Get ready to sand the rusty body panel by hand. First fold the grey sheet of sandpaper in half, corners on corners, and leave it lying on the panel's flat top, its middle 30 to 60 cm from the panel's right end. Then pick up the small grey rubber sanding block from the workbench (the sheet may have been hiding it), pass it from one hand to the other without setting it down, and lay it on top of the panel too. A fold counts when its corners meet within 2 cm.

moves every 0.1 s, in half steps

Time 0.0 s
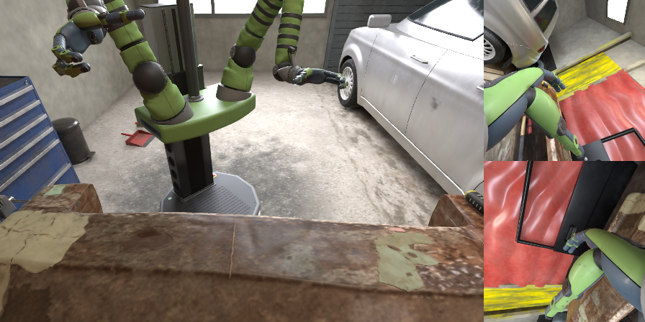C536 R446522365584494446451536420118t515472641i523610644m506610644e377488499 L557571448487489401401498513118t515527641i523390644m506390644e545496548

R500498502t500501500 L500498502
R500506502496500502500t500506502i500494500m500494500
R502520498492498506500t500511502i500488500m500488500
R506544494484498512500t500511504i500488500m500488500
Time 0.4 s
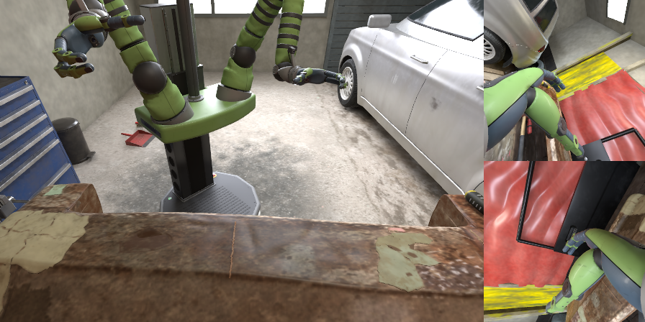C536 R446524365584494446451534420111t515478643i523604644m506605644e378487498 L557571448487489401401498513118t515527641i523390644m506390644e545496548

R510564488476496519500t500512501i500488500m500488500
R514584488471496523500t500510500i500488500m500488500
R516594490467494525500t500506498i500488500m500488500
R516598496465494527500t500505499i500488500m500488500
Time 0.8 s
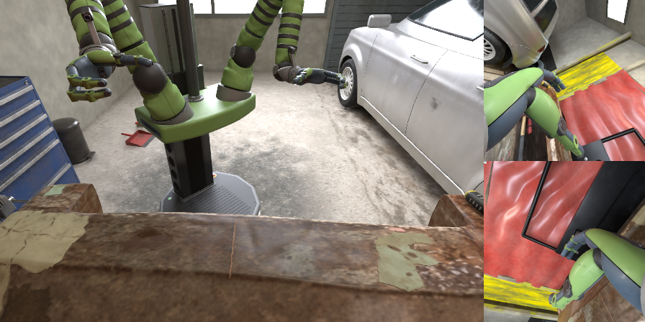C536 R449539362586498450450511414080t515491644i523587644m506587644e381487486 L557571448487489401401498513118t515527641i523390644m506390644e545496548

R516598500463494527500t500506501i500488500m500488500
R516598504463496527500i500488500m500488500
R516600508463496527500t500508499i500488500m500488500
R516600514463498527500t500506500i500488500m500488500
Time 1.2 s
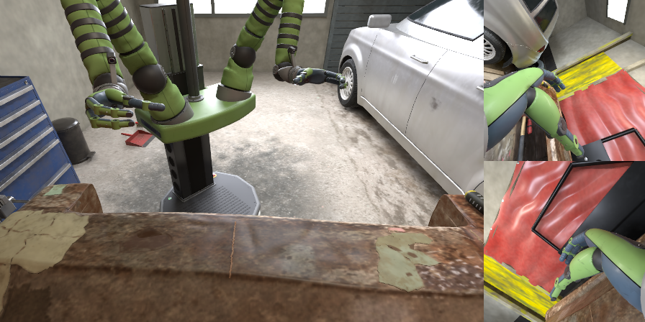C536 R452557363588502452453483413059t515498645i523571644m506572644e387489466 L557571448487489401401498513118t515527641i523390644m506390644e545496548

R516598518465498529500t500509501i500489500m500488500
R517596522465498529500t500512502i500495500m500495500
R517596524465498529500t499512501i500496500m500496500
R515598528463498527500t500512501
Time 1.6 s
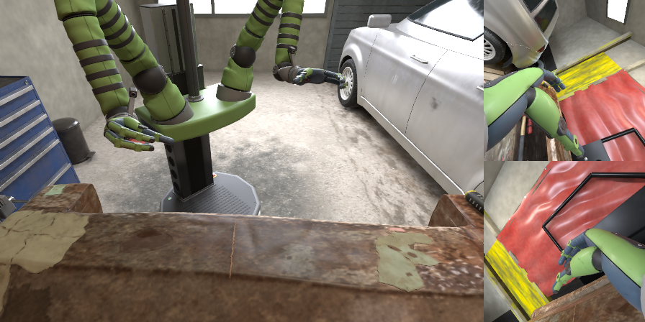C536 R455573366588507452458461418040t515509646i523564644m506564644e394497445 L557571448487489401401498513118t515527641i523390644m506390644e545496548

R517598530463498527500t500507500i500499500m500499500
R517596534463498529500t500509501i499493498m500496499
R517596536465500529500t500502500i500500499m500499500
R515596540465500529500t500505500i500498499m500498499e536598403
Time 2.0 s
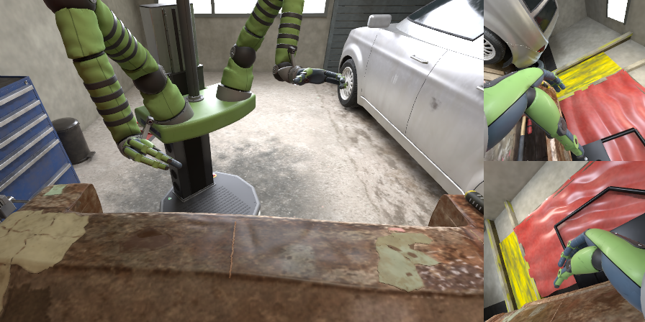C536 R457590371586512451468437429025t515519647i523558643m506560643e402512425 L557571448487489401401498513118t515527641i523390644m506390644e545496548

R517596542465500529500t500501499i501504501m500502500e514606410
R517596544465500529500t500501500i500502501e488614418
R517596546465500529500e454622427
R515594548465500529500e434626440
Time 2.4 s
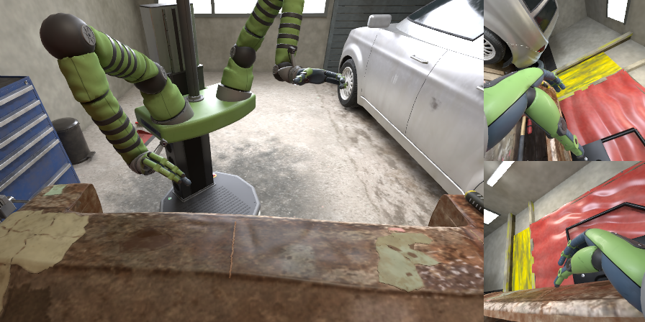C536 R460608378583516447481419445027t515520647i523562644m506562643e401531410 L557571448487489401401498513118t515527641i523390644m506390644e545496548

R513594548465500529500e433626450
R515594550465500531500e447624459
R517594550465500531500e457620467
R517594552465500531500e451622477
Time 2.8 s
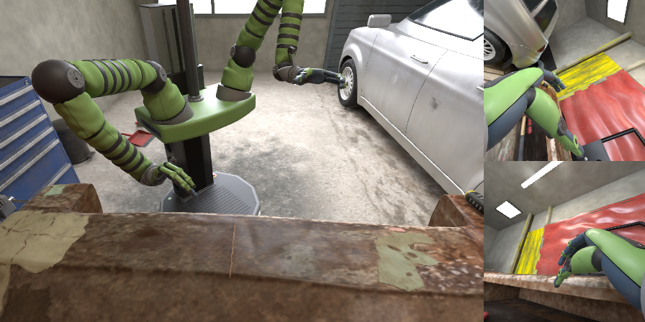C536 R463625385580519443496407464027t515520647i523562644m506562643e391553402 L557571448487489401401498513118t515527641i523390644m506390644e545496548

R517596552465500531500e444626487
R515596552465500531500e436624498
R517596550465500531500e434622508 Le500502498
R517596550465500531500e436620516
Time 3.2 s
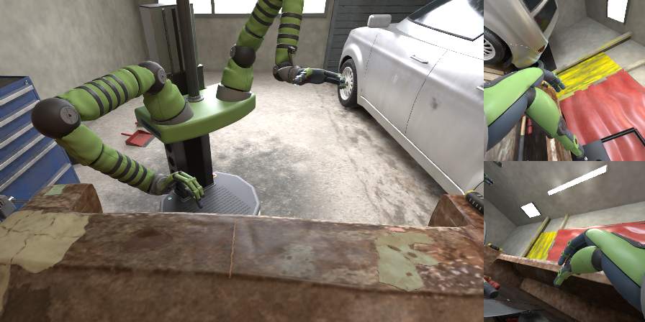C536 R466644395575521437516402487027t515520647i523562644m506562643e381576401 L557571448487489401401498513118t515527641i523390644m506390644e544496548

R517594548465500531500e445614521
R527590535471500529500e474600517
R540580513479500523500e506578506
R550562493486498514500
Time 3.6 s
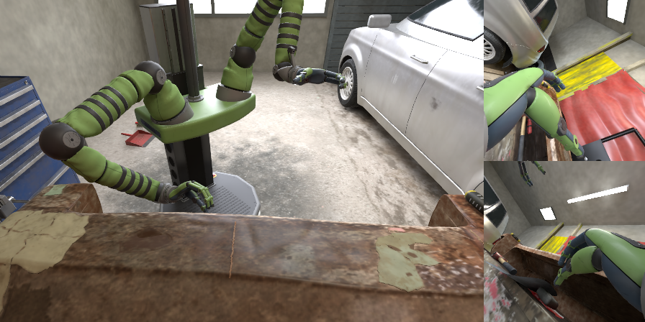C536 R471659399571521433531405503027t515520647i523562644m506562643e375595403 L557571448487489401401498513118t515527641i523390644m506390644e544496548

R548542483
R498498500500500500500
R500500500
hold
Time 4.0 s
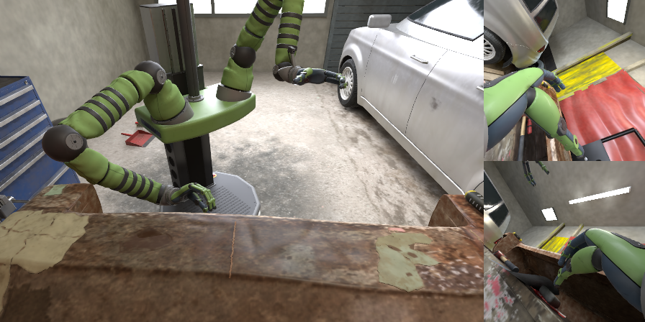C536 R471660399571520432531405504027t515520647i523562644m506562643e377596403 L557571448487489401401498513118t515527641i523390644m506390644e544496548

hold
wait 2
L498496502
Re500500502 L498490502e500492500
R500500502e502498502 L498482502e500482500
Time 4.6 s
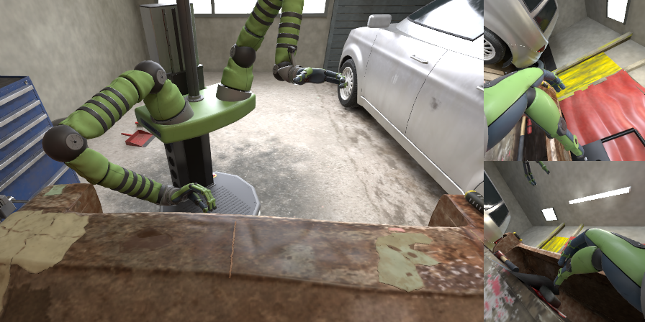C536 R471660399571520432531405504027t515520647i523562644m506562643e377596403 L557570448487489401401498513118t515527641i523390644m506390644e544496548

Re504498504 L500474502e500474498
Re506496504 L500466502e500468498
Re506496506 L500460504e500462500
Re506494506 L498454504e502456498
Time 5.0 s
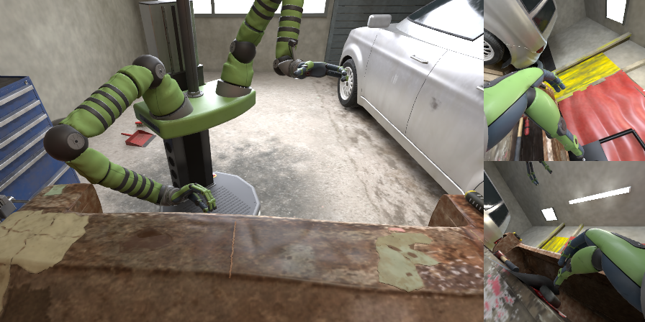C536 R472660399571520432531405504027t515520647i523562644m506562643e377596404 L557565448487489401401498513118t515527641i523390644m506390644e544491549

Re508494508 L500452504e502452498
Re508492508 L500448502e502450498
Re510492510 L500448502e500450498
Re510490510 L500448504e500450498
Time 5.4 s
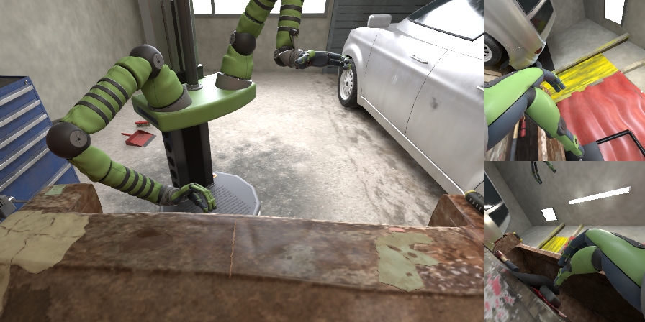C536 R471660399571520432531405504027t515520647i523562644m506562643e379595405 L557555448487489401401498513118t515527641i523390644m506390644e544482549

Re510490510 L500450504e500452498
Re508490510 L500454504e502456498
R500496502e506492510 L500460502e502460498
Re506492508 L500466502e502466498
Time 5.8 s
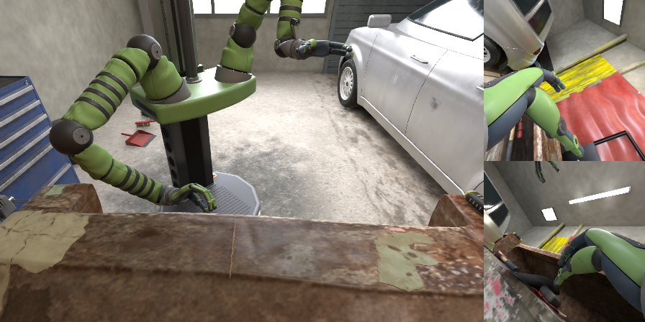C536 R471660399571520433531405504027t515520647i523562644m506562643e380593407 L557548448487489401401498513118t515527641i523390644m506390644e544474548

Re504492506 L500472502e500474498
L500478504e500482500
hold
hold
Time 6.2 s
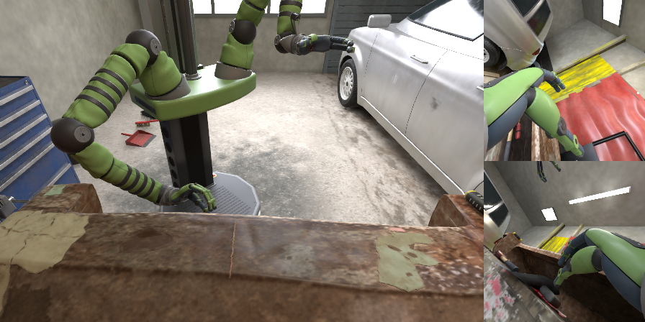C536 R471660399571520432531405504027t515520647i523562644m506562643e381592408 L557544448487489401401498513118t515527641i523390644m506390644e545470548

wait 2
Re476508513
Re449518529
Re425530546
Re421534554
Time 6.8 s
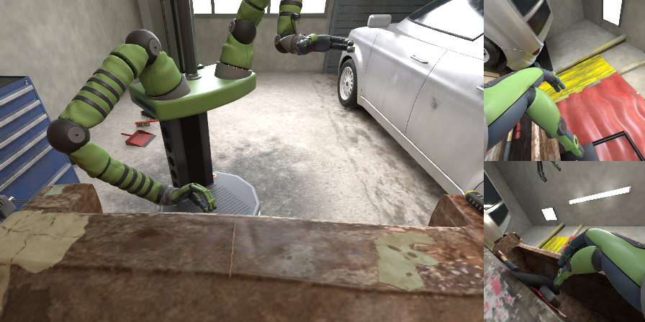C536 R471660399571521432531405503027t515520647i523562644m506562643e374595412 L557544448487489401401498513118t515527641i523390644m506390644e545470548

Re423538560
Re428538566
Re432542572
Re438542574
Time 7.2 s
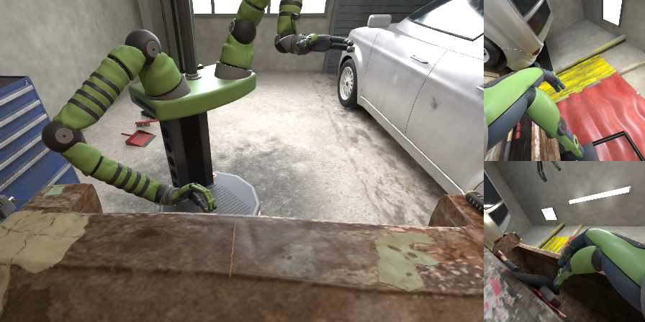C536 R471660399571521432531405503027t515520647i523562644m506562643e361602423 L557544448487489401401498513118t515527641i523390644m506390644e545470548

Re444544577
Re452544579
Re458546583
Re464546583
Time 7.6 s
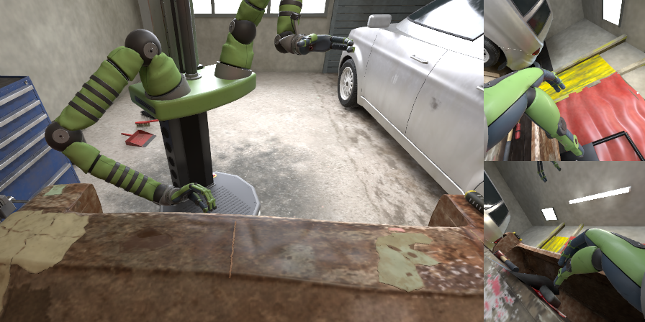C536 R471660399571521432531405504027t515520647i523562644m506562643e352610437 L557544448487489401401498513118t515527641i523390644m506390644e545470548

Re472542575
hold
hold
hold
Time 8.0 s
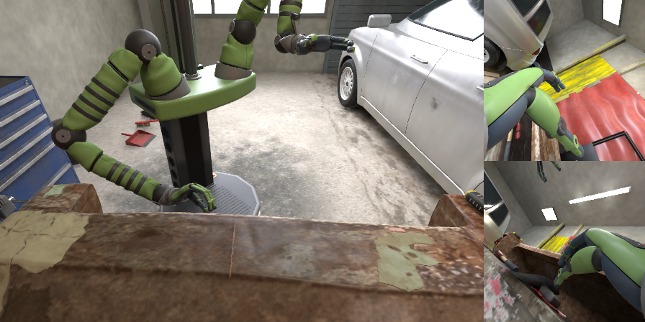C536 R471660399571521432531405504027t515520647i523562644m506562643e349615447 L557544448487489401401498513118t515527641i523390644m506390644e544470548

hold
R512504494
R528512487
R543518477498500502500e540526485
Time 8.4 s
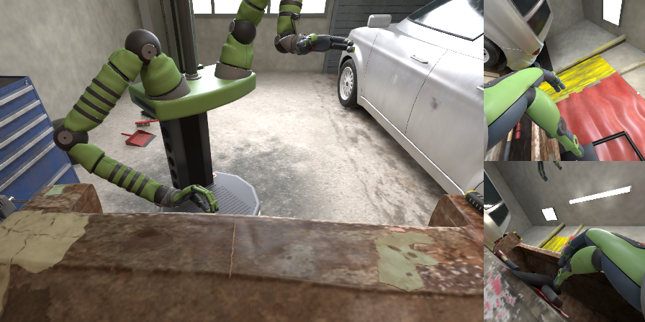C536 R474661397571520432531405504027t515520647i523562644m506562643e350616446 L557544448487489401401498513118t515527641i523390644m506390644e544470548

R551522473e546528483
R551522473e550528483
R549520475
R541516479e545510469
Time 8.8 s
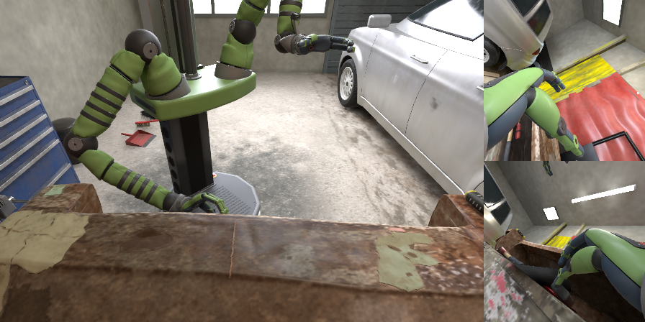C536 R483666392571520432532405504027t515520647i523562644m506562643e359621443 L557544448487489401401498513118t515527641i523390644m506390644e545470548

R536512481500498502500e541498461
R530508483e535496463
R526506485e529500477
R518504492e520506489
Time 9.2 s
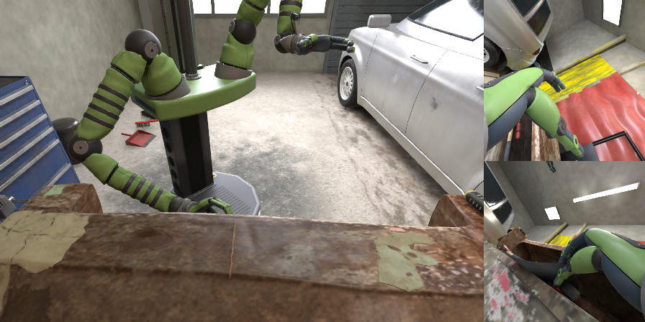C536 R488667389571521433532405505027t515520647i523562644m506562643e365621437 L557544448487489401401498513118t515527641i523390644m506390644e545470548

Re510504498
hold
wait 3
R498496502
hold
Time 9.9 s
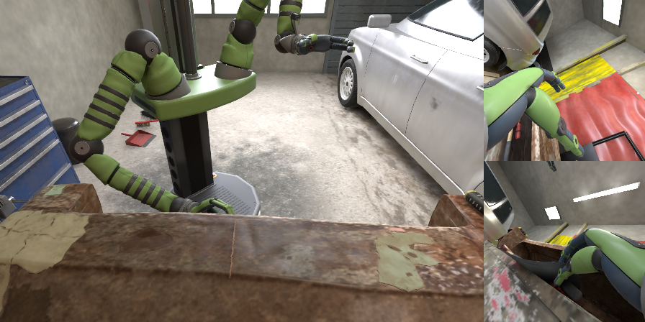C536 R489668389571521433532406505027t515520647i523562644m506562643e366621436 L557544448487489401401498513118t515527641i523390644m506390644e545470548

R498496504
hold
hold
hold
R500496502t500503500i500497500m500498500
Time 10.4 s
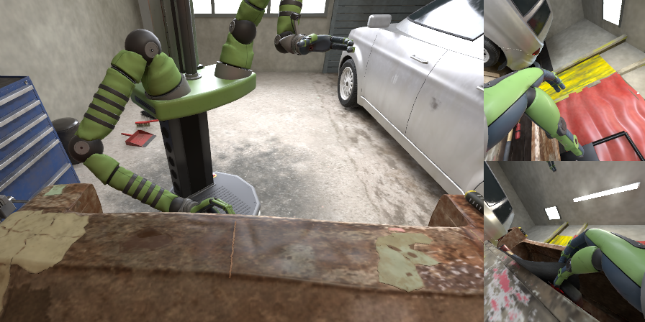C536 R489667389571521433533406505027t515520647i523562644m506562643e366621437 L557544448487489401401498513118t515527641i523390644m506390644e545470548

Rt500505500i500495500m500496500
Rm500496500
Rt500505500i500495500m500495500
Rt500504499i500495500m500495500
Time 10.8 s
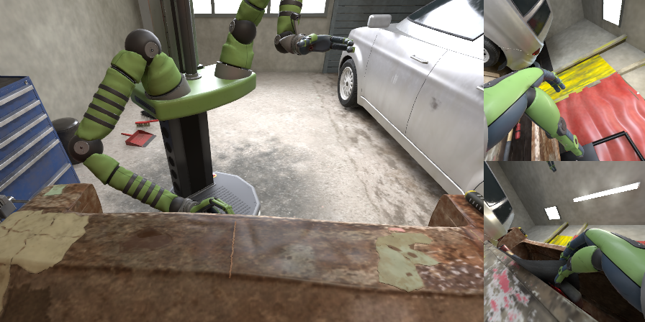C536 R489667389571521433533406505016t515525647i523556644m506557643e366621437 L557544448487489401401498513118t515527641i523390644m506390644e545470548

Rt500504499i500495500
Rt500504499i500495500m500495500
Rt500505499i500495500m500495500
Rt499505499i500495500m500495500 Lt503499501i500498500
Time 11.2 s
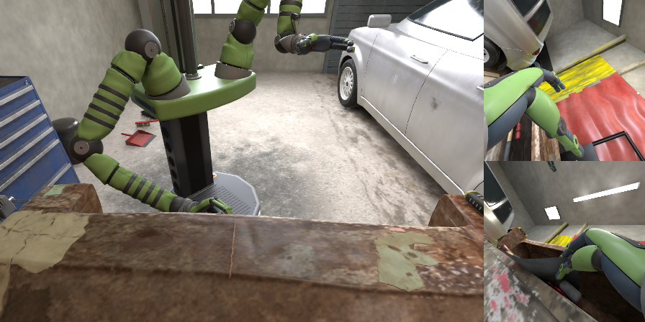C536 R489667389571521433533406505002t516533646i523550644m506551644e366621436 L557544448487489401401498513118t515527641i523390644m506390644e545470548

Rt499505499i500495500m500495500 Lt527481505i501486496m500492500
Rt500505499i500494500m500495500 Lt563444496i502475490m499477498
Rt500501500i500493499m500495500 Lt570406473i503461478m499456491
Ri499492499m500497499 Lt536386449i503464475m498454483
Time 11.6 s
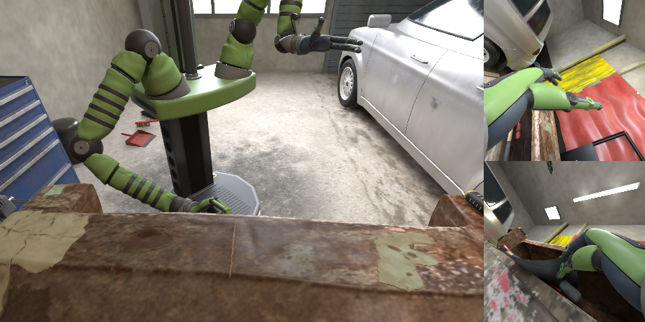C536 R489667389571521433532406505000t515534646i524546645m506548645e366621437 L557544448487489401401498513087t589457629i526356629m505354639e545470548

Rt500505500i498496498 Lt491404449m499467482
Li501489489
Lt481479489i500495495m500490490
Ri499496498 Lt487492497
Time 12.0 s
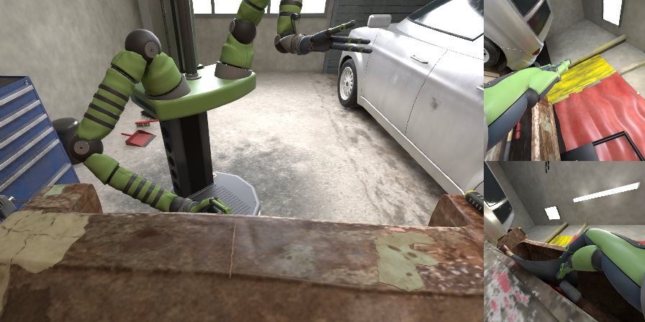C536 R489667389571521433533406505000t515534646i523547645m506548645e366621436 L557544448487489401401498513033t571383587i527339613m504331623e545470548

Rt501507499i499495497 Lt492495498
R500496502t501510499i498493496m500496498 L498500500
R500482508t501512499i498492496 L496506492502502496500
R500468518 L491514480506504490500
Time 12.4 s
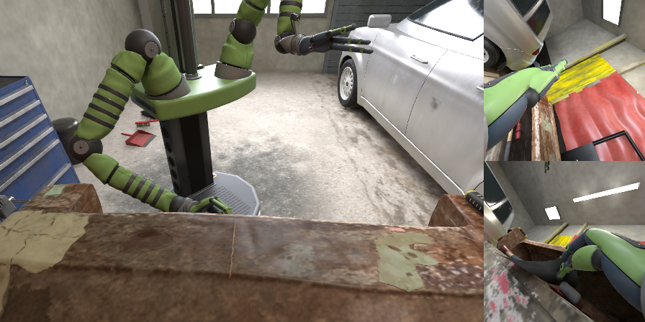C536 R489667389571521433533406505000t515535646i523547645m507549645e366621436 L557545448487489401401499514031t563378585i527337612m504326619e545470548

R501454530500498500500 L487526464509508480500
R501448542502494502500 L483536448511512474500
R503438558504486506500 L478546435513514468500
R504430574506480512500 L476550427515516466500
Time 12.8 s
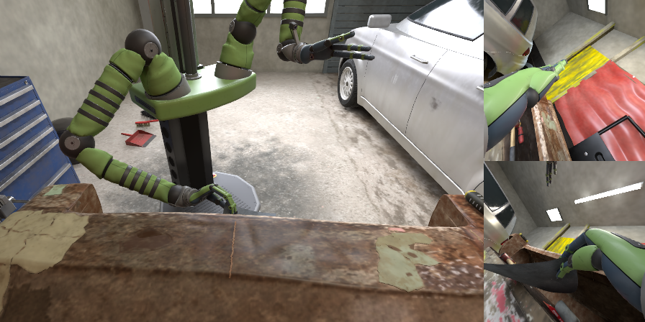C536 R489657397574524437535406504000t515535646i524547645m507549645e360617436 L554552438479500402403514521031t563378585i527337612m504326619e546474539

R504414580506476516500e442428483 L474554425517516464500
R504398574507474520500e441414479 L474554425519516464500
R501382558507474522500e443400473 L474554425519516464500
R501372542505476524500 L474552425517516464500
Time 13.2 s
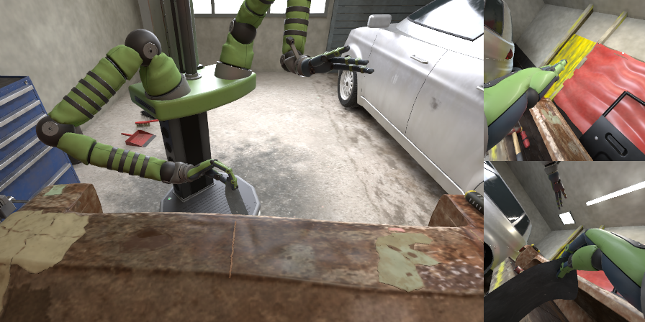C536 R490640410578536449545411506000t515535646i524547645m507549645e350603433 L549563424471517406411532533031t563378585i527337612m504326619e545480527

R501368524503480526500 L474552425517516464500
R500364510501484526500 L472552425517516464500
R498364496499486526500 L474552425517516462500e468532437
R498364486497488524500 L474552423517516462500
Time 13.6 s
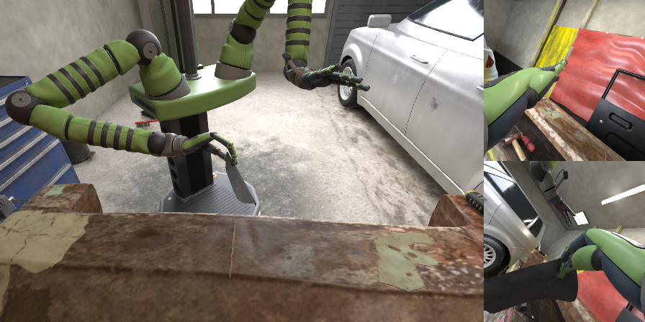C536 R490620411576548456557418510000t515535646i524547645m507549645e344580427 L544572412467531411422545544031t563378585i527337612m504326619e542486516

R495368476495490524500 L472552423517516462500
R495370466495494524500 L472552423517514464500
R493374456493496526500e518294498 L472552425517514464500
R493378448491498526500e520304517 L470552425517514464500
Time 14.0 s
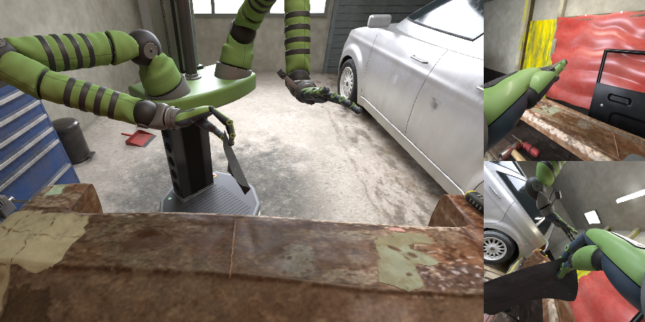C536 R488596404569559458570430516000t514535646i524546645m507549645e345545422 L539584396468550419441556558031t563378585i527337612m504326619e535492506

R488384440487500526500e519324536 L470552423517516464500
R486388434485502524500e517348548 L468552423517516464500
R484396426483504524500e515374550 L472552423517516462500
R484402418483506524500e517398548 L470552423517516462500
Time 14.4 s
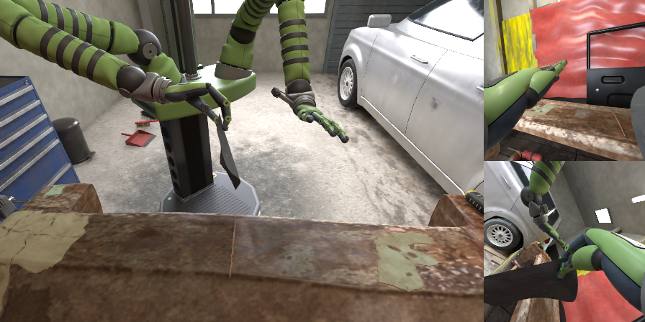C536 R485578392559565452580443521000t514535646i524546645m507549645e348516429 L534595383473565428461560569031t563378585i527337612m504326619e528500497

R480412410481508526500e521414539 L470552423517514462500
R478422405477510527500e525426533 L468554423517514464500
R473436401473514527500e535428527 L468554421517514464500
R471450397471516525500e545428521 L470554423517516464500
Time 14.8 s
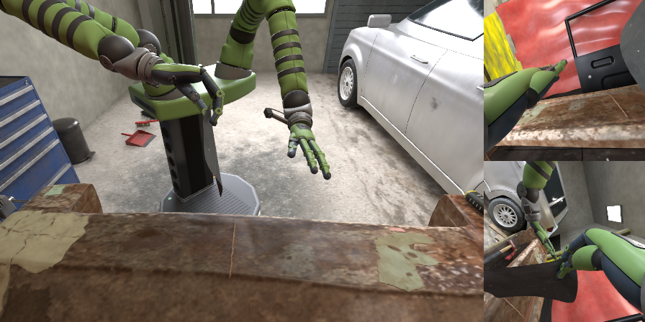C536 R480565374544566440589460522000t514535646i524547645m507549645e352502436 L529605369483577439481559579031t563378585i527337612m504326619e520509488

R469466399471516523500m499495497e556428517 L470550427515514464500
R470480405472516519500e562432512 L472544435513514468500
R474490425476514515500 L479536449509510476500
R481494446482510510500 L485524464508508482500
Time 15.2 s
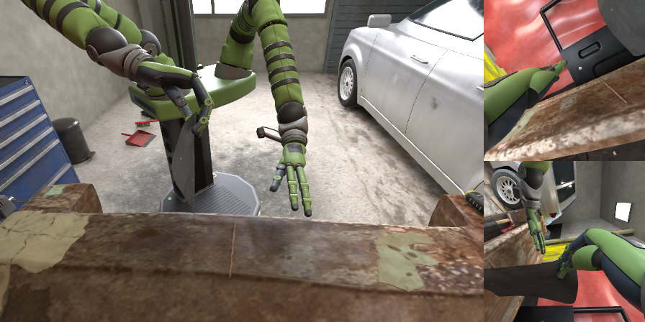C536 R475562357532560427594473519000t514535646i524546645m506549645e361491438 L525614358493584446498554584031t563378585i527337612m504326619e515521482

R489496472488506506500 L492512482
hold
R498498500498502502500
hold
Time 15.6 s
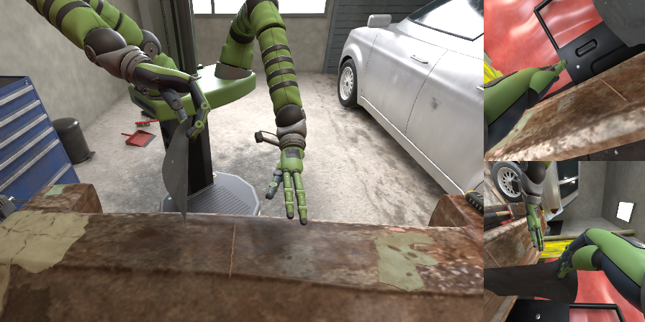C536 R474561354529558424595476518000t514535646i524546645m506549645e365488439 L524615356495585447501553585031t563378585i527337612m504326619e514524481

hold
hold
hold
R500496506 L500496504
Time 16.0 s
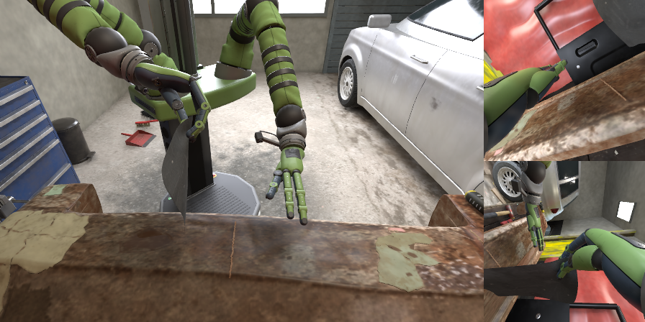C536 R474561354529558424595476518000t514535646i524546645m506549645e365487439 L524615356495585447501553585031t563378585i527337612m504326619e514524481

R502498506 L500496506
R502498506
L500496504
hold
hold
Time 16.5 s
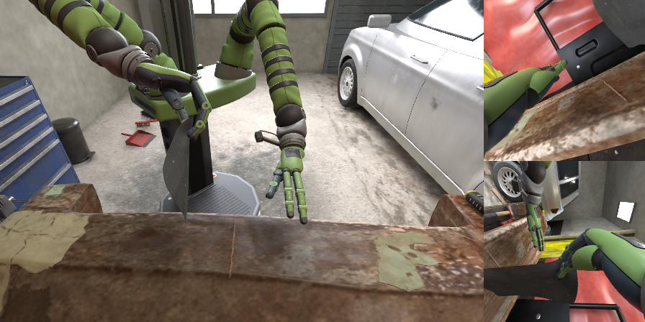C536 R474562354529558424595476518000t514535646i524546645m506549645e366487439 L524615356495585447501553585031t563378585i527337612m504326619e514524481

R504512506494502498500
R508526506488506496500
R518542506484510490500
R526550503486512486500
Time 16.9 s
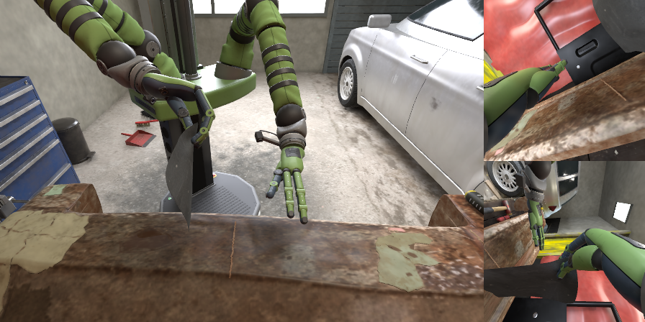C536 R476566354528552419595474516000t514535646i524546645m506549645e371485437 L524615356495585447501553585031t563378585i527337612m504326619e514524481

R536560503489512480500
R544562501493508476500
R544562501497506470500
R540558501497504466500
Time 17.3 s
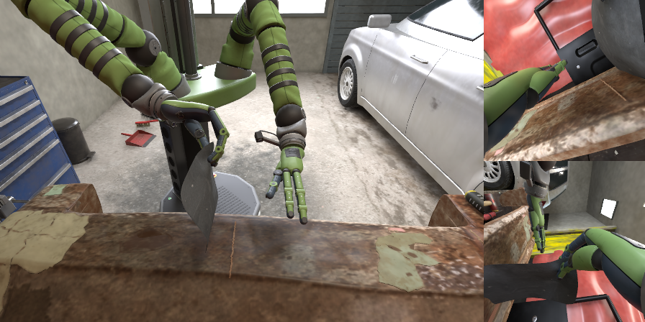C536 R483577353531545416591460512000t514535646i524546645m506549645e374496424 L524615356495585447501553585031t563378585i527337612m504326619e513524481

R530554503497502464500
R522550503497500462500e472634437
R510544504497500462500e469632451
R504538504497502462500e469630461
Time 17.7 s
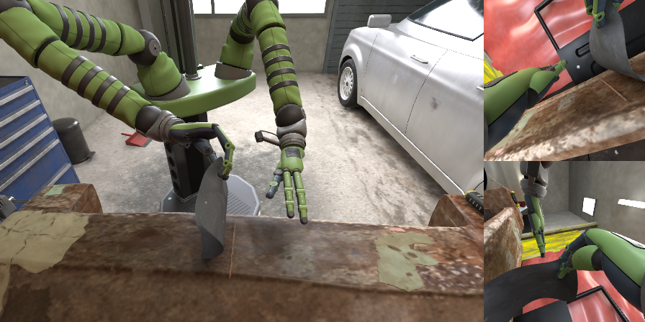C536 R487585353539537416581443512000t514535646i524546645m506549645e370518412 L524615356495585447501553585031t563378585i527337612m504326619e514524481

R496532504497502464500
R492528504497504464500
R488526504495504464500
R486524504495504462500
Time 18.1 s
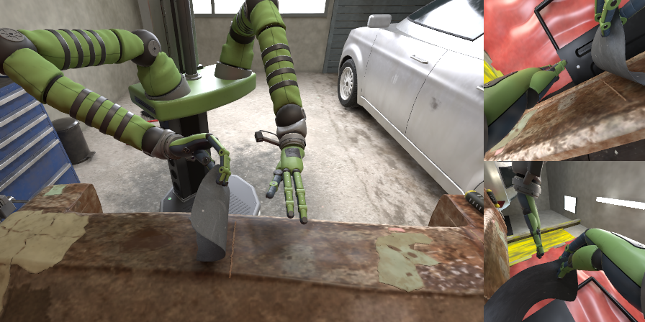C536 R486590353544525414565425512000t514535646i524546645m506549644e366538408 L524615356495585447501553585031t563378585i527337612m504326619e514523481

R484524504495504462500
R484522506497504462500 L498498504
R482522504495504464500 L484498504
R482524504495504464500 L468500503
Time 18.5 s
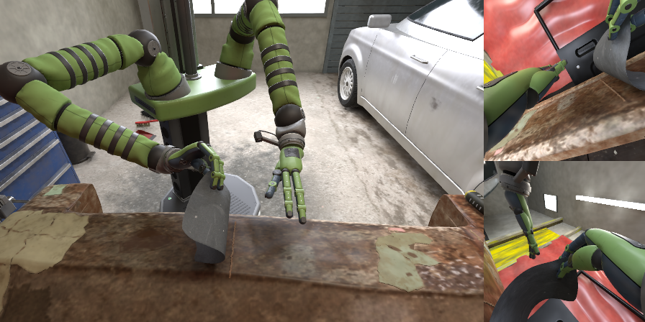C536 R483594354547513412547413512000t514535646i524546645m506549644e364555408 L523615356495585447501553585031t563378585i527337612m504326619e513523481

R478524505495504464500 L452502503
R474522505495504464500 L444504503
R472522505495504464500 L440504504
R470522505495506464500 L438502504
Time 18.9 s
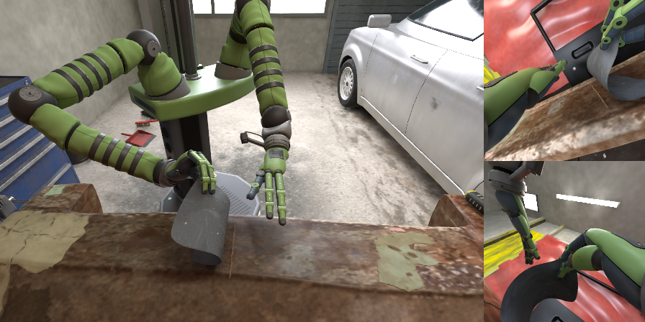C536 R479598354546501411527405514000t514535646i524546645m506549644e364570409 L513616356495585447501553585031t563378585i527337612m504326619e506523480

R468524505495506462500e505590520 L440502504
R466524505495506464500 L440502504
R468522505495504468500 L446502503
R474516505495502476500 L452502503
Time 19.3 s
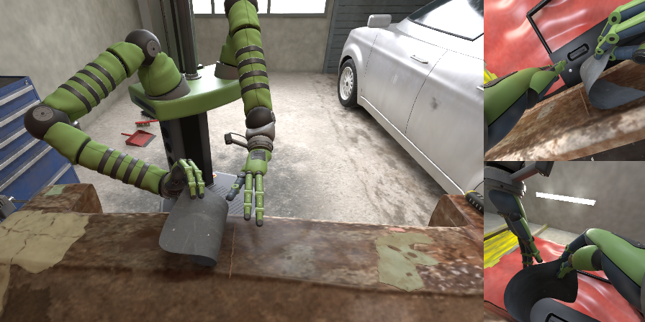C536 R473601354542489410507401515000t515535646i524546645m506548644e364584413 L503617356495585447501553585031t563378585i527337612m504326619e498523480

R484510504496502486500 L472502503
hold
hold
L500496504
hold
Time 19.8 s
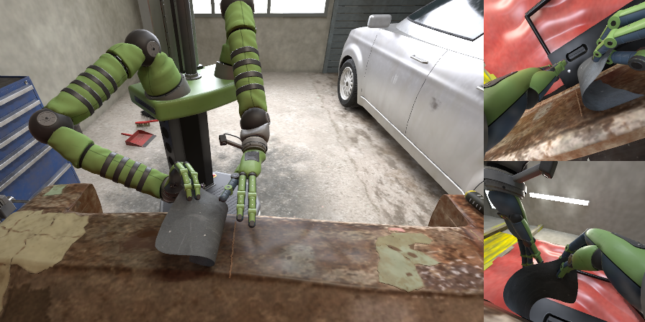C536 R472602354541486410504401517000t515535646i524546645m506548644e365588414 L501617356495585447501553585031t563378585i527337612m504326619e496523480

hold
hold
R498500502502500498500 L484504506
R496502502 L468510513500502500500e470506501
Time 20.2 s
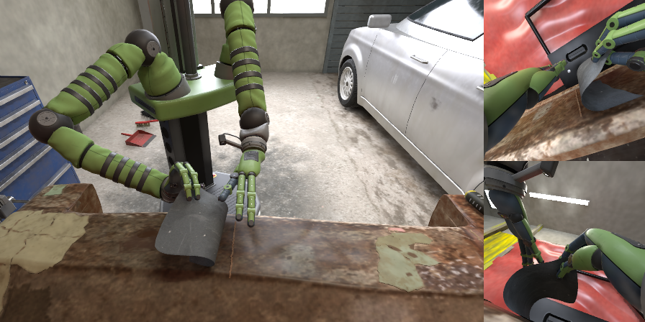C536 R471603354541486410503401516000t515535646i524546645m506548644e365588414 L499617357495585447501553585031t563378585i527337612m504326619e495523480

R492506502502500498500 L452516517
R492506502502500498500 L448518519500504498500
R494508502504500498500 L450518519
R496506504504500498500 L456518517
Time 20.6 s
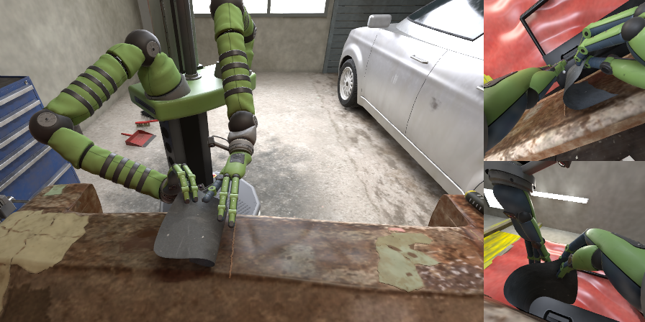C536 R470604354541488410502401514000t515535646i524546645m506548644e364589414 L491621359494585448503553585031t563378585i527337612m504326619e488524480

R496508504506502500500 L472522513
R498508504508502504500 L486528508
R500510504510504508500 L498532504
R502510504510504508500 L500534502
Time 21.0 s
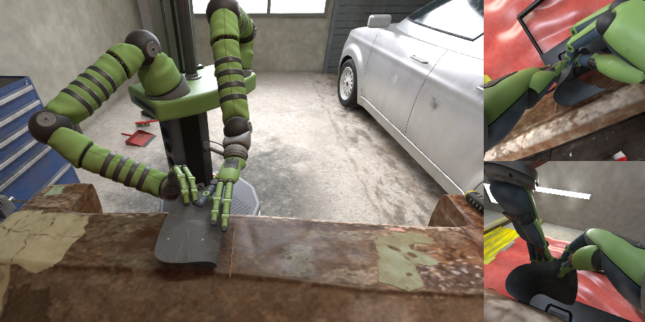C536 R470606354540493409504401510000t515535646i524547645m506548644e364589415 L488626360494585448503553585031t563378585i527337612m504326619e485527480

R500510504510504508500 L500536504
R500510502510504508500 L500536504
R500510502512504508500 L500536504
R502508504510504508500 L500532502
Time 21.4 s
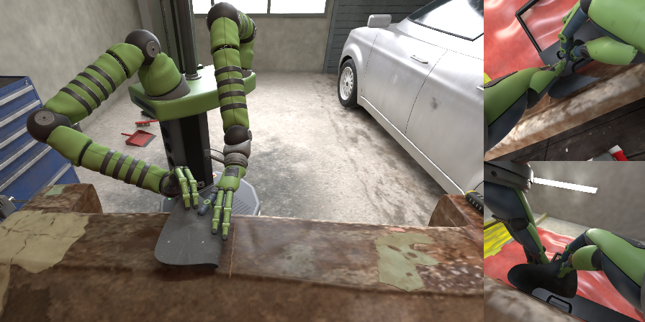C536 R470609354538501407509400502000t515535646i524546645m506548644e363588415 L488633360494585447503553585031t563378585i527337612m504326619e485532478

R500504504 L500522502
hold
R500496504502500500500 L502502504
hold
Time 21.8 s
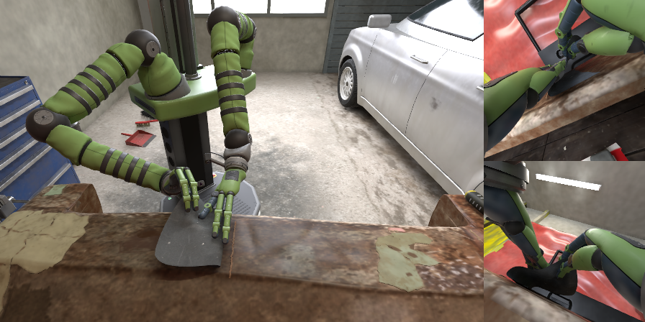C536 R470610354537504407511401500000t515535646i524546644m506549644e362588415 L488635360494585447503553585031t563378585i527337612m504326619e485534478

R500496502
hold
Rt501510499i498494497m500496498
Rt501503500i499499498m500501498
Rt500494501i499507499m500506499 Lt500501500
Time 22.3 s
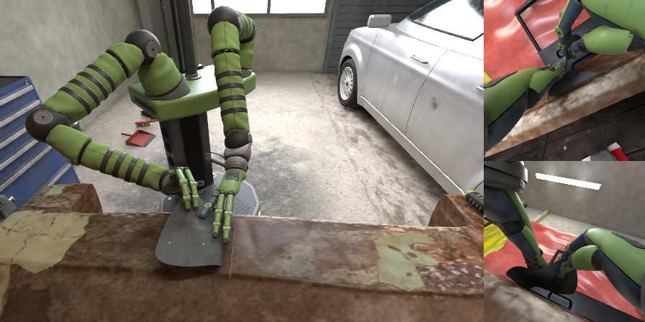C536 R470610354537504407511401500000t514535646i523547644m506550644e362588415 L488635360494585447503553585031t563378585i527337612m504326619e485534478

Rt500489501i500511499m500509499
Rt501488501i500511500m500508500 Lt500501500
Rt501491500i500506500m500504500
Rt500497500
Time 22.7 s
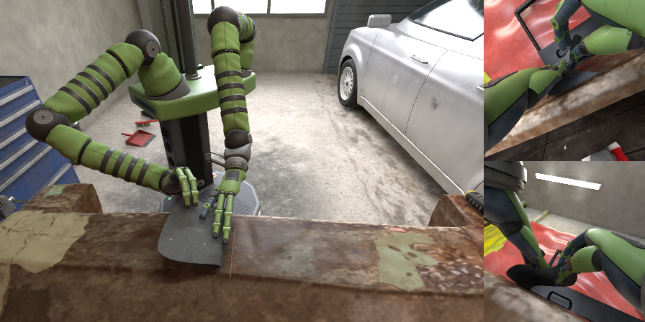C536 R470610354537504407511401500020t515523647i523558643m506558643e362588415 L488635361494585448503553585032t562379585i527337612m504326619e485534478

Lt500499500
Rt500502500
hold
R496496504502500498500
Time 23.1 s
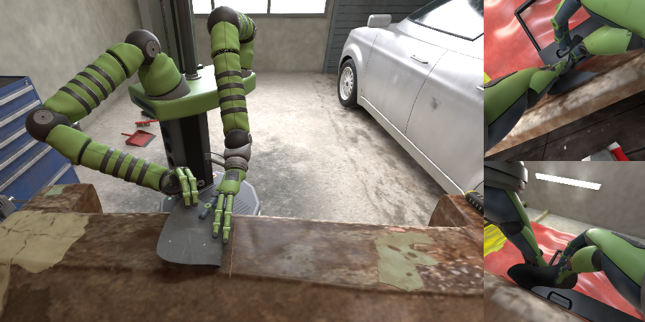C536 R470610354537504407511401500019t515524647i523558643m506558643e362588415 L488635360494585448503553585031t562378585i527337612m504326619e485534478

R486494504508498496500
R474492505516496494500
R464490503524496493500
R458488505528494493500 Lt501500500
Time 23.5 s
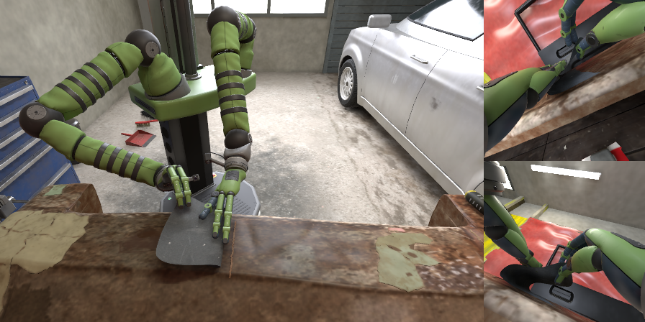C536 R465610354539512409507401490019t515524647i523558643m506558643e358585417 L488635360494585448503553585031t562378585i527337612m504326619e485534478

R456488503528494491500
R456488503528494491500e447464529
R460486503530494489500
R466482503532494489500
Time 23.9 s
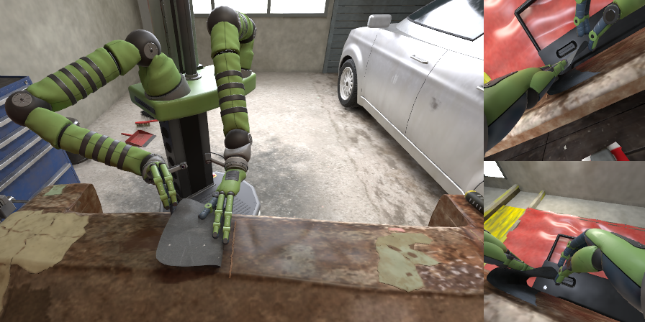C536 R458608355543526414502404472019t515524647i523558643m506558643e349578422 L488635360494585448503553585031t563378585i527337612m504326619e485534478

R476478503534494489500 Li500499499
R484474502536494489500
R490472502538492489500 Lt499500500i500501501
R490472502538492487500 Li500501500
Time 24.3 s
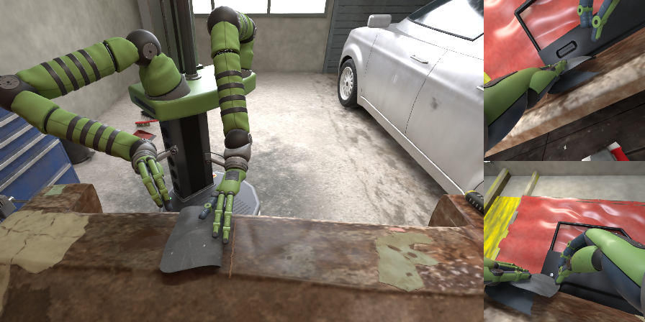C536 R456605355549541423498412452019t515524647i523558643m506558643e343568425 L488635360494585448503553585031t562378585i527337612m504326619e485534478

R490472502538492487500
R490474502536494489500 Lt501500500i500501500
R492478502530494491500
R494484502522496493500
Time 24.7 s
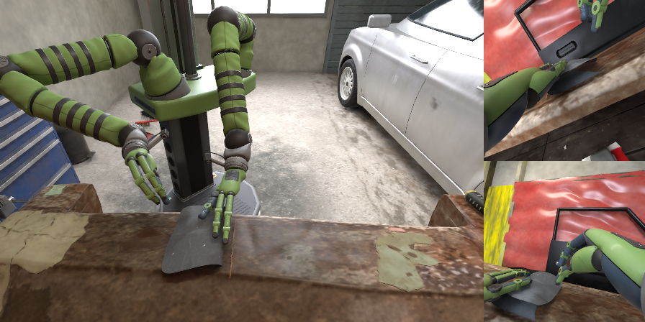C536 R454602356555552435495424435019t515524647i523558643m506558643e339557427 L488635360494585448503553585031t563378585i527338612m504326619e485534478

Li500500501
R500494502
hold
R500496502500500500500
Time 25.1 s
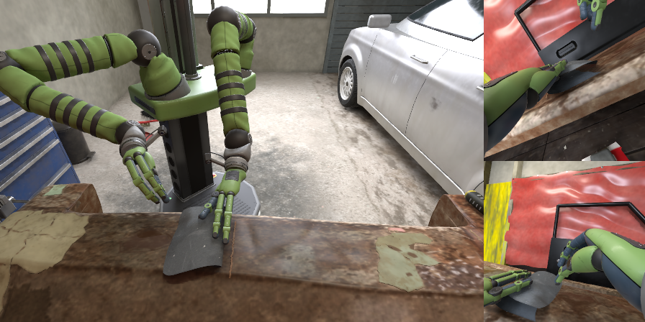C536 R454602356556554437494427432019t515524647i523558643m506558643e338554428 L488635360494585448503553585031t563378585i527338612m504326619e485534478

hold
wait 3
R512504502508498498500
R524512497518496494500e512500488 L502498502
R538520493530494491500e519498480 L504498502e504504498
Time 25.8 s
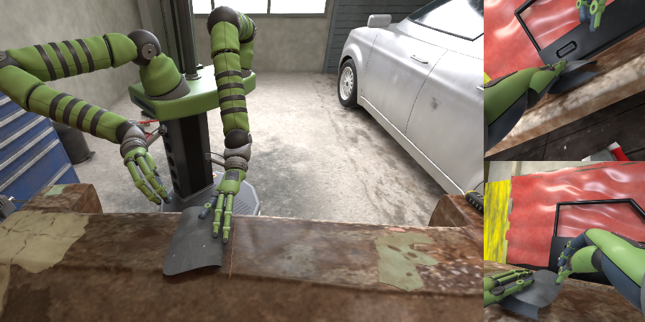C536 R456603356557556440494430429019t515524647i523558643m506558643e339553427 L488635360494585448503553585031t563378585i527338612m504326619e485534478

R546526491536494489500 L504500502e502506498
R548530493536492489500 L504500502e498506500
R544530495534494489500
R532532497524494491500 L504498502
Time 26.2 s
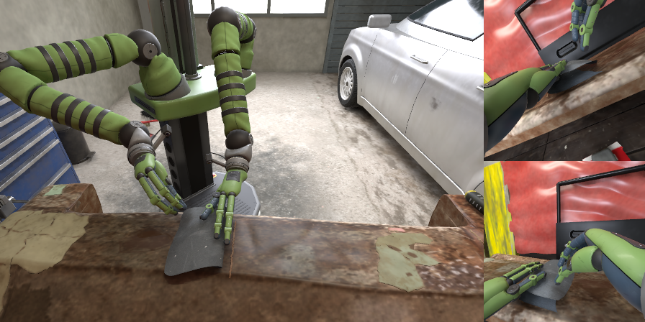C536 R464609354564563455493447416019t515524647i523558643m506558643e344553422 L489635360494585448503553585031t563378585i527338612m504326619e485535478

R522532499516496496500
R512534502
R506532502
R504532502
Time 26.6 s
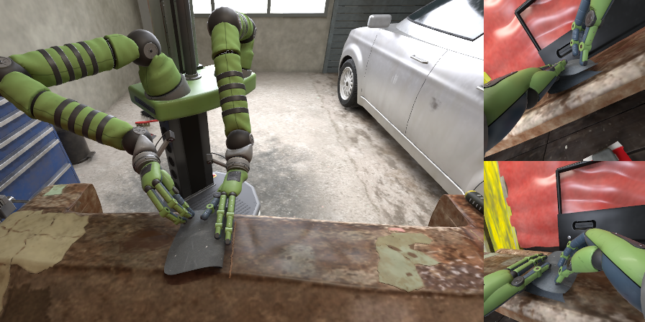C536 R467615354566564461493453412019t515524647i523558643m506558643e346556420 L489635360494585448503553585031t563378585i527338612m504326619e485535478

R504528504 L500500504
R502520504 L502508504
L502520504
R500502502 L504528502
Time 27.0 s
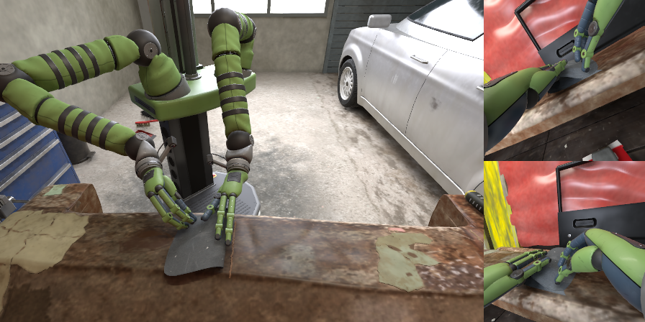C536 R467619354566564461493453412017t516526647i523558643m506558643e346560420 L489637360494585448503553585031t563378585i527338612m504326619e486536477

Rt499498500 L504530502
Rt498498500 L506528502
L504526502
Rt498497500
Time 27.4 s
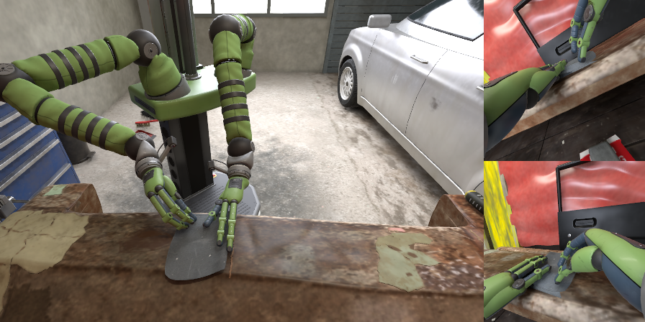C536 R467619354566564461493453412017t516526647i523558643m506558643e346560420 L490642360494585447503553585031t563378585i527337611m504326618e486541476

Li500501501
Rt497497500 L502488504i500502502
R500498502t497497500 L502468504m500502502
R498486502 L500446510m500502502
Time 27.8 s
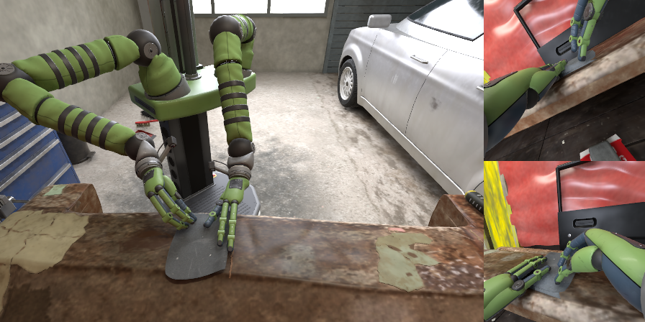C536 R467619354566564461493453412018t516525647i523558643m506558643e346560420 L490641360494585447503553585031t563378585i527337612m504326618e487540476

R494468500t497496499 L500432518i499502502m500500501
R488448500500500500500e488454508 L501424540i499500500m500499500e491418520
R482432502504498502500t501500500e484428514 L504422560500498502500i500499500e485406528
R472422503512492506500t502501500e483390524 L504428576500490506500e473406535
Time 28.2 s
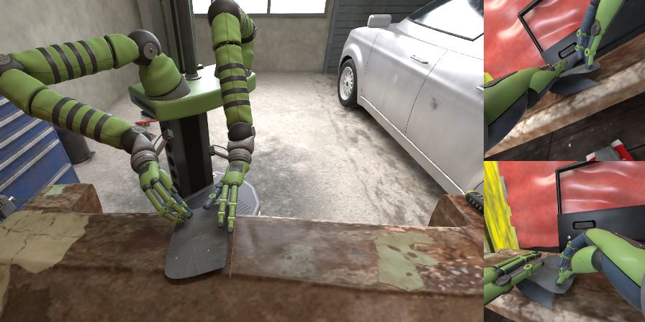C536 R466612354566565462494454411020t513523646i523558643m506558643e345553421 L491629366494585447503553585031t563378585i527338612m504326619e485526480

R462416499520486507500 L506440580500480510500e465416537
R456414497526480509500 L504460572500470516500i500499498e455440533
R456416499528480509500 L504476560500464518500i500498497
R464428501524482509500 L503486550499462520500
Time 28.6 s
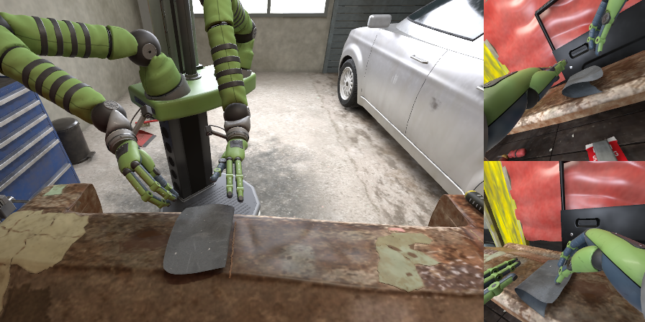C536 R459598354565572477505466406018t515524646i523558643m506558643e344526429 L491621378495584446485553584031t563378585i527338614m504326619e479514486

R472446503518486508500 L503488548498460518500i500499498
R484466502512492504500 L503490548498460518500
L501490548500460518500
R498494502 L503490548501460520500
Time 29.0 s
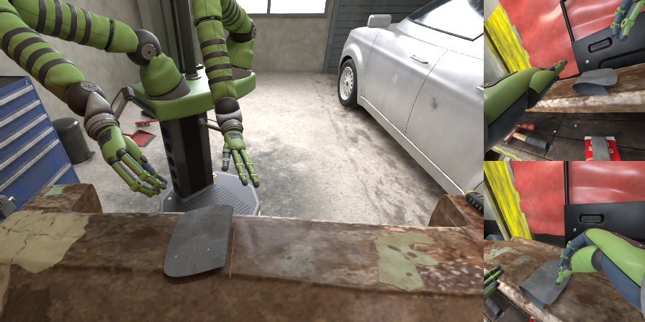C536 R455591355564576488512475404018t515524646i523558643m506558643e347511434 L492619386498583445460550577029t563378585i526341616m504326619e470510490

L503490546501462520500i501497496
L503490544498462518500
L503490542498464516500
L501492534500472512500
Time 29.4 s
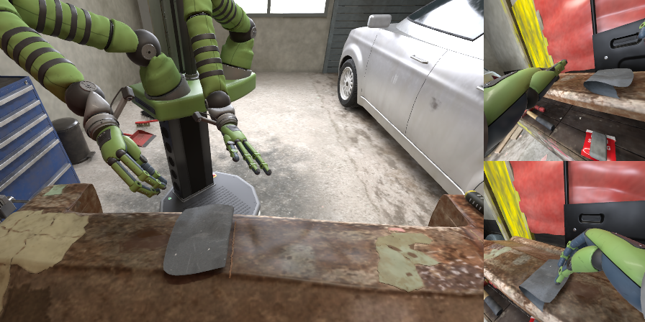C536 R455592355564576488512475404018t515524646i523558643m506558643e347511434 L493618392500583444440545566029t563378585i527341617m504326619e463507495

L501494526500480510500
L500496516500488506500
hold
hold
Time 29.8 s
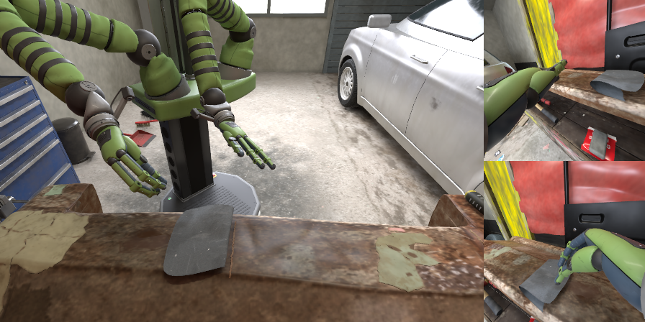C536 R455592355564576488512475404018t515524646i523558643m506558643e347511434 L493617396502583444430541558029t563378585i527341617m504326619e460506497

hold
R504504512492502498500t500496500i500503500m500503500 L500498492500506496500
R509512522486502496500t500491500i500509500m500509500 L500500482500512492500
R515522536476504493500t500485499i500514500m500514500 L497502468500520490500
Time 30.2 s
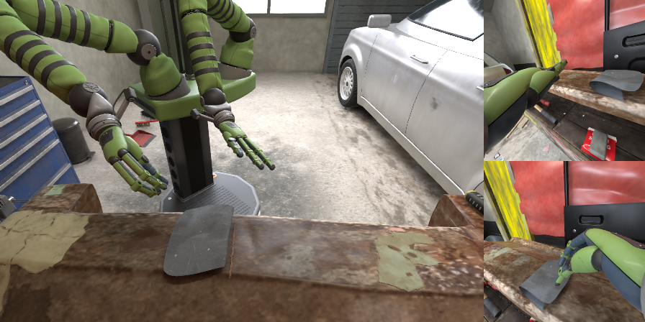C536 R456593356564575485511472405025t515521647i523561643m506561643e345515433 L493617395502583444433542560029t563378585i527341617m504326619e460507496

R521526543470506489500t500487499m500512500 L495502458502524488500
R525530551464508487500i500507500 L495502450502530486500
R527532553462508485500 L495502446502532484500
R527534553460510485500t500498500 L495502444500534484500
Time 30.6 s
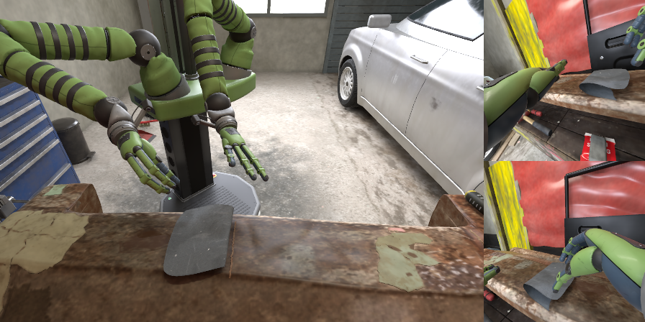C536 R459597361568568471506456410048t515510646i523573643m506573643e337538432 L492618387501584445445546569029t563378585i527341617m504326619e466510492

R529538549462508485500e484690504 L495502444500534484500e537528471
R531546537466508487500e498680506 L495502442500534484500
R530554519472506489500e516662506 L492504440500534484500
R530558501478504491500 L492508438500534484500
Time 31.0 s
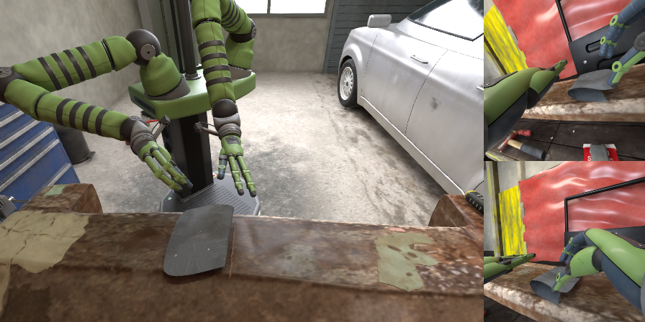C536 R465604368571552452496436424050t515509646i523573643m506573643e336569432 L490619376498584446468551580029t563378585i527341617m504326619e472514487

R530558489484502492500 L490514438502532484500
R523546477490502496500 L488520438500528486500
R517532470494502498500 L484524440500524488500
R511516462 L487526450500518492500
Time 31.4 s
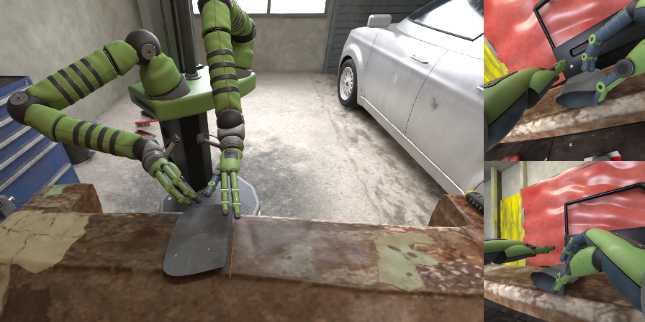C536 R469613364572546447493430429050t515509646i523573643m506573643e341583431 L488623364496585447487552584029t563378585i527341617m504326619e480522482

R509512462 L489524462500514496500
R507510470 L493526478
R506514482 L496532492
L498540500
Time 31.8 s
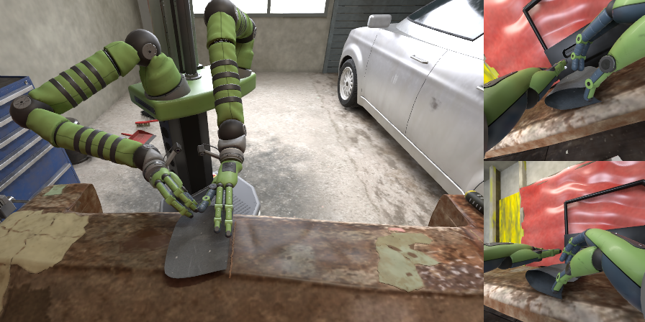C536 R471615358572545447492430429050t515509646i523573643m506573643e343585429 L487627359495585448494552585029t563378585i527341617m504326619e483530479

L500544504
L500544502
R500500500 L500540502
R494500496t499499499 L500526502
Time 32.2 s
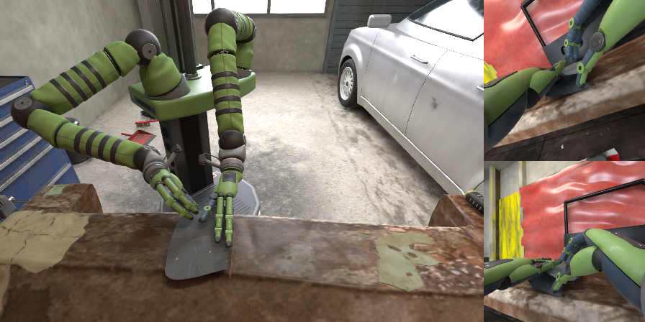C536 R471616358572545447492430429049t516509646i523573643m506573643e343585429 L487636359495585448494552585029t563378585i527341617m504326619e483536478

R488498492t498498499
R484498488
R482498488
R480498487 L500498504500500498500
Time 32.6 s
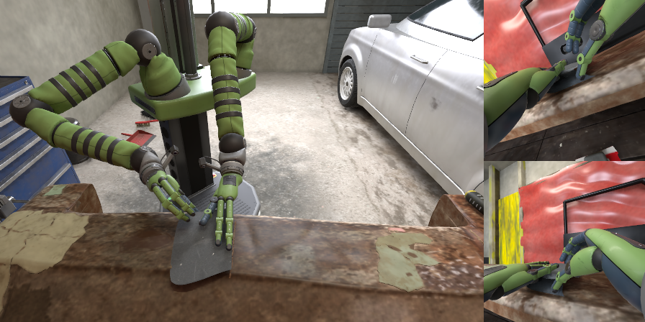C536 R469616356572545447492430429048t517510646i523573643m506573643e342584430 L487638359495585447494552585029t563378585i527341617m504326619e483538477

R480498487t496497499e488500512
R480498487
R482498488t495496499
R486498492
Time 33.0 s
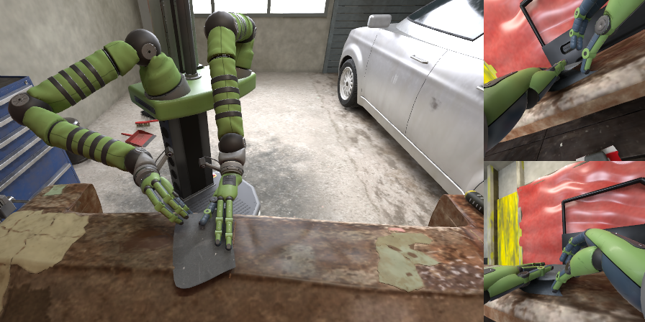C536 R465616354572545447492430429048t517510646i523573643m506573643e341583431 L487638359495585447494552585029t563378585i527341617m504326619e483538477

R492500496t495496499
Rt494496499
hold
Rt494496499
L500498502
R496502500498500500500t494496499
R494502500498500498500 L502500502
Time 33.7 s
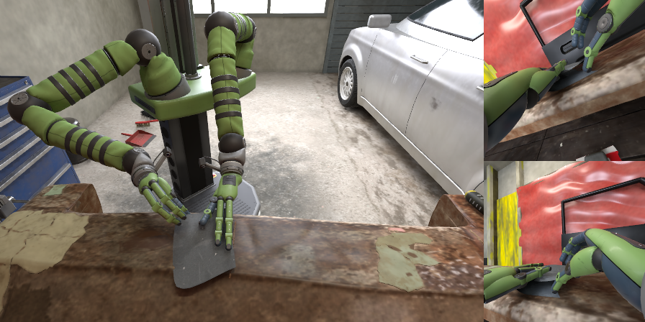C536 R465615353572545447492430429049t516509646i523573643m506573643e340583432 L487638359495585447494552585029t563378585i527341617m504326619e483538477

R492504500496500494500t493496498 L502502502
R490504502494500492500 L502504502
R488506502492500490500 L502504502
R486506502492500488500 L504504502
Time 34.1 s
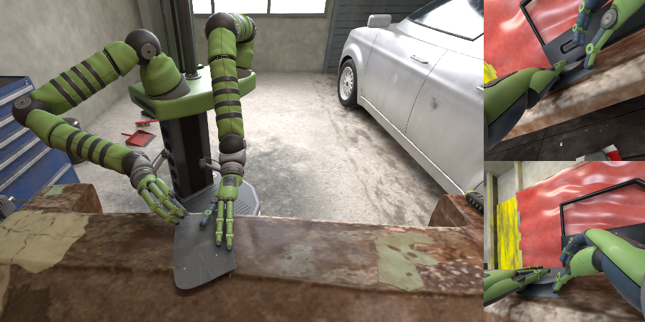C536 R464615353574540447489429430049t515509646i523573643m506573643e340587435 L487639359495585447494552585029t563378585i527341617m504326619e483539477

R486506502494500488500 L506502502500504500500
R486506502494500488500t493494498 L508498504500508500500
R488504500494500492500 L510496504500510500500
R490504500496500494500 L510496506500512502500
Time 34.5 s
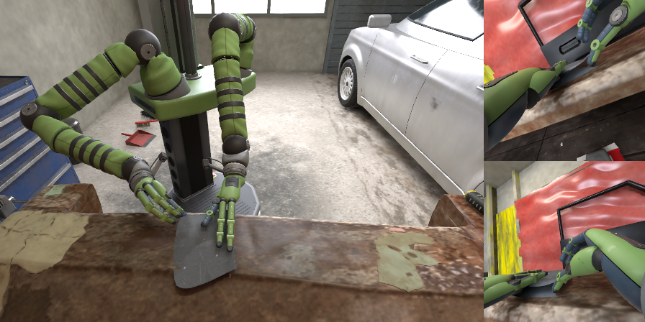C536 R462615353577533446483428433048t515510646i523573643m506573643e339594439 L488639359494585448497552585029t563378585i527341617m504326619e486538477

R494502500 L510498504500514502500
Rt494493498 L510498504500516502500
L510498504500516500500e536504497
Rt494493498 L510496504500516500500
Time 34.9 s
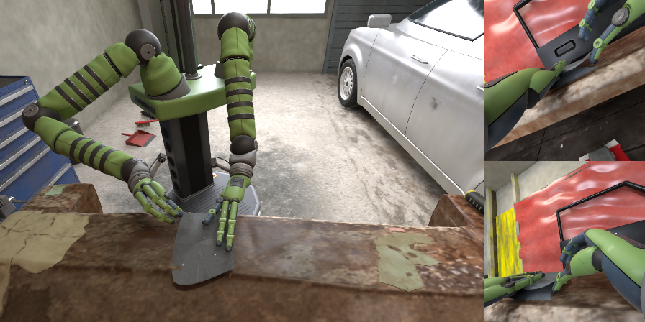C536 R462615353578531446482428433049t515509646i523573643m506573643e339595440 L490639359489585448504552585029t563378585i527341617m504326619e494538476

Rt494493498 L508498504500514500500m500501500
L510496504500512500500
L508498504500510502500
Rt494493498 L504498502500508502500
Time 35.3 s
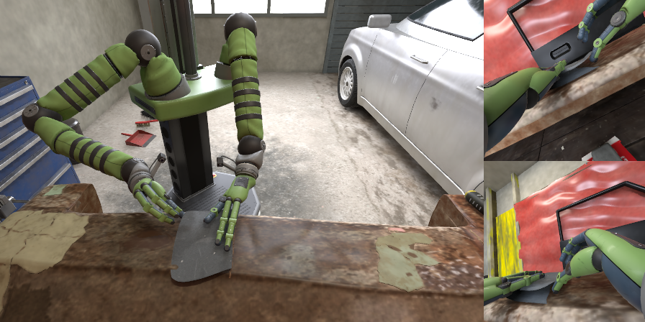C536 R462615353578531446482428433049t514509646i523573643m506573643e339595439 L491639360485585449511552585029t563378585i527341617m504326619e498539476

hold
Rt495492498 L500498502
hold
R498504502
hold
R496502504
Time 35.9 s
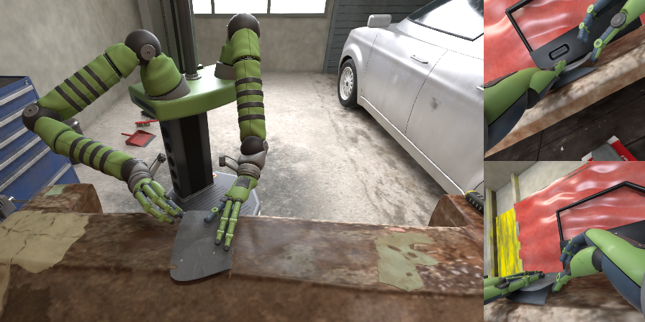C536 R462615353578531445482428433050t515509646i523573643m506573643e339595439 L491639360483585450512552584029t563378585i527341617m504326619e500539476

R490496514
R485490528
R485490544
R493496554e485508530
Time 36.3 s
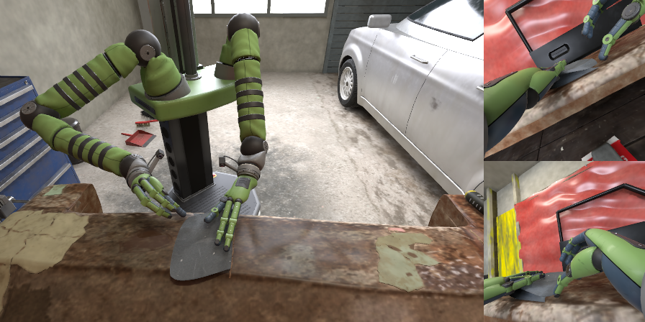C536 R459614358578532445482428433055t510503645i523573643m506573643e337594442 L491639359483585450512552584029t563378585i527341617m504326619e500539476

R511504556498500500500t500498499
R525510549t504504500
R539514535t505505501
R544512517
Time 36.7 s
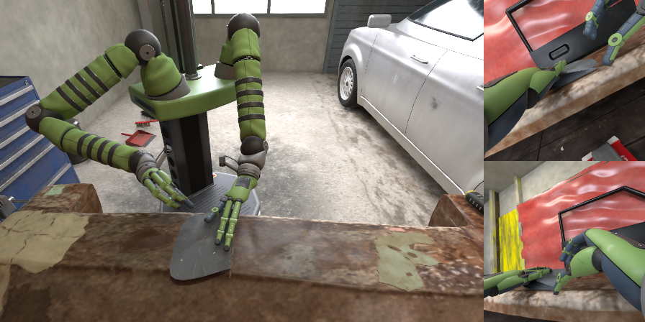C536 R463616365577531445482427434051t513507646i523573643m506573643e337598444 L491639360483585450512552584029t563378585i527341617m504326619e500539476

R540512501
R530508489
R516502488 L500498504500502500500
R508498492 L500498504500506500500
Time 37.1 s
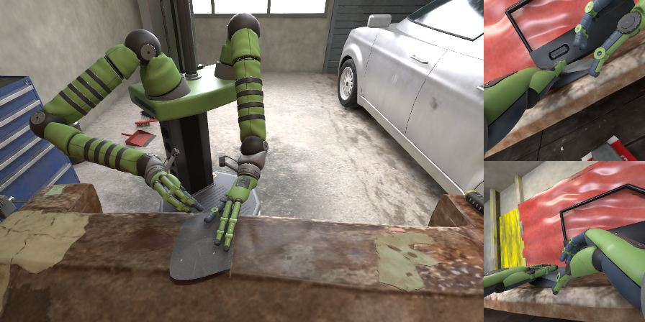C536 R469618363578531445482427434050t515508646i523573643m506573643e342600441 L491639360483585450513552584029t563378585i527341617m504326619e500539476

R502496496 L502498504500508500500
R500496496 L502498502500508500500
R500496496 L502498502500508500500
R500496496 L500498502500508500500
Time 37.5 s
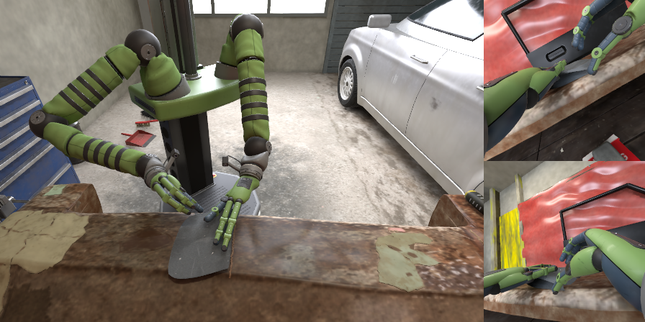C536 R469618362578531445482427434050t515508646i523573643m506573643e342600440 L491639360481585451516552584029t563378585i527341617m504326619e503540476

R500496498 L502498504500508500500
R500496498 L502498504500508500500
hold
R500496500
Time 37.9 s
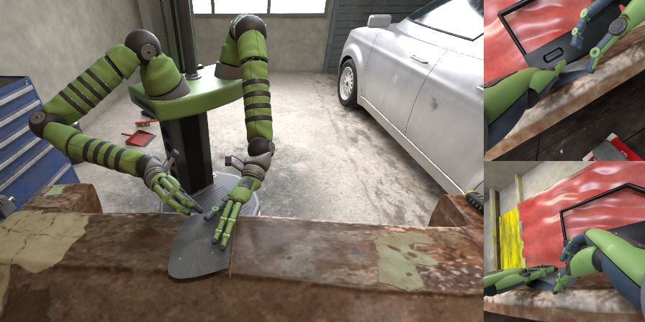C536 R469617361578531445482427434050t515508646i523573643m506573643e342600439 L492639360479585452520552583029t563378585i527341617m504326619e505540476

hold
Rt500501500
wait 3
R500502502 L500492504
R500504500 L500488502
R498504500 L500488502
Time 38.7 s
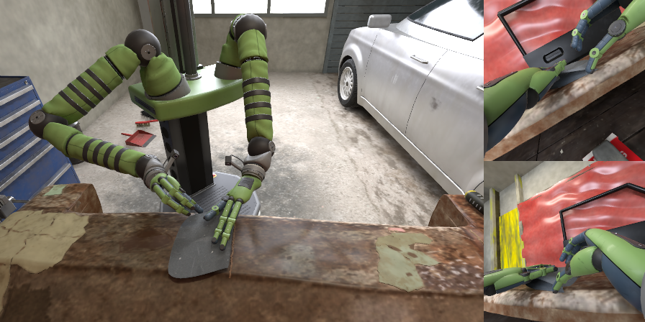C536 R469617361578531445482427434049t516509646i523573643m506573643e342600439 L491638360479585452520552583029t563378585i527341617m504326619e505540476

R494504500t499499500
R492502500t498498500
R488502500 L502496502
R484500500t496497499
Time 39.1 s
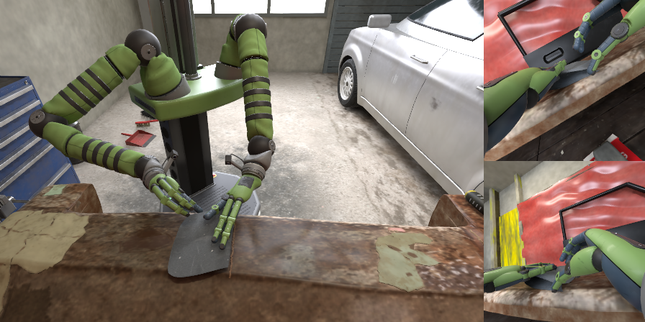C536 R468618361578531445482427433048t518510647i523573643m506573643e342600440 L492638360479585452520552583029t563378585i527341617m504326619e505539476

R482500500
R484500500t495497499 L502498502
R486500500
Rt494498499
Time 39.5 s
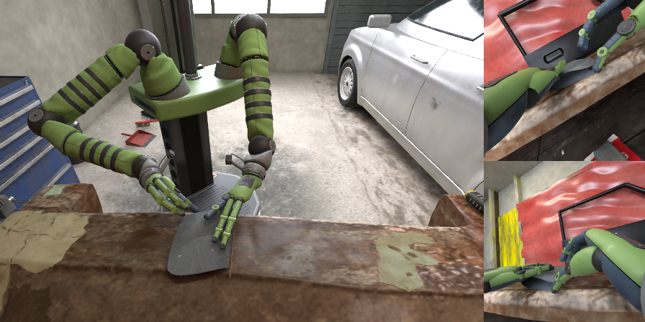C536 R466618361578531445482428433050t517508646i523573643m506573643e340599441 L492638360479585452520552583029t563378585i527341617m504326619e506540476

hold
Rt493498499
hold
Rt493498499
R496500502
R490494508t493498499
R482486514t493498499 L500498504
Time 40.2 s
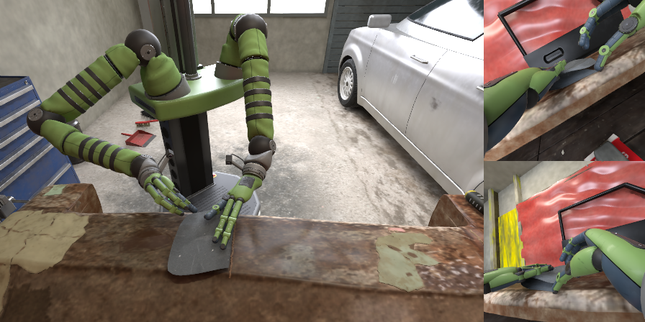C536 R465617361578531445482428433050t515508646i523573643m506573643e339598442 L492638360479585452520552583029t563378585i527341617m504326619e506540476

R476476519 L500506504
R473470523e473480523 L502514504
R467464521t503500500e469476529 L502522504
R460464519t505501500 L502524502
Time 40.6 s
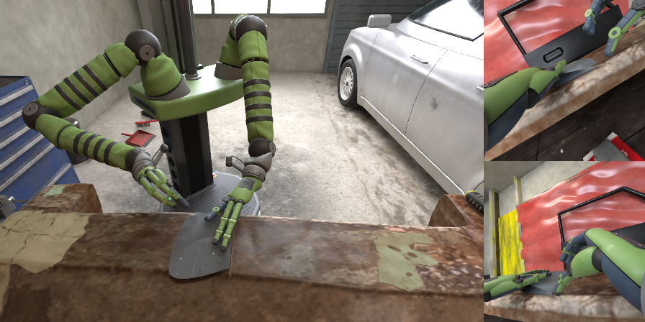C536 R460613364577531445482427434051t510507645i523573643m506573643e335595446 L492640360479585452520552583029t563378585i527341617m504326619e506541476

R462466515 L502526504
R466472513t503500500 L502524504i500496495m500500501
R480482509 L502520504i500497495
R490490506 Li500498496
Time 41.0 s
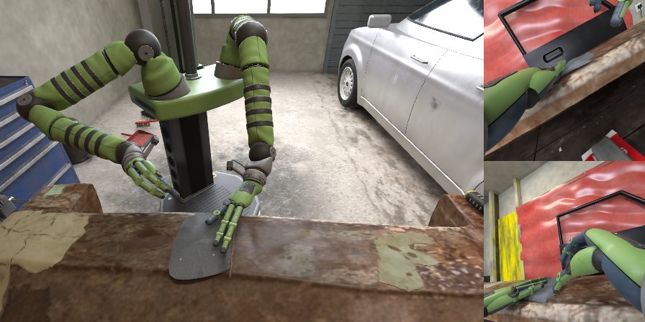C536 R454609366577531445482427434049t515509646i523573643m506573643e330590450 L492643359479584450520553582032t563378585i528338613m505323616e506545475

Li500498496m499504505
Li499498495m498505506
Li499498495m498506507
Li499497494m498507508
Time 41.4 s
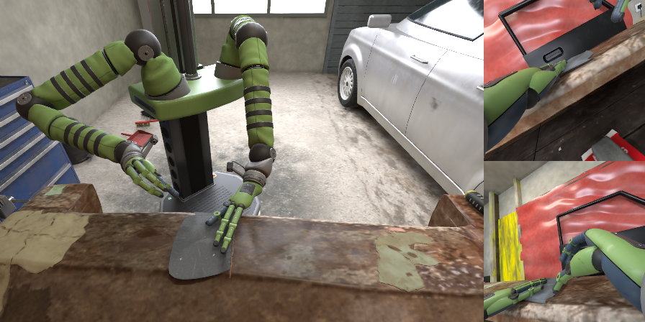C536 R454608367578531445482427434049t515509646i523573643m506573643e330589450 L492643359479584450521554582033t563378585i527336609m505323615e506545475

Li500501501m498507508
Li500503505m498508508
Li500503505m498508509
R502494502502500502500t500494499i500505500m500505500 L502500506i500502503m497509509
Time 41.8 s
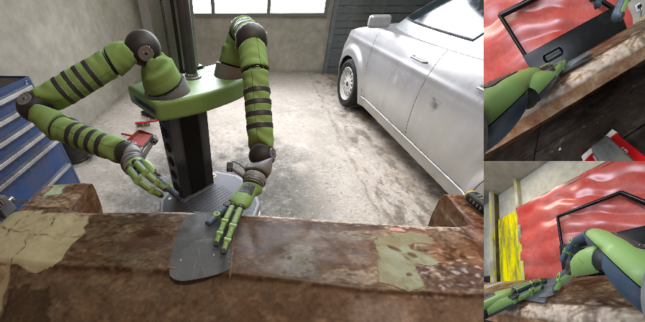C536 R454608367578531445482427434049t515509646i523573643m506573643e330590450 L492643359479584450521554582033t563378585i527337610m505324616e506545475

R502490502506498504500t500489498i500511500m500511500 L502488506m497509510
R504484502510496506500t500487498i500513500m500513500 L502472506t499500500
R504480504514494508500t500490498 L500460508
R506476504518492510500 L500450514e492450506
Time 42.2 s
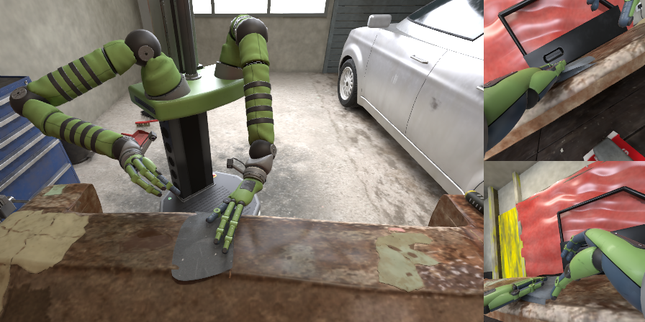C536 R454607367578536448486430430074t515497644i523586643m506586643e329583448 L493640360479585451521553582028t562378585i527338612m502331623e506541476

R506474506520492513500 L501442524t501500500m500502502
R508470506522490513500 L501432540m501497497
R508470506524490515500 L501424558500498500500m502494494
R508468506526490515500 L502424570500490504500
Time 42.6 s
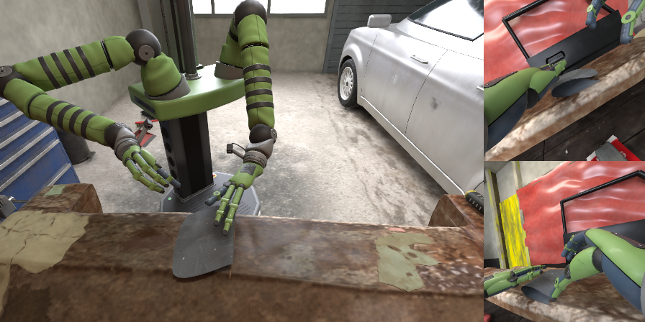C536 R455603368577548459495440420076t515496644i523587643m506587643e328565442 L493629365479585451520552583029t563378585i527338612m503329622e505528478

R508468504526490515500 L500436572500478508500
R510468504524490515500 L500456566502468512500
R508470502524490515500 L499474554502460514500m500499499
R508470502524490515500 L501486546502458514500e434464518
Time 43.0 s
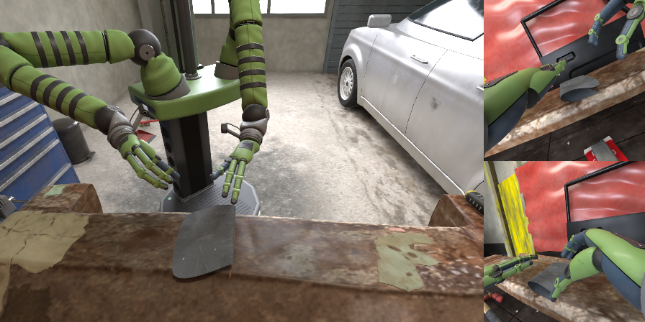C536 R457599369574561472505453412076t515496644i523587643m506587643e332541437 L493620376482584448503553585030t563378585i527338612m504327619e500513484

R508470502524490515500 L501492542502458514500
R510470504524490515500 L499494540502458514500
R510470504526490515500 L499494540502456514500
R510470504526490515500 L499494540502456512500
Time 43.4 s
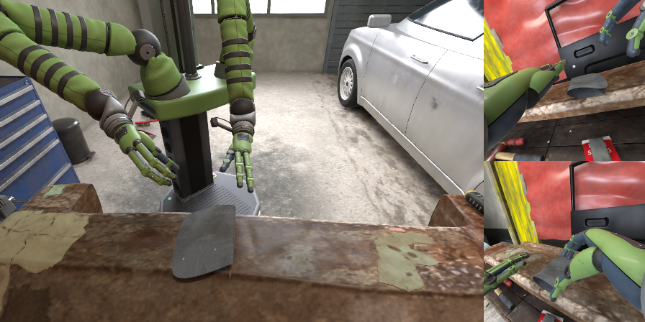C536 R458595369570570486514468406076t515496644i523587643m506587643e340519436 L493619383488583445476551583031t563378585i527338612m504326619e489508487

R510470504526490515500 L499494540500456512500
R508470502524490515500 L499494540500458512500
R510470504524490513500 L499494540500458514500
R510474502522490513500 L499494540502458514500
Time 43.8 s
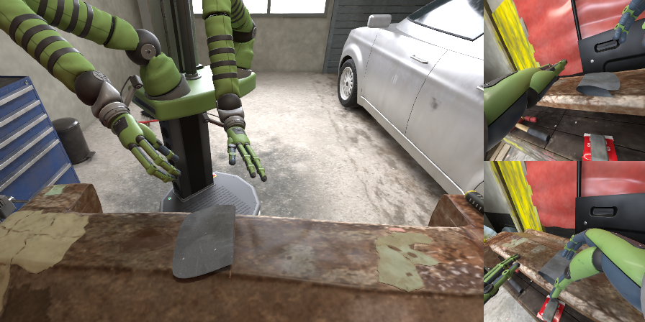C536 R459590370564577502522484404076t515496644i523587643m506587643e351501438 L494618390495582444452548574031t563378585i527338612m504326619e478505490

R508476502520490511500 L497494538502458514500
R508478502516492512500 L497494532502464512500e439498524
R504482504514494510500 L497494526500472508500e450500519
R504486504510496508500 L498496518500482504500
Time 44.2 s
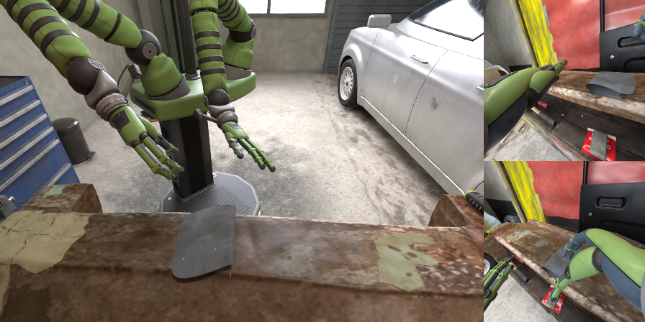C536 R460587371558580514528497404076t515496644i523587643m506587643e361490439 L494617395501583444433542561031t563378585i527338612m504326619e469504494

L500496510500490502500
L500498506
hold
hold
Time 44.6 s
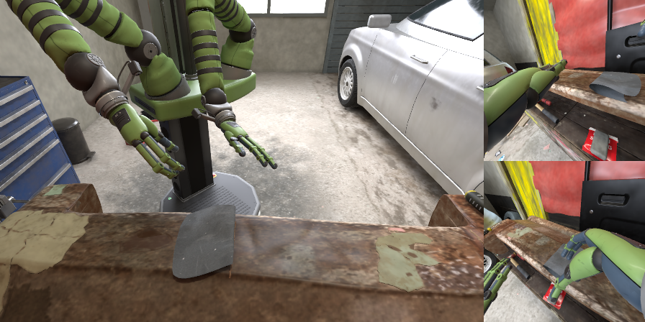C536 R461586371556581517529500404076t515496644i523587643m506587643e364488439 L494617396502583444430541558031t563378585i527338612m504326619e467504495

L500498502t503502501i500502502m500501500
Lt521520511i499512512m501507507
Lt529556533i498529523m501523517
Lt507594552i497538525m502546522
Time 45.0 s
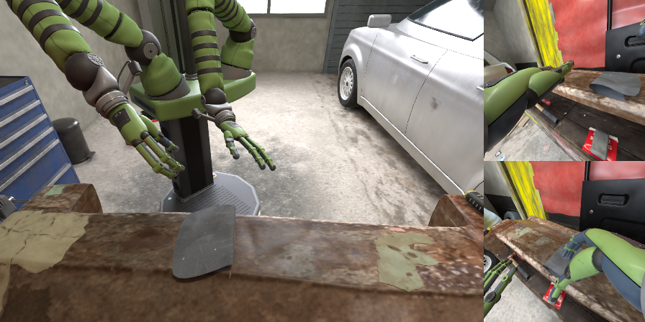C536 R461587371556581517529500404076t515496644i523587643m506587643e364488439 L494617396502583444430542559039t582397596i526351625m505335627e467504495

Lt455616549i498536519m502548517
Lt428598525i498524509m501534508
Lt442558504m500517502
Li500505501m500509500
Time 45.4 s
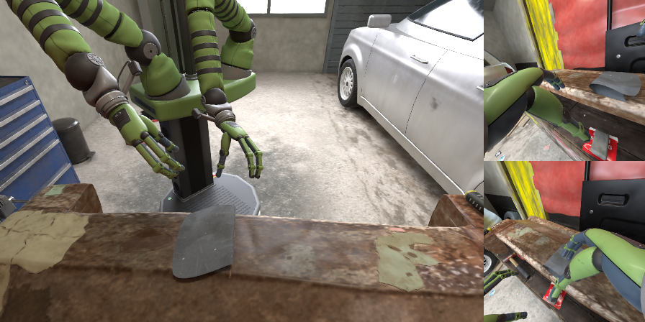C536 R461587371556581517529500404076t515496644i523587643m506587643e364488439 L494617396502583444430542559118t526519644i523388643m506384644e467504495

Lt489508497
hold
L500500502500498500500t497492502i500504500m500504500
L496508500500494502500t499482502i500510500m500509500
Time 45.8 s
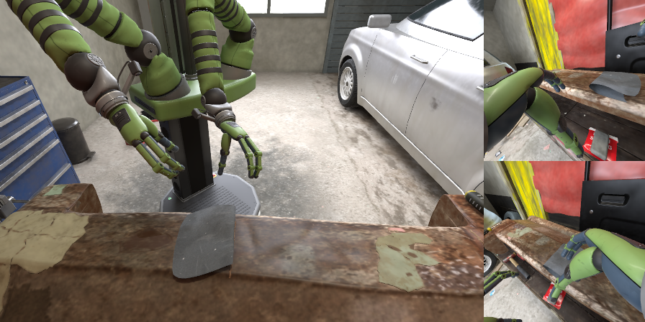C536 R461587371556581517529500404076t515496644i523587643m506587643e364488439 L494617396503583444430542558118t515526641i523390644m506390644e467504495

L494520498498486506500i500513500m500512500
L488536496496476510500i500513500m500512500
L486548494496468512500t500495500i500513500m500512500
L482558490494462514500t500496500i500506500m500511500
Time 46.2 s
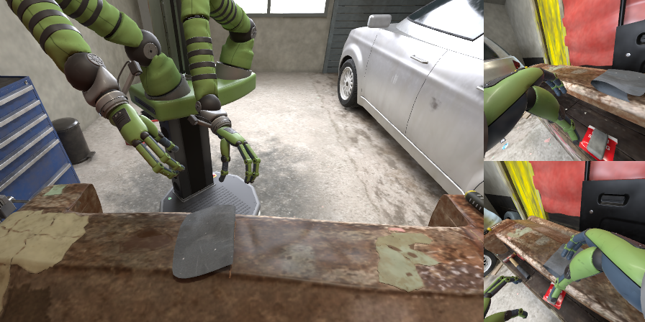C536 R461587371556581517529500404076t515496644i523587643m506587643e364488439 L492623395505582444422539549087t515508646i523407643m506405644e463510493

L480564491494460516500t500500497i500505500m500505500
L480568491494458518500t500504497m500503500
L480568491494458518500
L480568489494456518500t501497498
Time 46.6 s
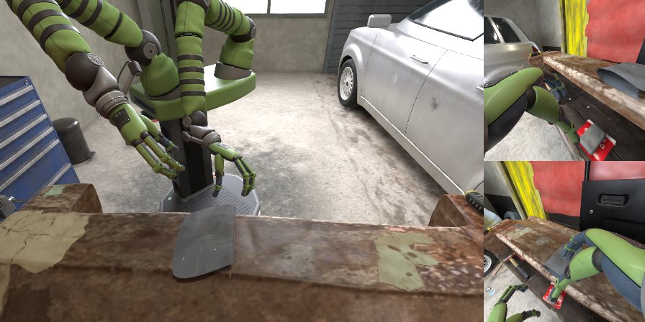C536 R461587371556581517529500404076t515496644i523587643m506587643e364488439 L490633393510581443410532530085t515511644i523411643m506411644e461522488

L478566489494458518500t500497500
L480566491496458518500t500500501i500501500
L482564488496462516500t500495502i500505500m500503500
L486566480496470512500t500498500i500500501m500501500
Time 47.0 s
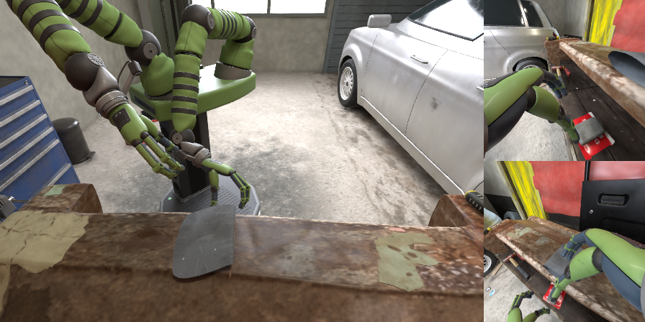C536 R461587371556581517529500404076t515496644i523587643m506587643e364488439 L486646390517581444402521501080t515508644i523413644m506412644e464535483

L489564470496480508500t500496501i500503500m500501500
L493554466498490506500t500489502i499507499m500504499
L497542470t500501499i500498499m500499500
L500522482i500496500
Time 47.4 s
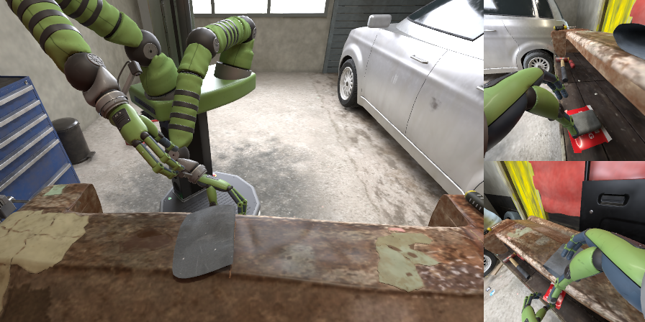C536 R461587371556581517529500404076t515496644i523587643m506587643e364488439 L484657385519582445402517492068t515500646i523418643m506415643e467551480

L500510492
hold
L500498502i500499500
hold
L500498502
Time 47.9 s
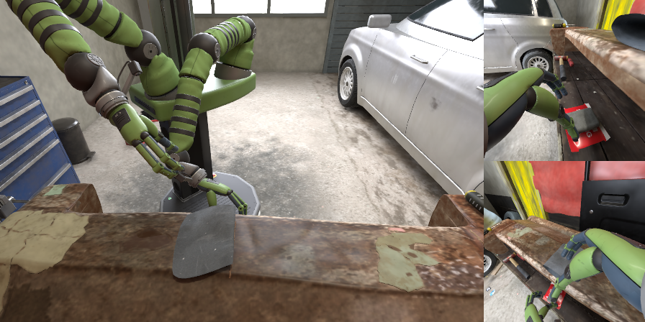C536 R461587371556581517529500404076t515496644i523587643m506587643e364488439 L484658384518582445402517492078t515505644i523412643m506412644e468553480

L498508496498500502500e492520500
L498520490496500502500e494536502
L498530488494500504500
L498532490
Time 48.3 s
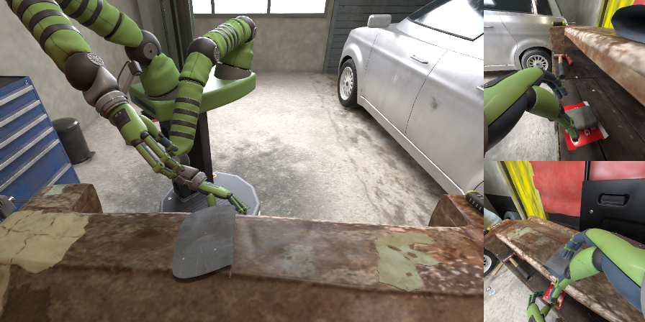C536 R461586371556581517529500404076t515496644i523587643m506587643e364488439 L484661382517581444402516492078t515505644i523412643m506412644e467557480

L500530492496500502500
L500528496
L500526496
L500524498
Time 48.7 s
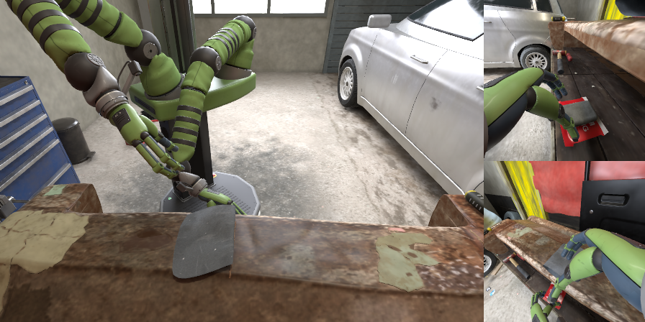C536 R461587371556581517529500404076t515496644i523587643m506587643e364488439 L484667380517580443401515492078t515505644i523412643m506412644e468565480

hold
L500506502
hold
hold
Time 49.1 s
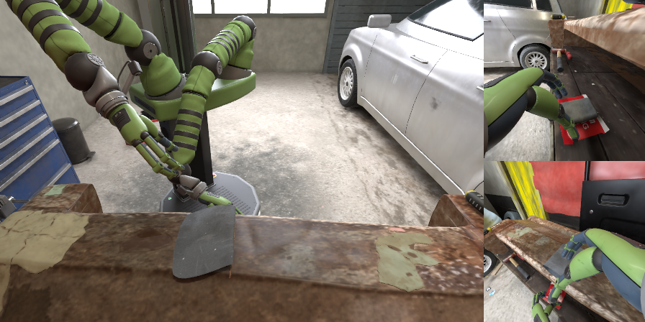C536 R461587371556581517529500404076t515496644i523587643m506587643e364488439 L484669380517580443401515492078t515505644i523412643m506412644e468568480

hold
Lt500497500i500504500m500503500
Lt500491501i500509500m500509500
Lt500488502i500512500m500512500
Lt499488501i500512500m500512500
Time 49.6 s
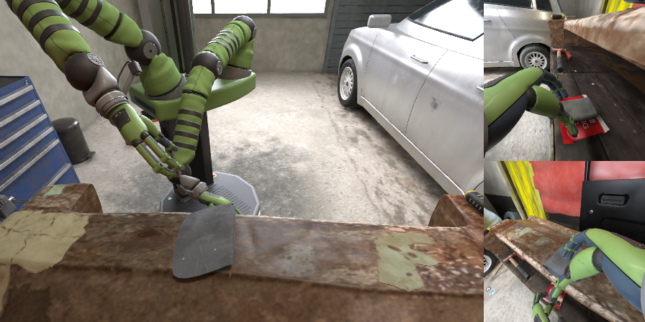C536 R461587371556581517529500404076t515496644i523587643m506587643e364488439 L484669380517580443401515492062t515497645i523420644m506420644e468568480

Lt499488501i500512500m500512500
Lt500499500i500503500m500501500
Lt500495501m500502499
Lt501489502i499505498m500503498
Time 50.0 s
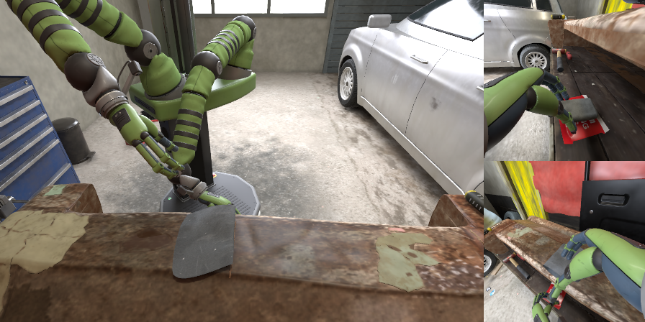C536 R461587371556581517529500404076t515496644i523587643m506587643e364488439 L484669380517580442401515492054t515493646i523425644m506423644e468567480

Lt501485502i499508498m500505498
hold
Lt501486501i499509498m500506498
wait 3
L500482504
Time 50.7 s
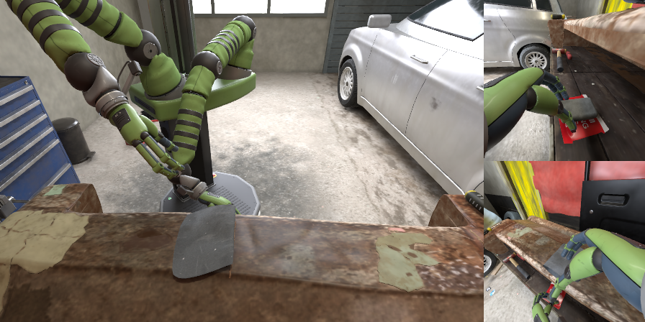C536 R461587371556581517529500404076t515496644i523587643m506587643e364488439 L484669380517580442401514492051t515491646i523425643m506424644e468568480

L500464508
L500448514
L501442524
L501432542
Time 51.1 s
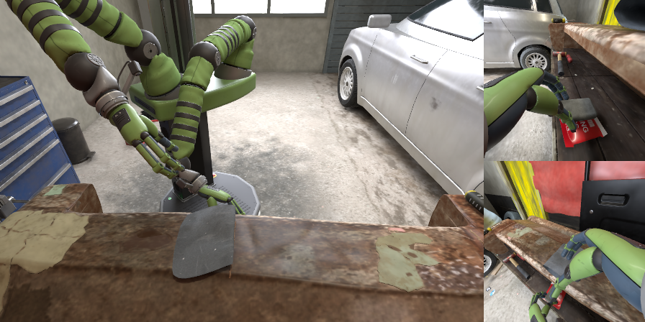C536 R461587371556581517529500404076t515496644i523587643m506587643e364488439 L484664381516580442401514492051t515491646i523425643m506424643e467558480

L504422560500502500500e476382513
L508414572500506500500e475364525
L516412574502514502500e479364531
L523422555502526502500
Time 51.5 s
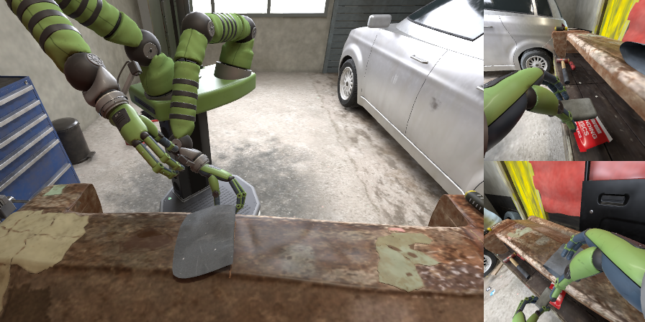C536 R461587371556581517529500404076t515496644i523587643m506587643e364488439 L485649392514580442401514496051t515491646i523425643m506424643e463535483

L531436537504536504500
L533448521504542504500
L534450513504544504500
L534450509504546504500
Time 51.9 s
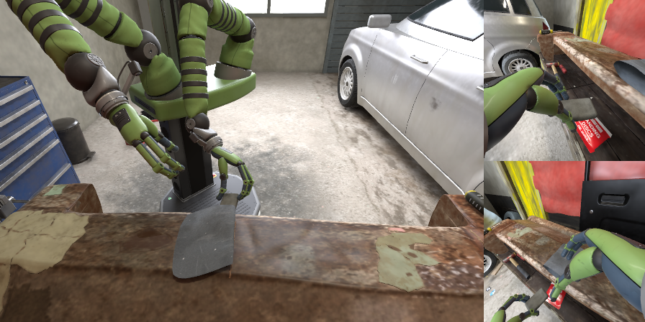C536 R461587371556581517529500404076t515496644i523587643m506587643e364488439 L489639397498581442403512519051t515491646i523425643m506424643e464519488

L534450507504546504500
L534452505504546504500
L534452503502546506500
L534450499502546506500
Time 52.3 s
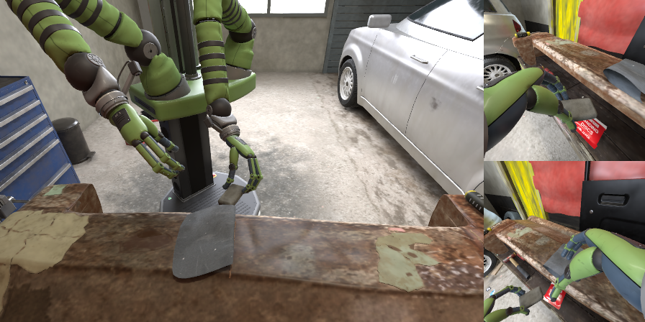C536 R461587371556581517529500404076t515496644i523587643m506587643e364488439 L494631397481582447411509546051t515491646i523425643m506424643e476508490

R502498504 L534448495502546506500
R512502512 L530446493502548506500
R527510523 L530448493502548506500
R547520537 L532446491502548506500
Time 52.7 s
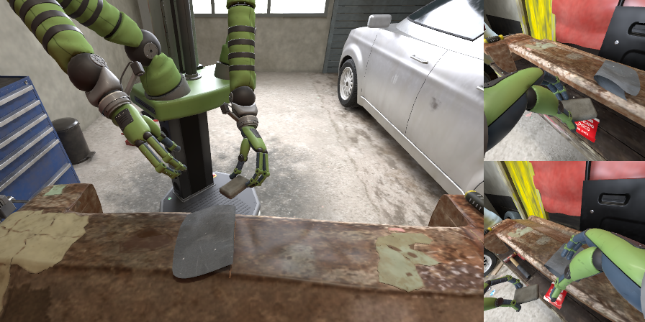C536 R462587372556581517529500404076t515496644i523587643m506587643e365488439 L498622397464583456427505568051t515491646i523425643m506424643e502499492

R563526548 L534446491502548506500
R573532556 L532446491500548506500
R577534558 L532448493500546506500
R577534558 L530450495500544506500
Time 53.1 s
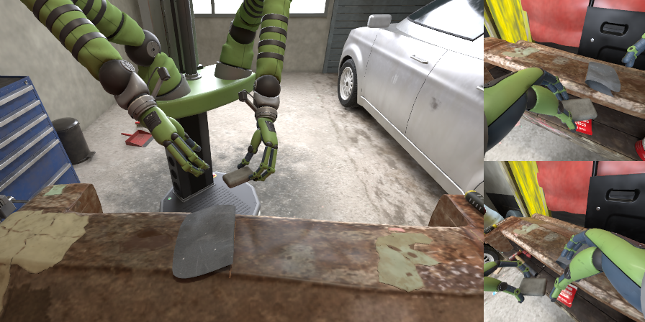C536 R474593381556581517529500404076t515496644i523587643m506587643e371488433 L503614396451582470449501586051t515491646i523425643m506424643e529499498

R571532554 L530452495500542504500
R559526547e537518461 L524460497500534504500
R543518535 L520468497500524504500
R525510521 L510478500500514502500
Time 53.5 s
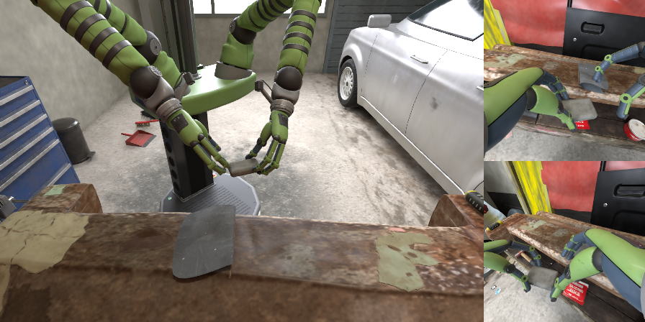C536 R485598388556581517529500404076t515496644i523587643m506587643e378491427 L507608396445582481467500594051t515491646i523425643m506424643e551506504

hold
hold
L500498502498500502500
hold
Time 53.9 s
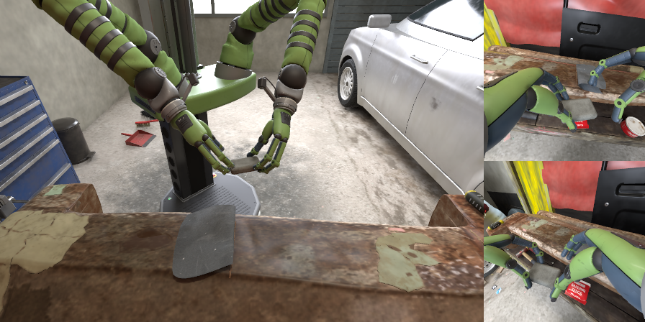C536 R487599390556581517529500404076t515496644i523587643m506587643e379491426 L508606396444581483471500596051t515491646i523425643m506424643e554507506

hold
R500498504
hold
R504502506
R512510508
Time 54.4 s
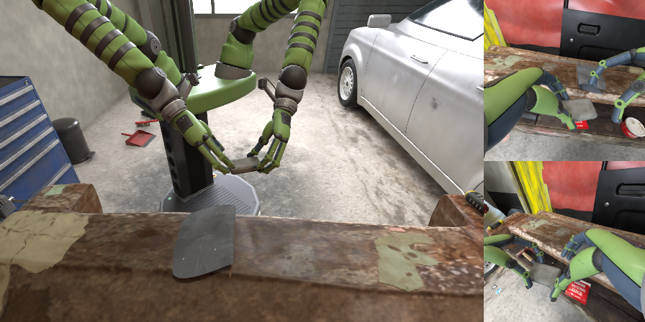C536 R487599390556581517529500404076t515496644i523587643m506587643e379492426 L508606396444581483471500596051t515491646i523425643m506424643e554508506

R520520509502500500500
R526526511
R528524511
R524522511
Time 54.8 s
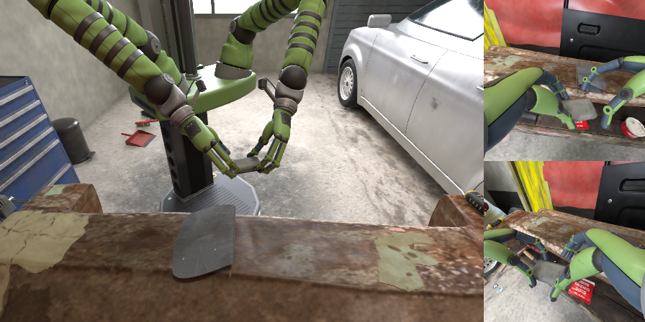C536 R491604391556581518529501404076t515496644i523587643m506587643e382495421 L508607396444581483471500596051t515491646i523425643m506424643e554508506

R520518509
R518516510
R512512508
R508506506
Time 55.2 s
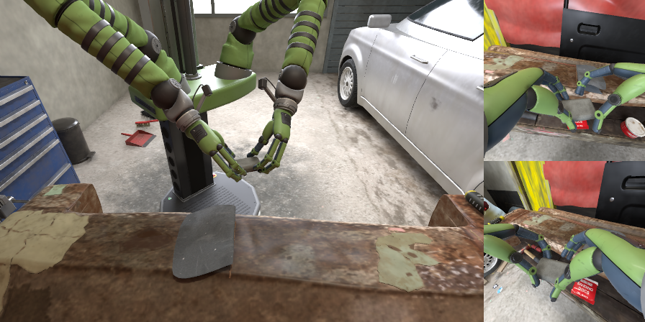C536 R494607392556581518529501404076t515496644i523587643m506587643e384499418 L508606396444581483471500596051t515491646i523425643m506424643e554508506

hold
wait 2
Rt500506501i500494500m500495500
Rt500511502i500489501m500489501
Rt500512501i500488500m500488500
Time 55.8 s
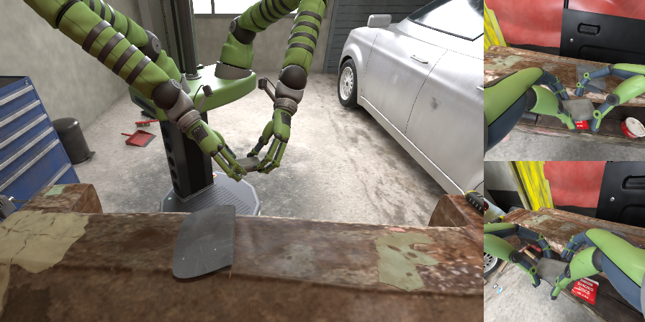C536 R495607392556581518529501404066t515501645i523582644m506582644e385499417 L508606396444581483471500596051t515491646i523425643m506424643e554508506

Rt500512501i500488500m500488500
Rt499500500m500492500
Rt500502501i500498500m500501500
Rt500506501i499498499m500501499
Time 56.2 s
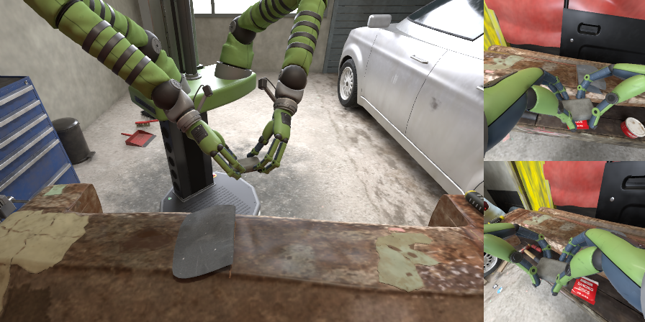C536 R494607392556581518529501404053t515505646i523574644m506573644e385499417 L508606396444581483471500596051t515490646i523425643m506424643e554508506

Rt500510502
Rt500512502i500494499m500497499
Rm500496499
Rt501511501i500492498m500495499
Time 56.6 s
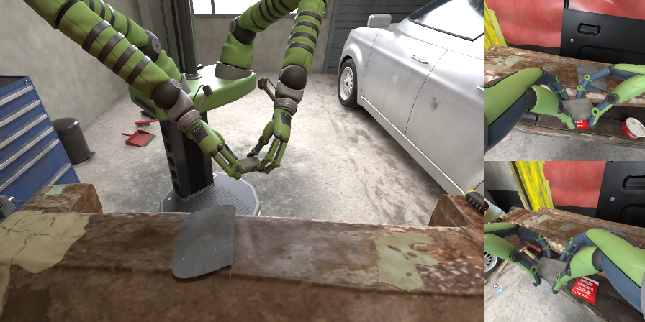C536 R495607392556581518529501404051t515509647i523575644m506575644e385499417 L508606396444581483471500596050t516490646i523425643m506424643e554508506

Rt501511501i499491498
Rt501513501
Rt501514501i499491498m500495499
Lt500495501i500504499m500503500
Lt500501500i500501500m500501500
Li500499500m500499500
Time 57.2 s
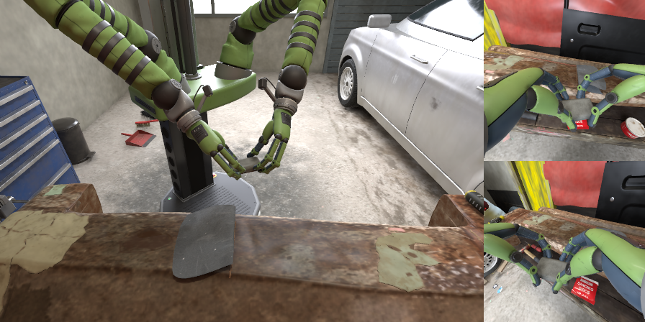C536 R495607392556581518529501404050t515509646i523574644m506574644e385499417 L508606396444581483471500596051t516491646i523425643m506424644e554508506

Lt500501500i500498500m500498500
Lt500502500i500498500m500497500
Lt500503500i500497500m500497500
Lt500510498i500492500m500492500
Lt500510498m500494500
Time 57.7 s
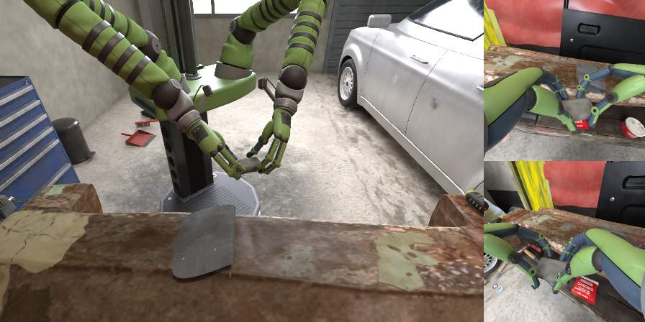C536 R495607392556581518529501404050t515509646i523574644m506574644e385499417 L508606396444581483471500596061t516496646i523420644m506419644e554508506

Li500496500m500497500
Li500499500
hold
Lt499501500
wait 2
L506492504
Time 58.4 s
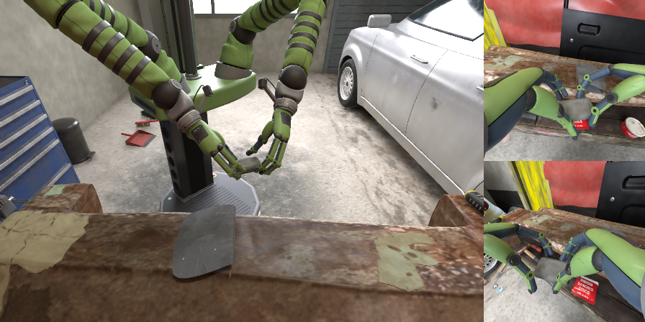C536 R495607392556581518529501404050t515509646i523574644m506574644e385499417 L508606396444581483471500596072t515503645i523416644m506416644e554508506

L516484508
L530474513
L542464517
R490496500 L550460519
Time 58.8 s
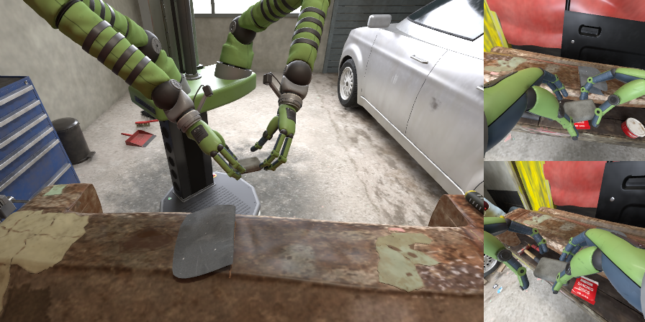C536 R495607392556581518529501404050t515509646i523574644m506574644e385499417 L512603397444581483471500596072t515503645i523416644m506416644e557507509

R472492495 L556456519
R450490481500506500500 L563454520
R429490466500516500500 L569450524
R415490450500528500500 L575448526
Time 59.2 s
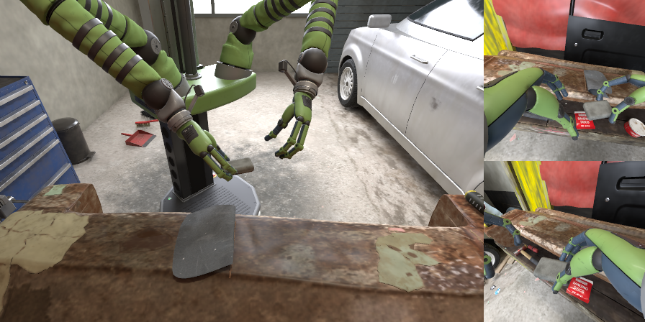C536 R487606389557581516526501403050t515509646i523574644m506574644e380497421 L522595400444581483471500596072t515503645i523416644m506416644e565506517

R408490440500536500500e461484533 L575450526
R406490434500542500500e467484531 L565456522
R406490432500544500500 L550464517
R406490432498544500500 L532476513
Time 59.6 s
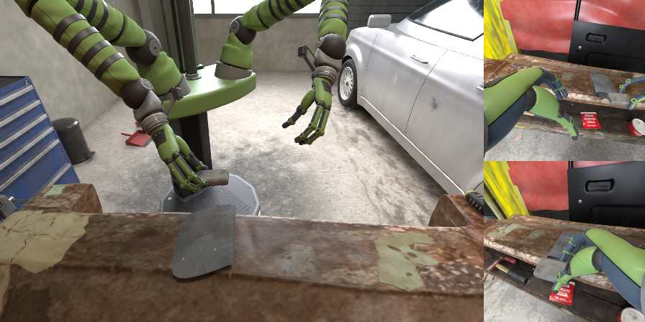C536 R471605377559581502502501400050t515509646i523574644m506574644e373494426 L534588404444581483471500596072t515503645i523416644m506416644e571506525

R408490432498544500500 L518488508
R410492432498544500500
R410496432500546500500
R412502432500546500500e494502502
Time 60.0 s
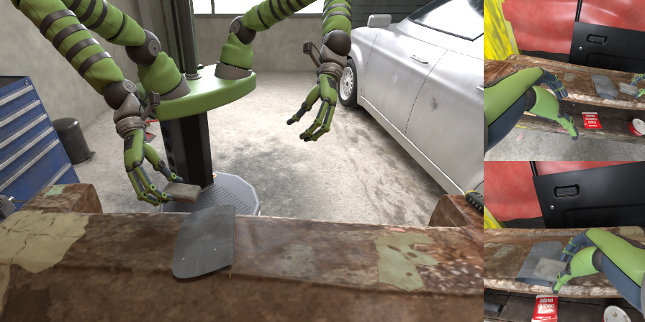C536 R455604364558581486476501403050t515509646i523574644m506574644e372491430 L536586405444581483471500596072t515503645i523416644m506416644e572506527

R412508432498546500500 L500498504
R420514436498542502500t502514502
R433520446498536502500
R451524461500526502500
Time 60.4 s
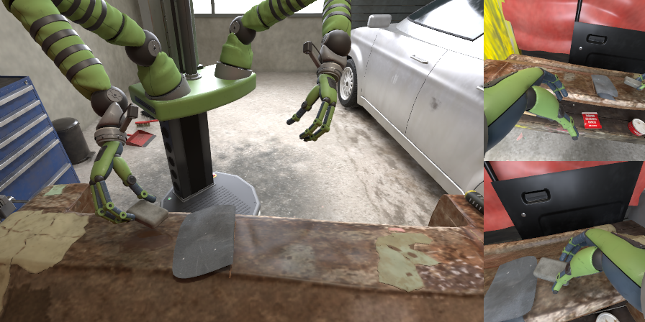C536 R442606352553581473454500411050t515509646i523574644m506574644e371493429 L536586405444581483471500596072t515503645i523416644m506416644e572506527

R469530477500516502500
R486532490
R496536498500504500500
R500536502498502500500
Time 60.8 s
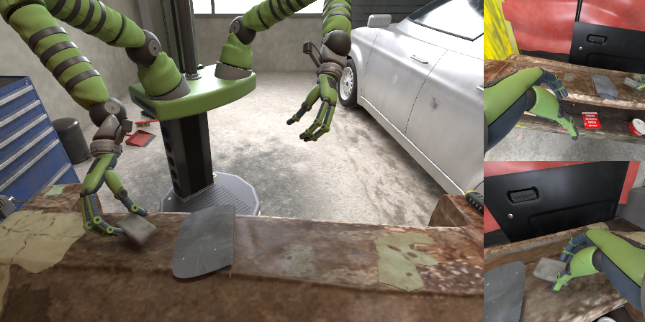C536 R437612347549581468446500416050t515509646i523574644m506574644e370498425 L536586405444581483471500596072t515503645i523416644m506416644e572506527

R500536504e487542476
R500526504e488534482
R500514502
hold
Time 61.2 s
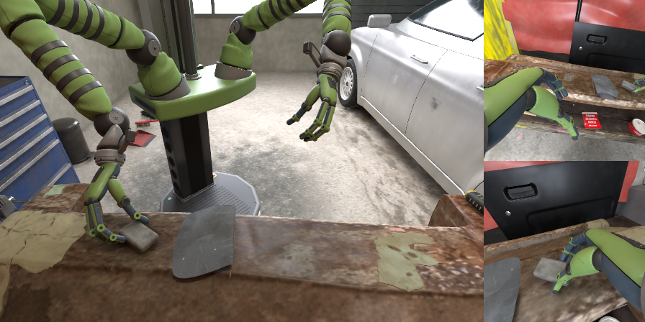C536 R437618347549581468445500416050t515509646i523574644m506574644e368504422 L536586405444581483471500596072t515503645i523416644m506416644e572506527

hold
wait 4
R498496502
hold
hold
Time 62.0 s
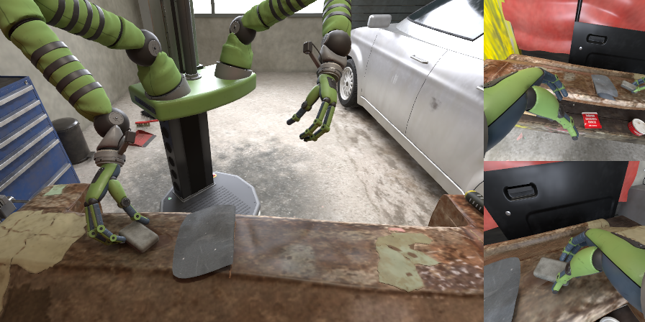C536 R437618347549581468445500416050t515509646i523574644m506574644e368504422 L536586405444581483471500596072t515503645i523416644m506416644e572506527

Rt501507501i500495499m500497499
Rt500499500i500499500m500499500
Ri500501500m500501500
Rt500499500i500502500m500502500
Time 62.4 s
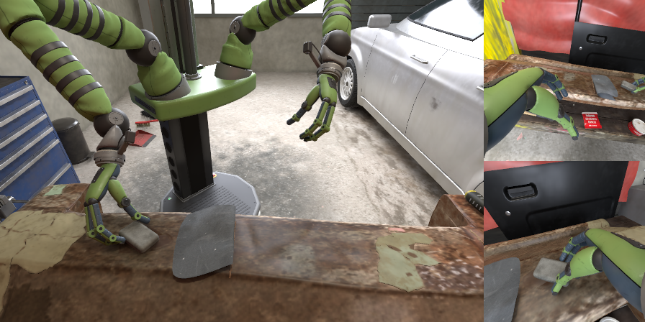C536 R437618347549581468445500416054t515506646i523575644m506575644e368504422 L536586405444581483471500596072t515503645i523416644m506416644e572506527

Rt500499500i500503500m500503500
Rt500498500i500503500m500503500
Rt500493499i500506500m500506500
hold
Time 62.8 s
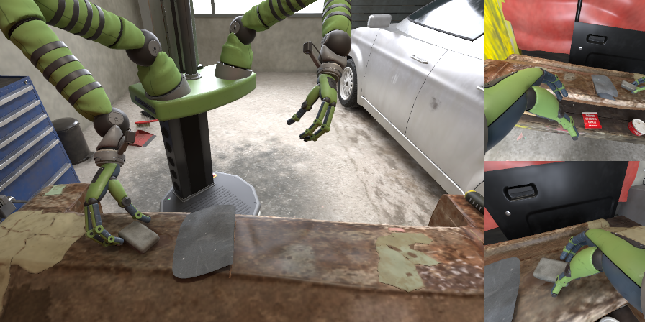C536 R437618347549581468445500416061t515503646i523579644m506579644e368504422 L536586405444581483471500596072t515503645i523416644m506416644e572506527

hold
hold
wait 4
R500488504
R498474504
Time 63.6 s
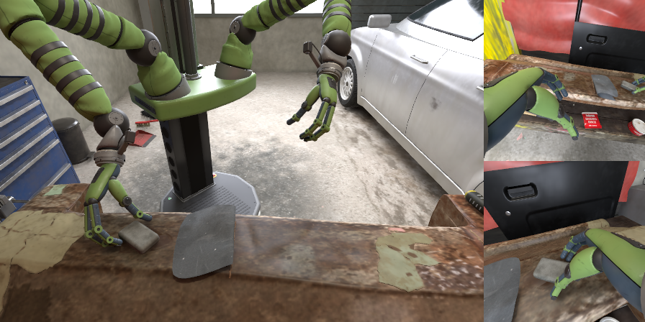C536 R436618347549581468445500416068t515499645i523582644m506583644e368504422 L536586405444581483471500596072t515503645i523416644m506416644e572506527

R496458506
R492448508
R486442512
R476436519
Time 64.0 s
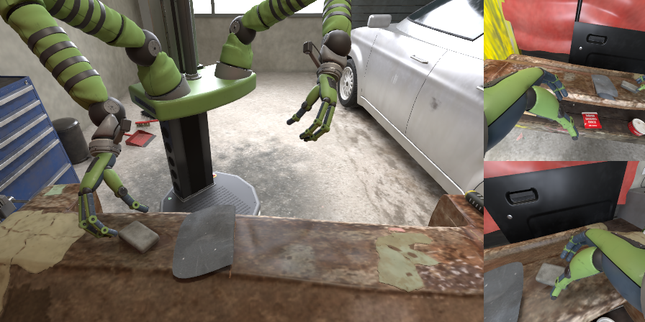C536 R435610348549581467445500416068t515499645i523582644m506583644e370496427 L536586405444581483471500596072t515503645i523416644m506416644e572506527

R463432527
R451424535
R445422539
R443424541
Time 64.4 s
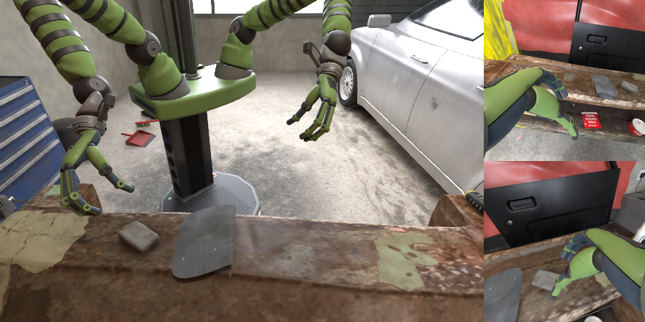C536 R429599352549581467445500416069t515499645i523582644m506583644e372482440 L536586405444581483471500596072t515503645i523416644m506416644e572506527

R451436535
R461450527
R476468519
hold
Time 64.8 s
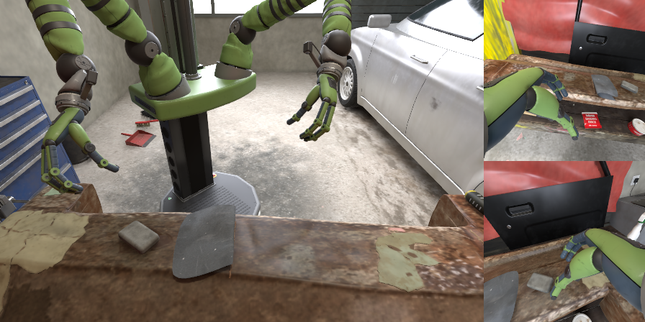C536 R421589357549581467445500416069t515499645i523582644m506583644e377472452 L536586405444581483471500596072t515503645i523416644m506416644e572506527

hold
hold
hold
hold
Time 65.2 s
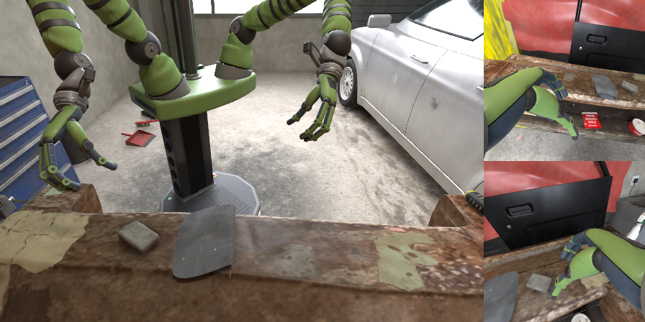C536 R420588358549581468445500416069t515499645i523582644m506583644e377472453 L536586405444581483471500596072t515503645i523416644m506416644e572506527

hold
hold
hold
hold
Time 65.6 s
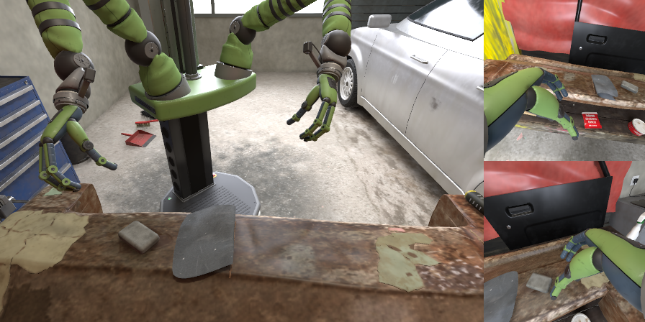C536 R420588358549581468445500416069t515499645i523582644m506583644e377472453 L536586405444581483471500596072t515503645i523416644m506416644e572506527

done
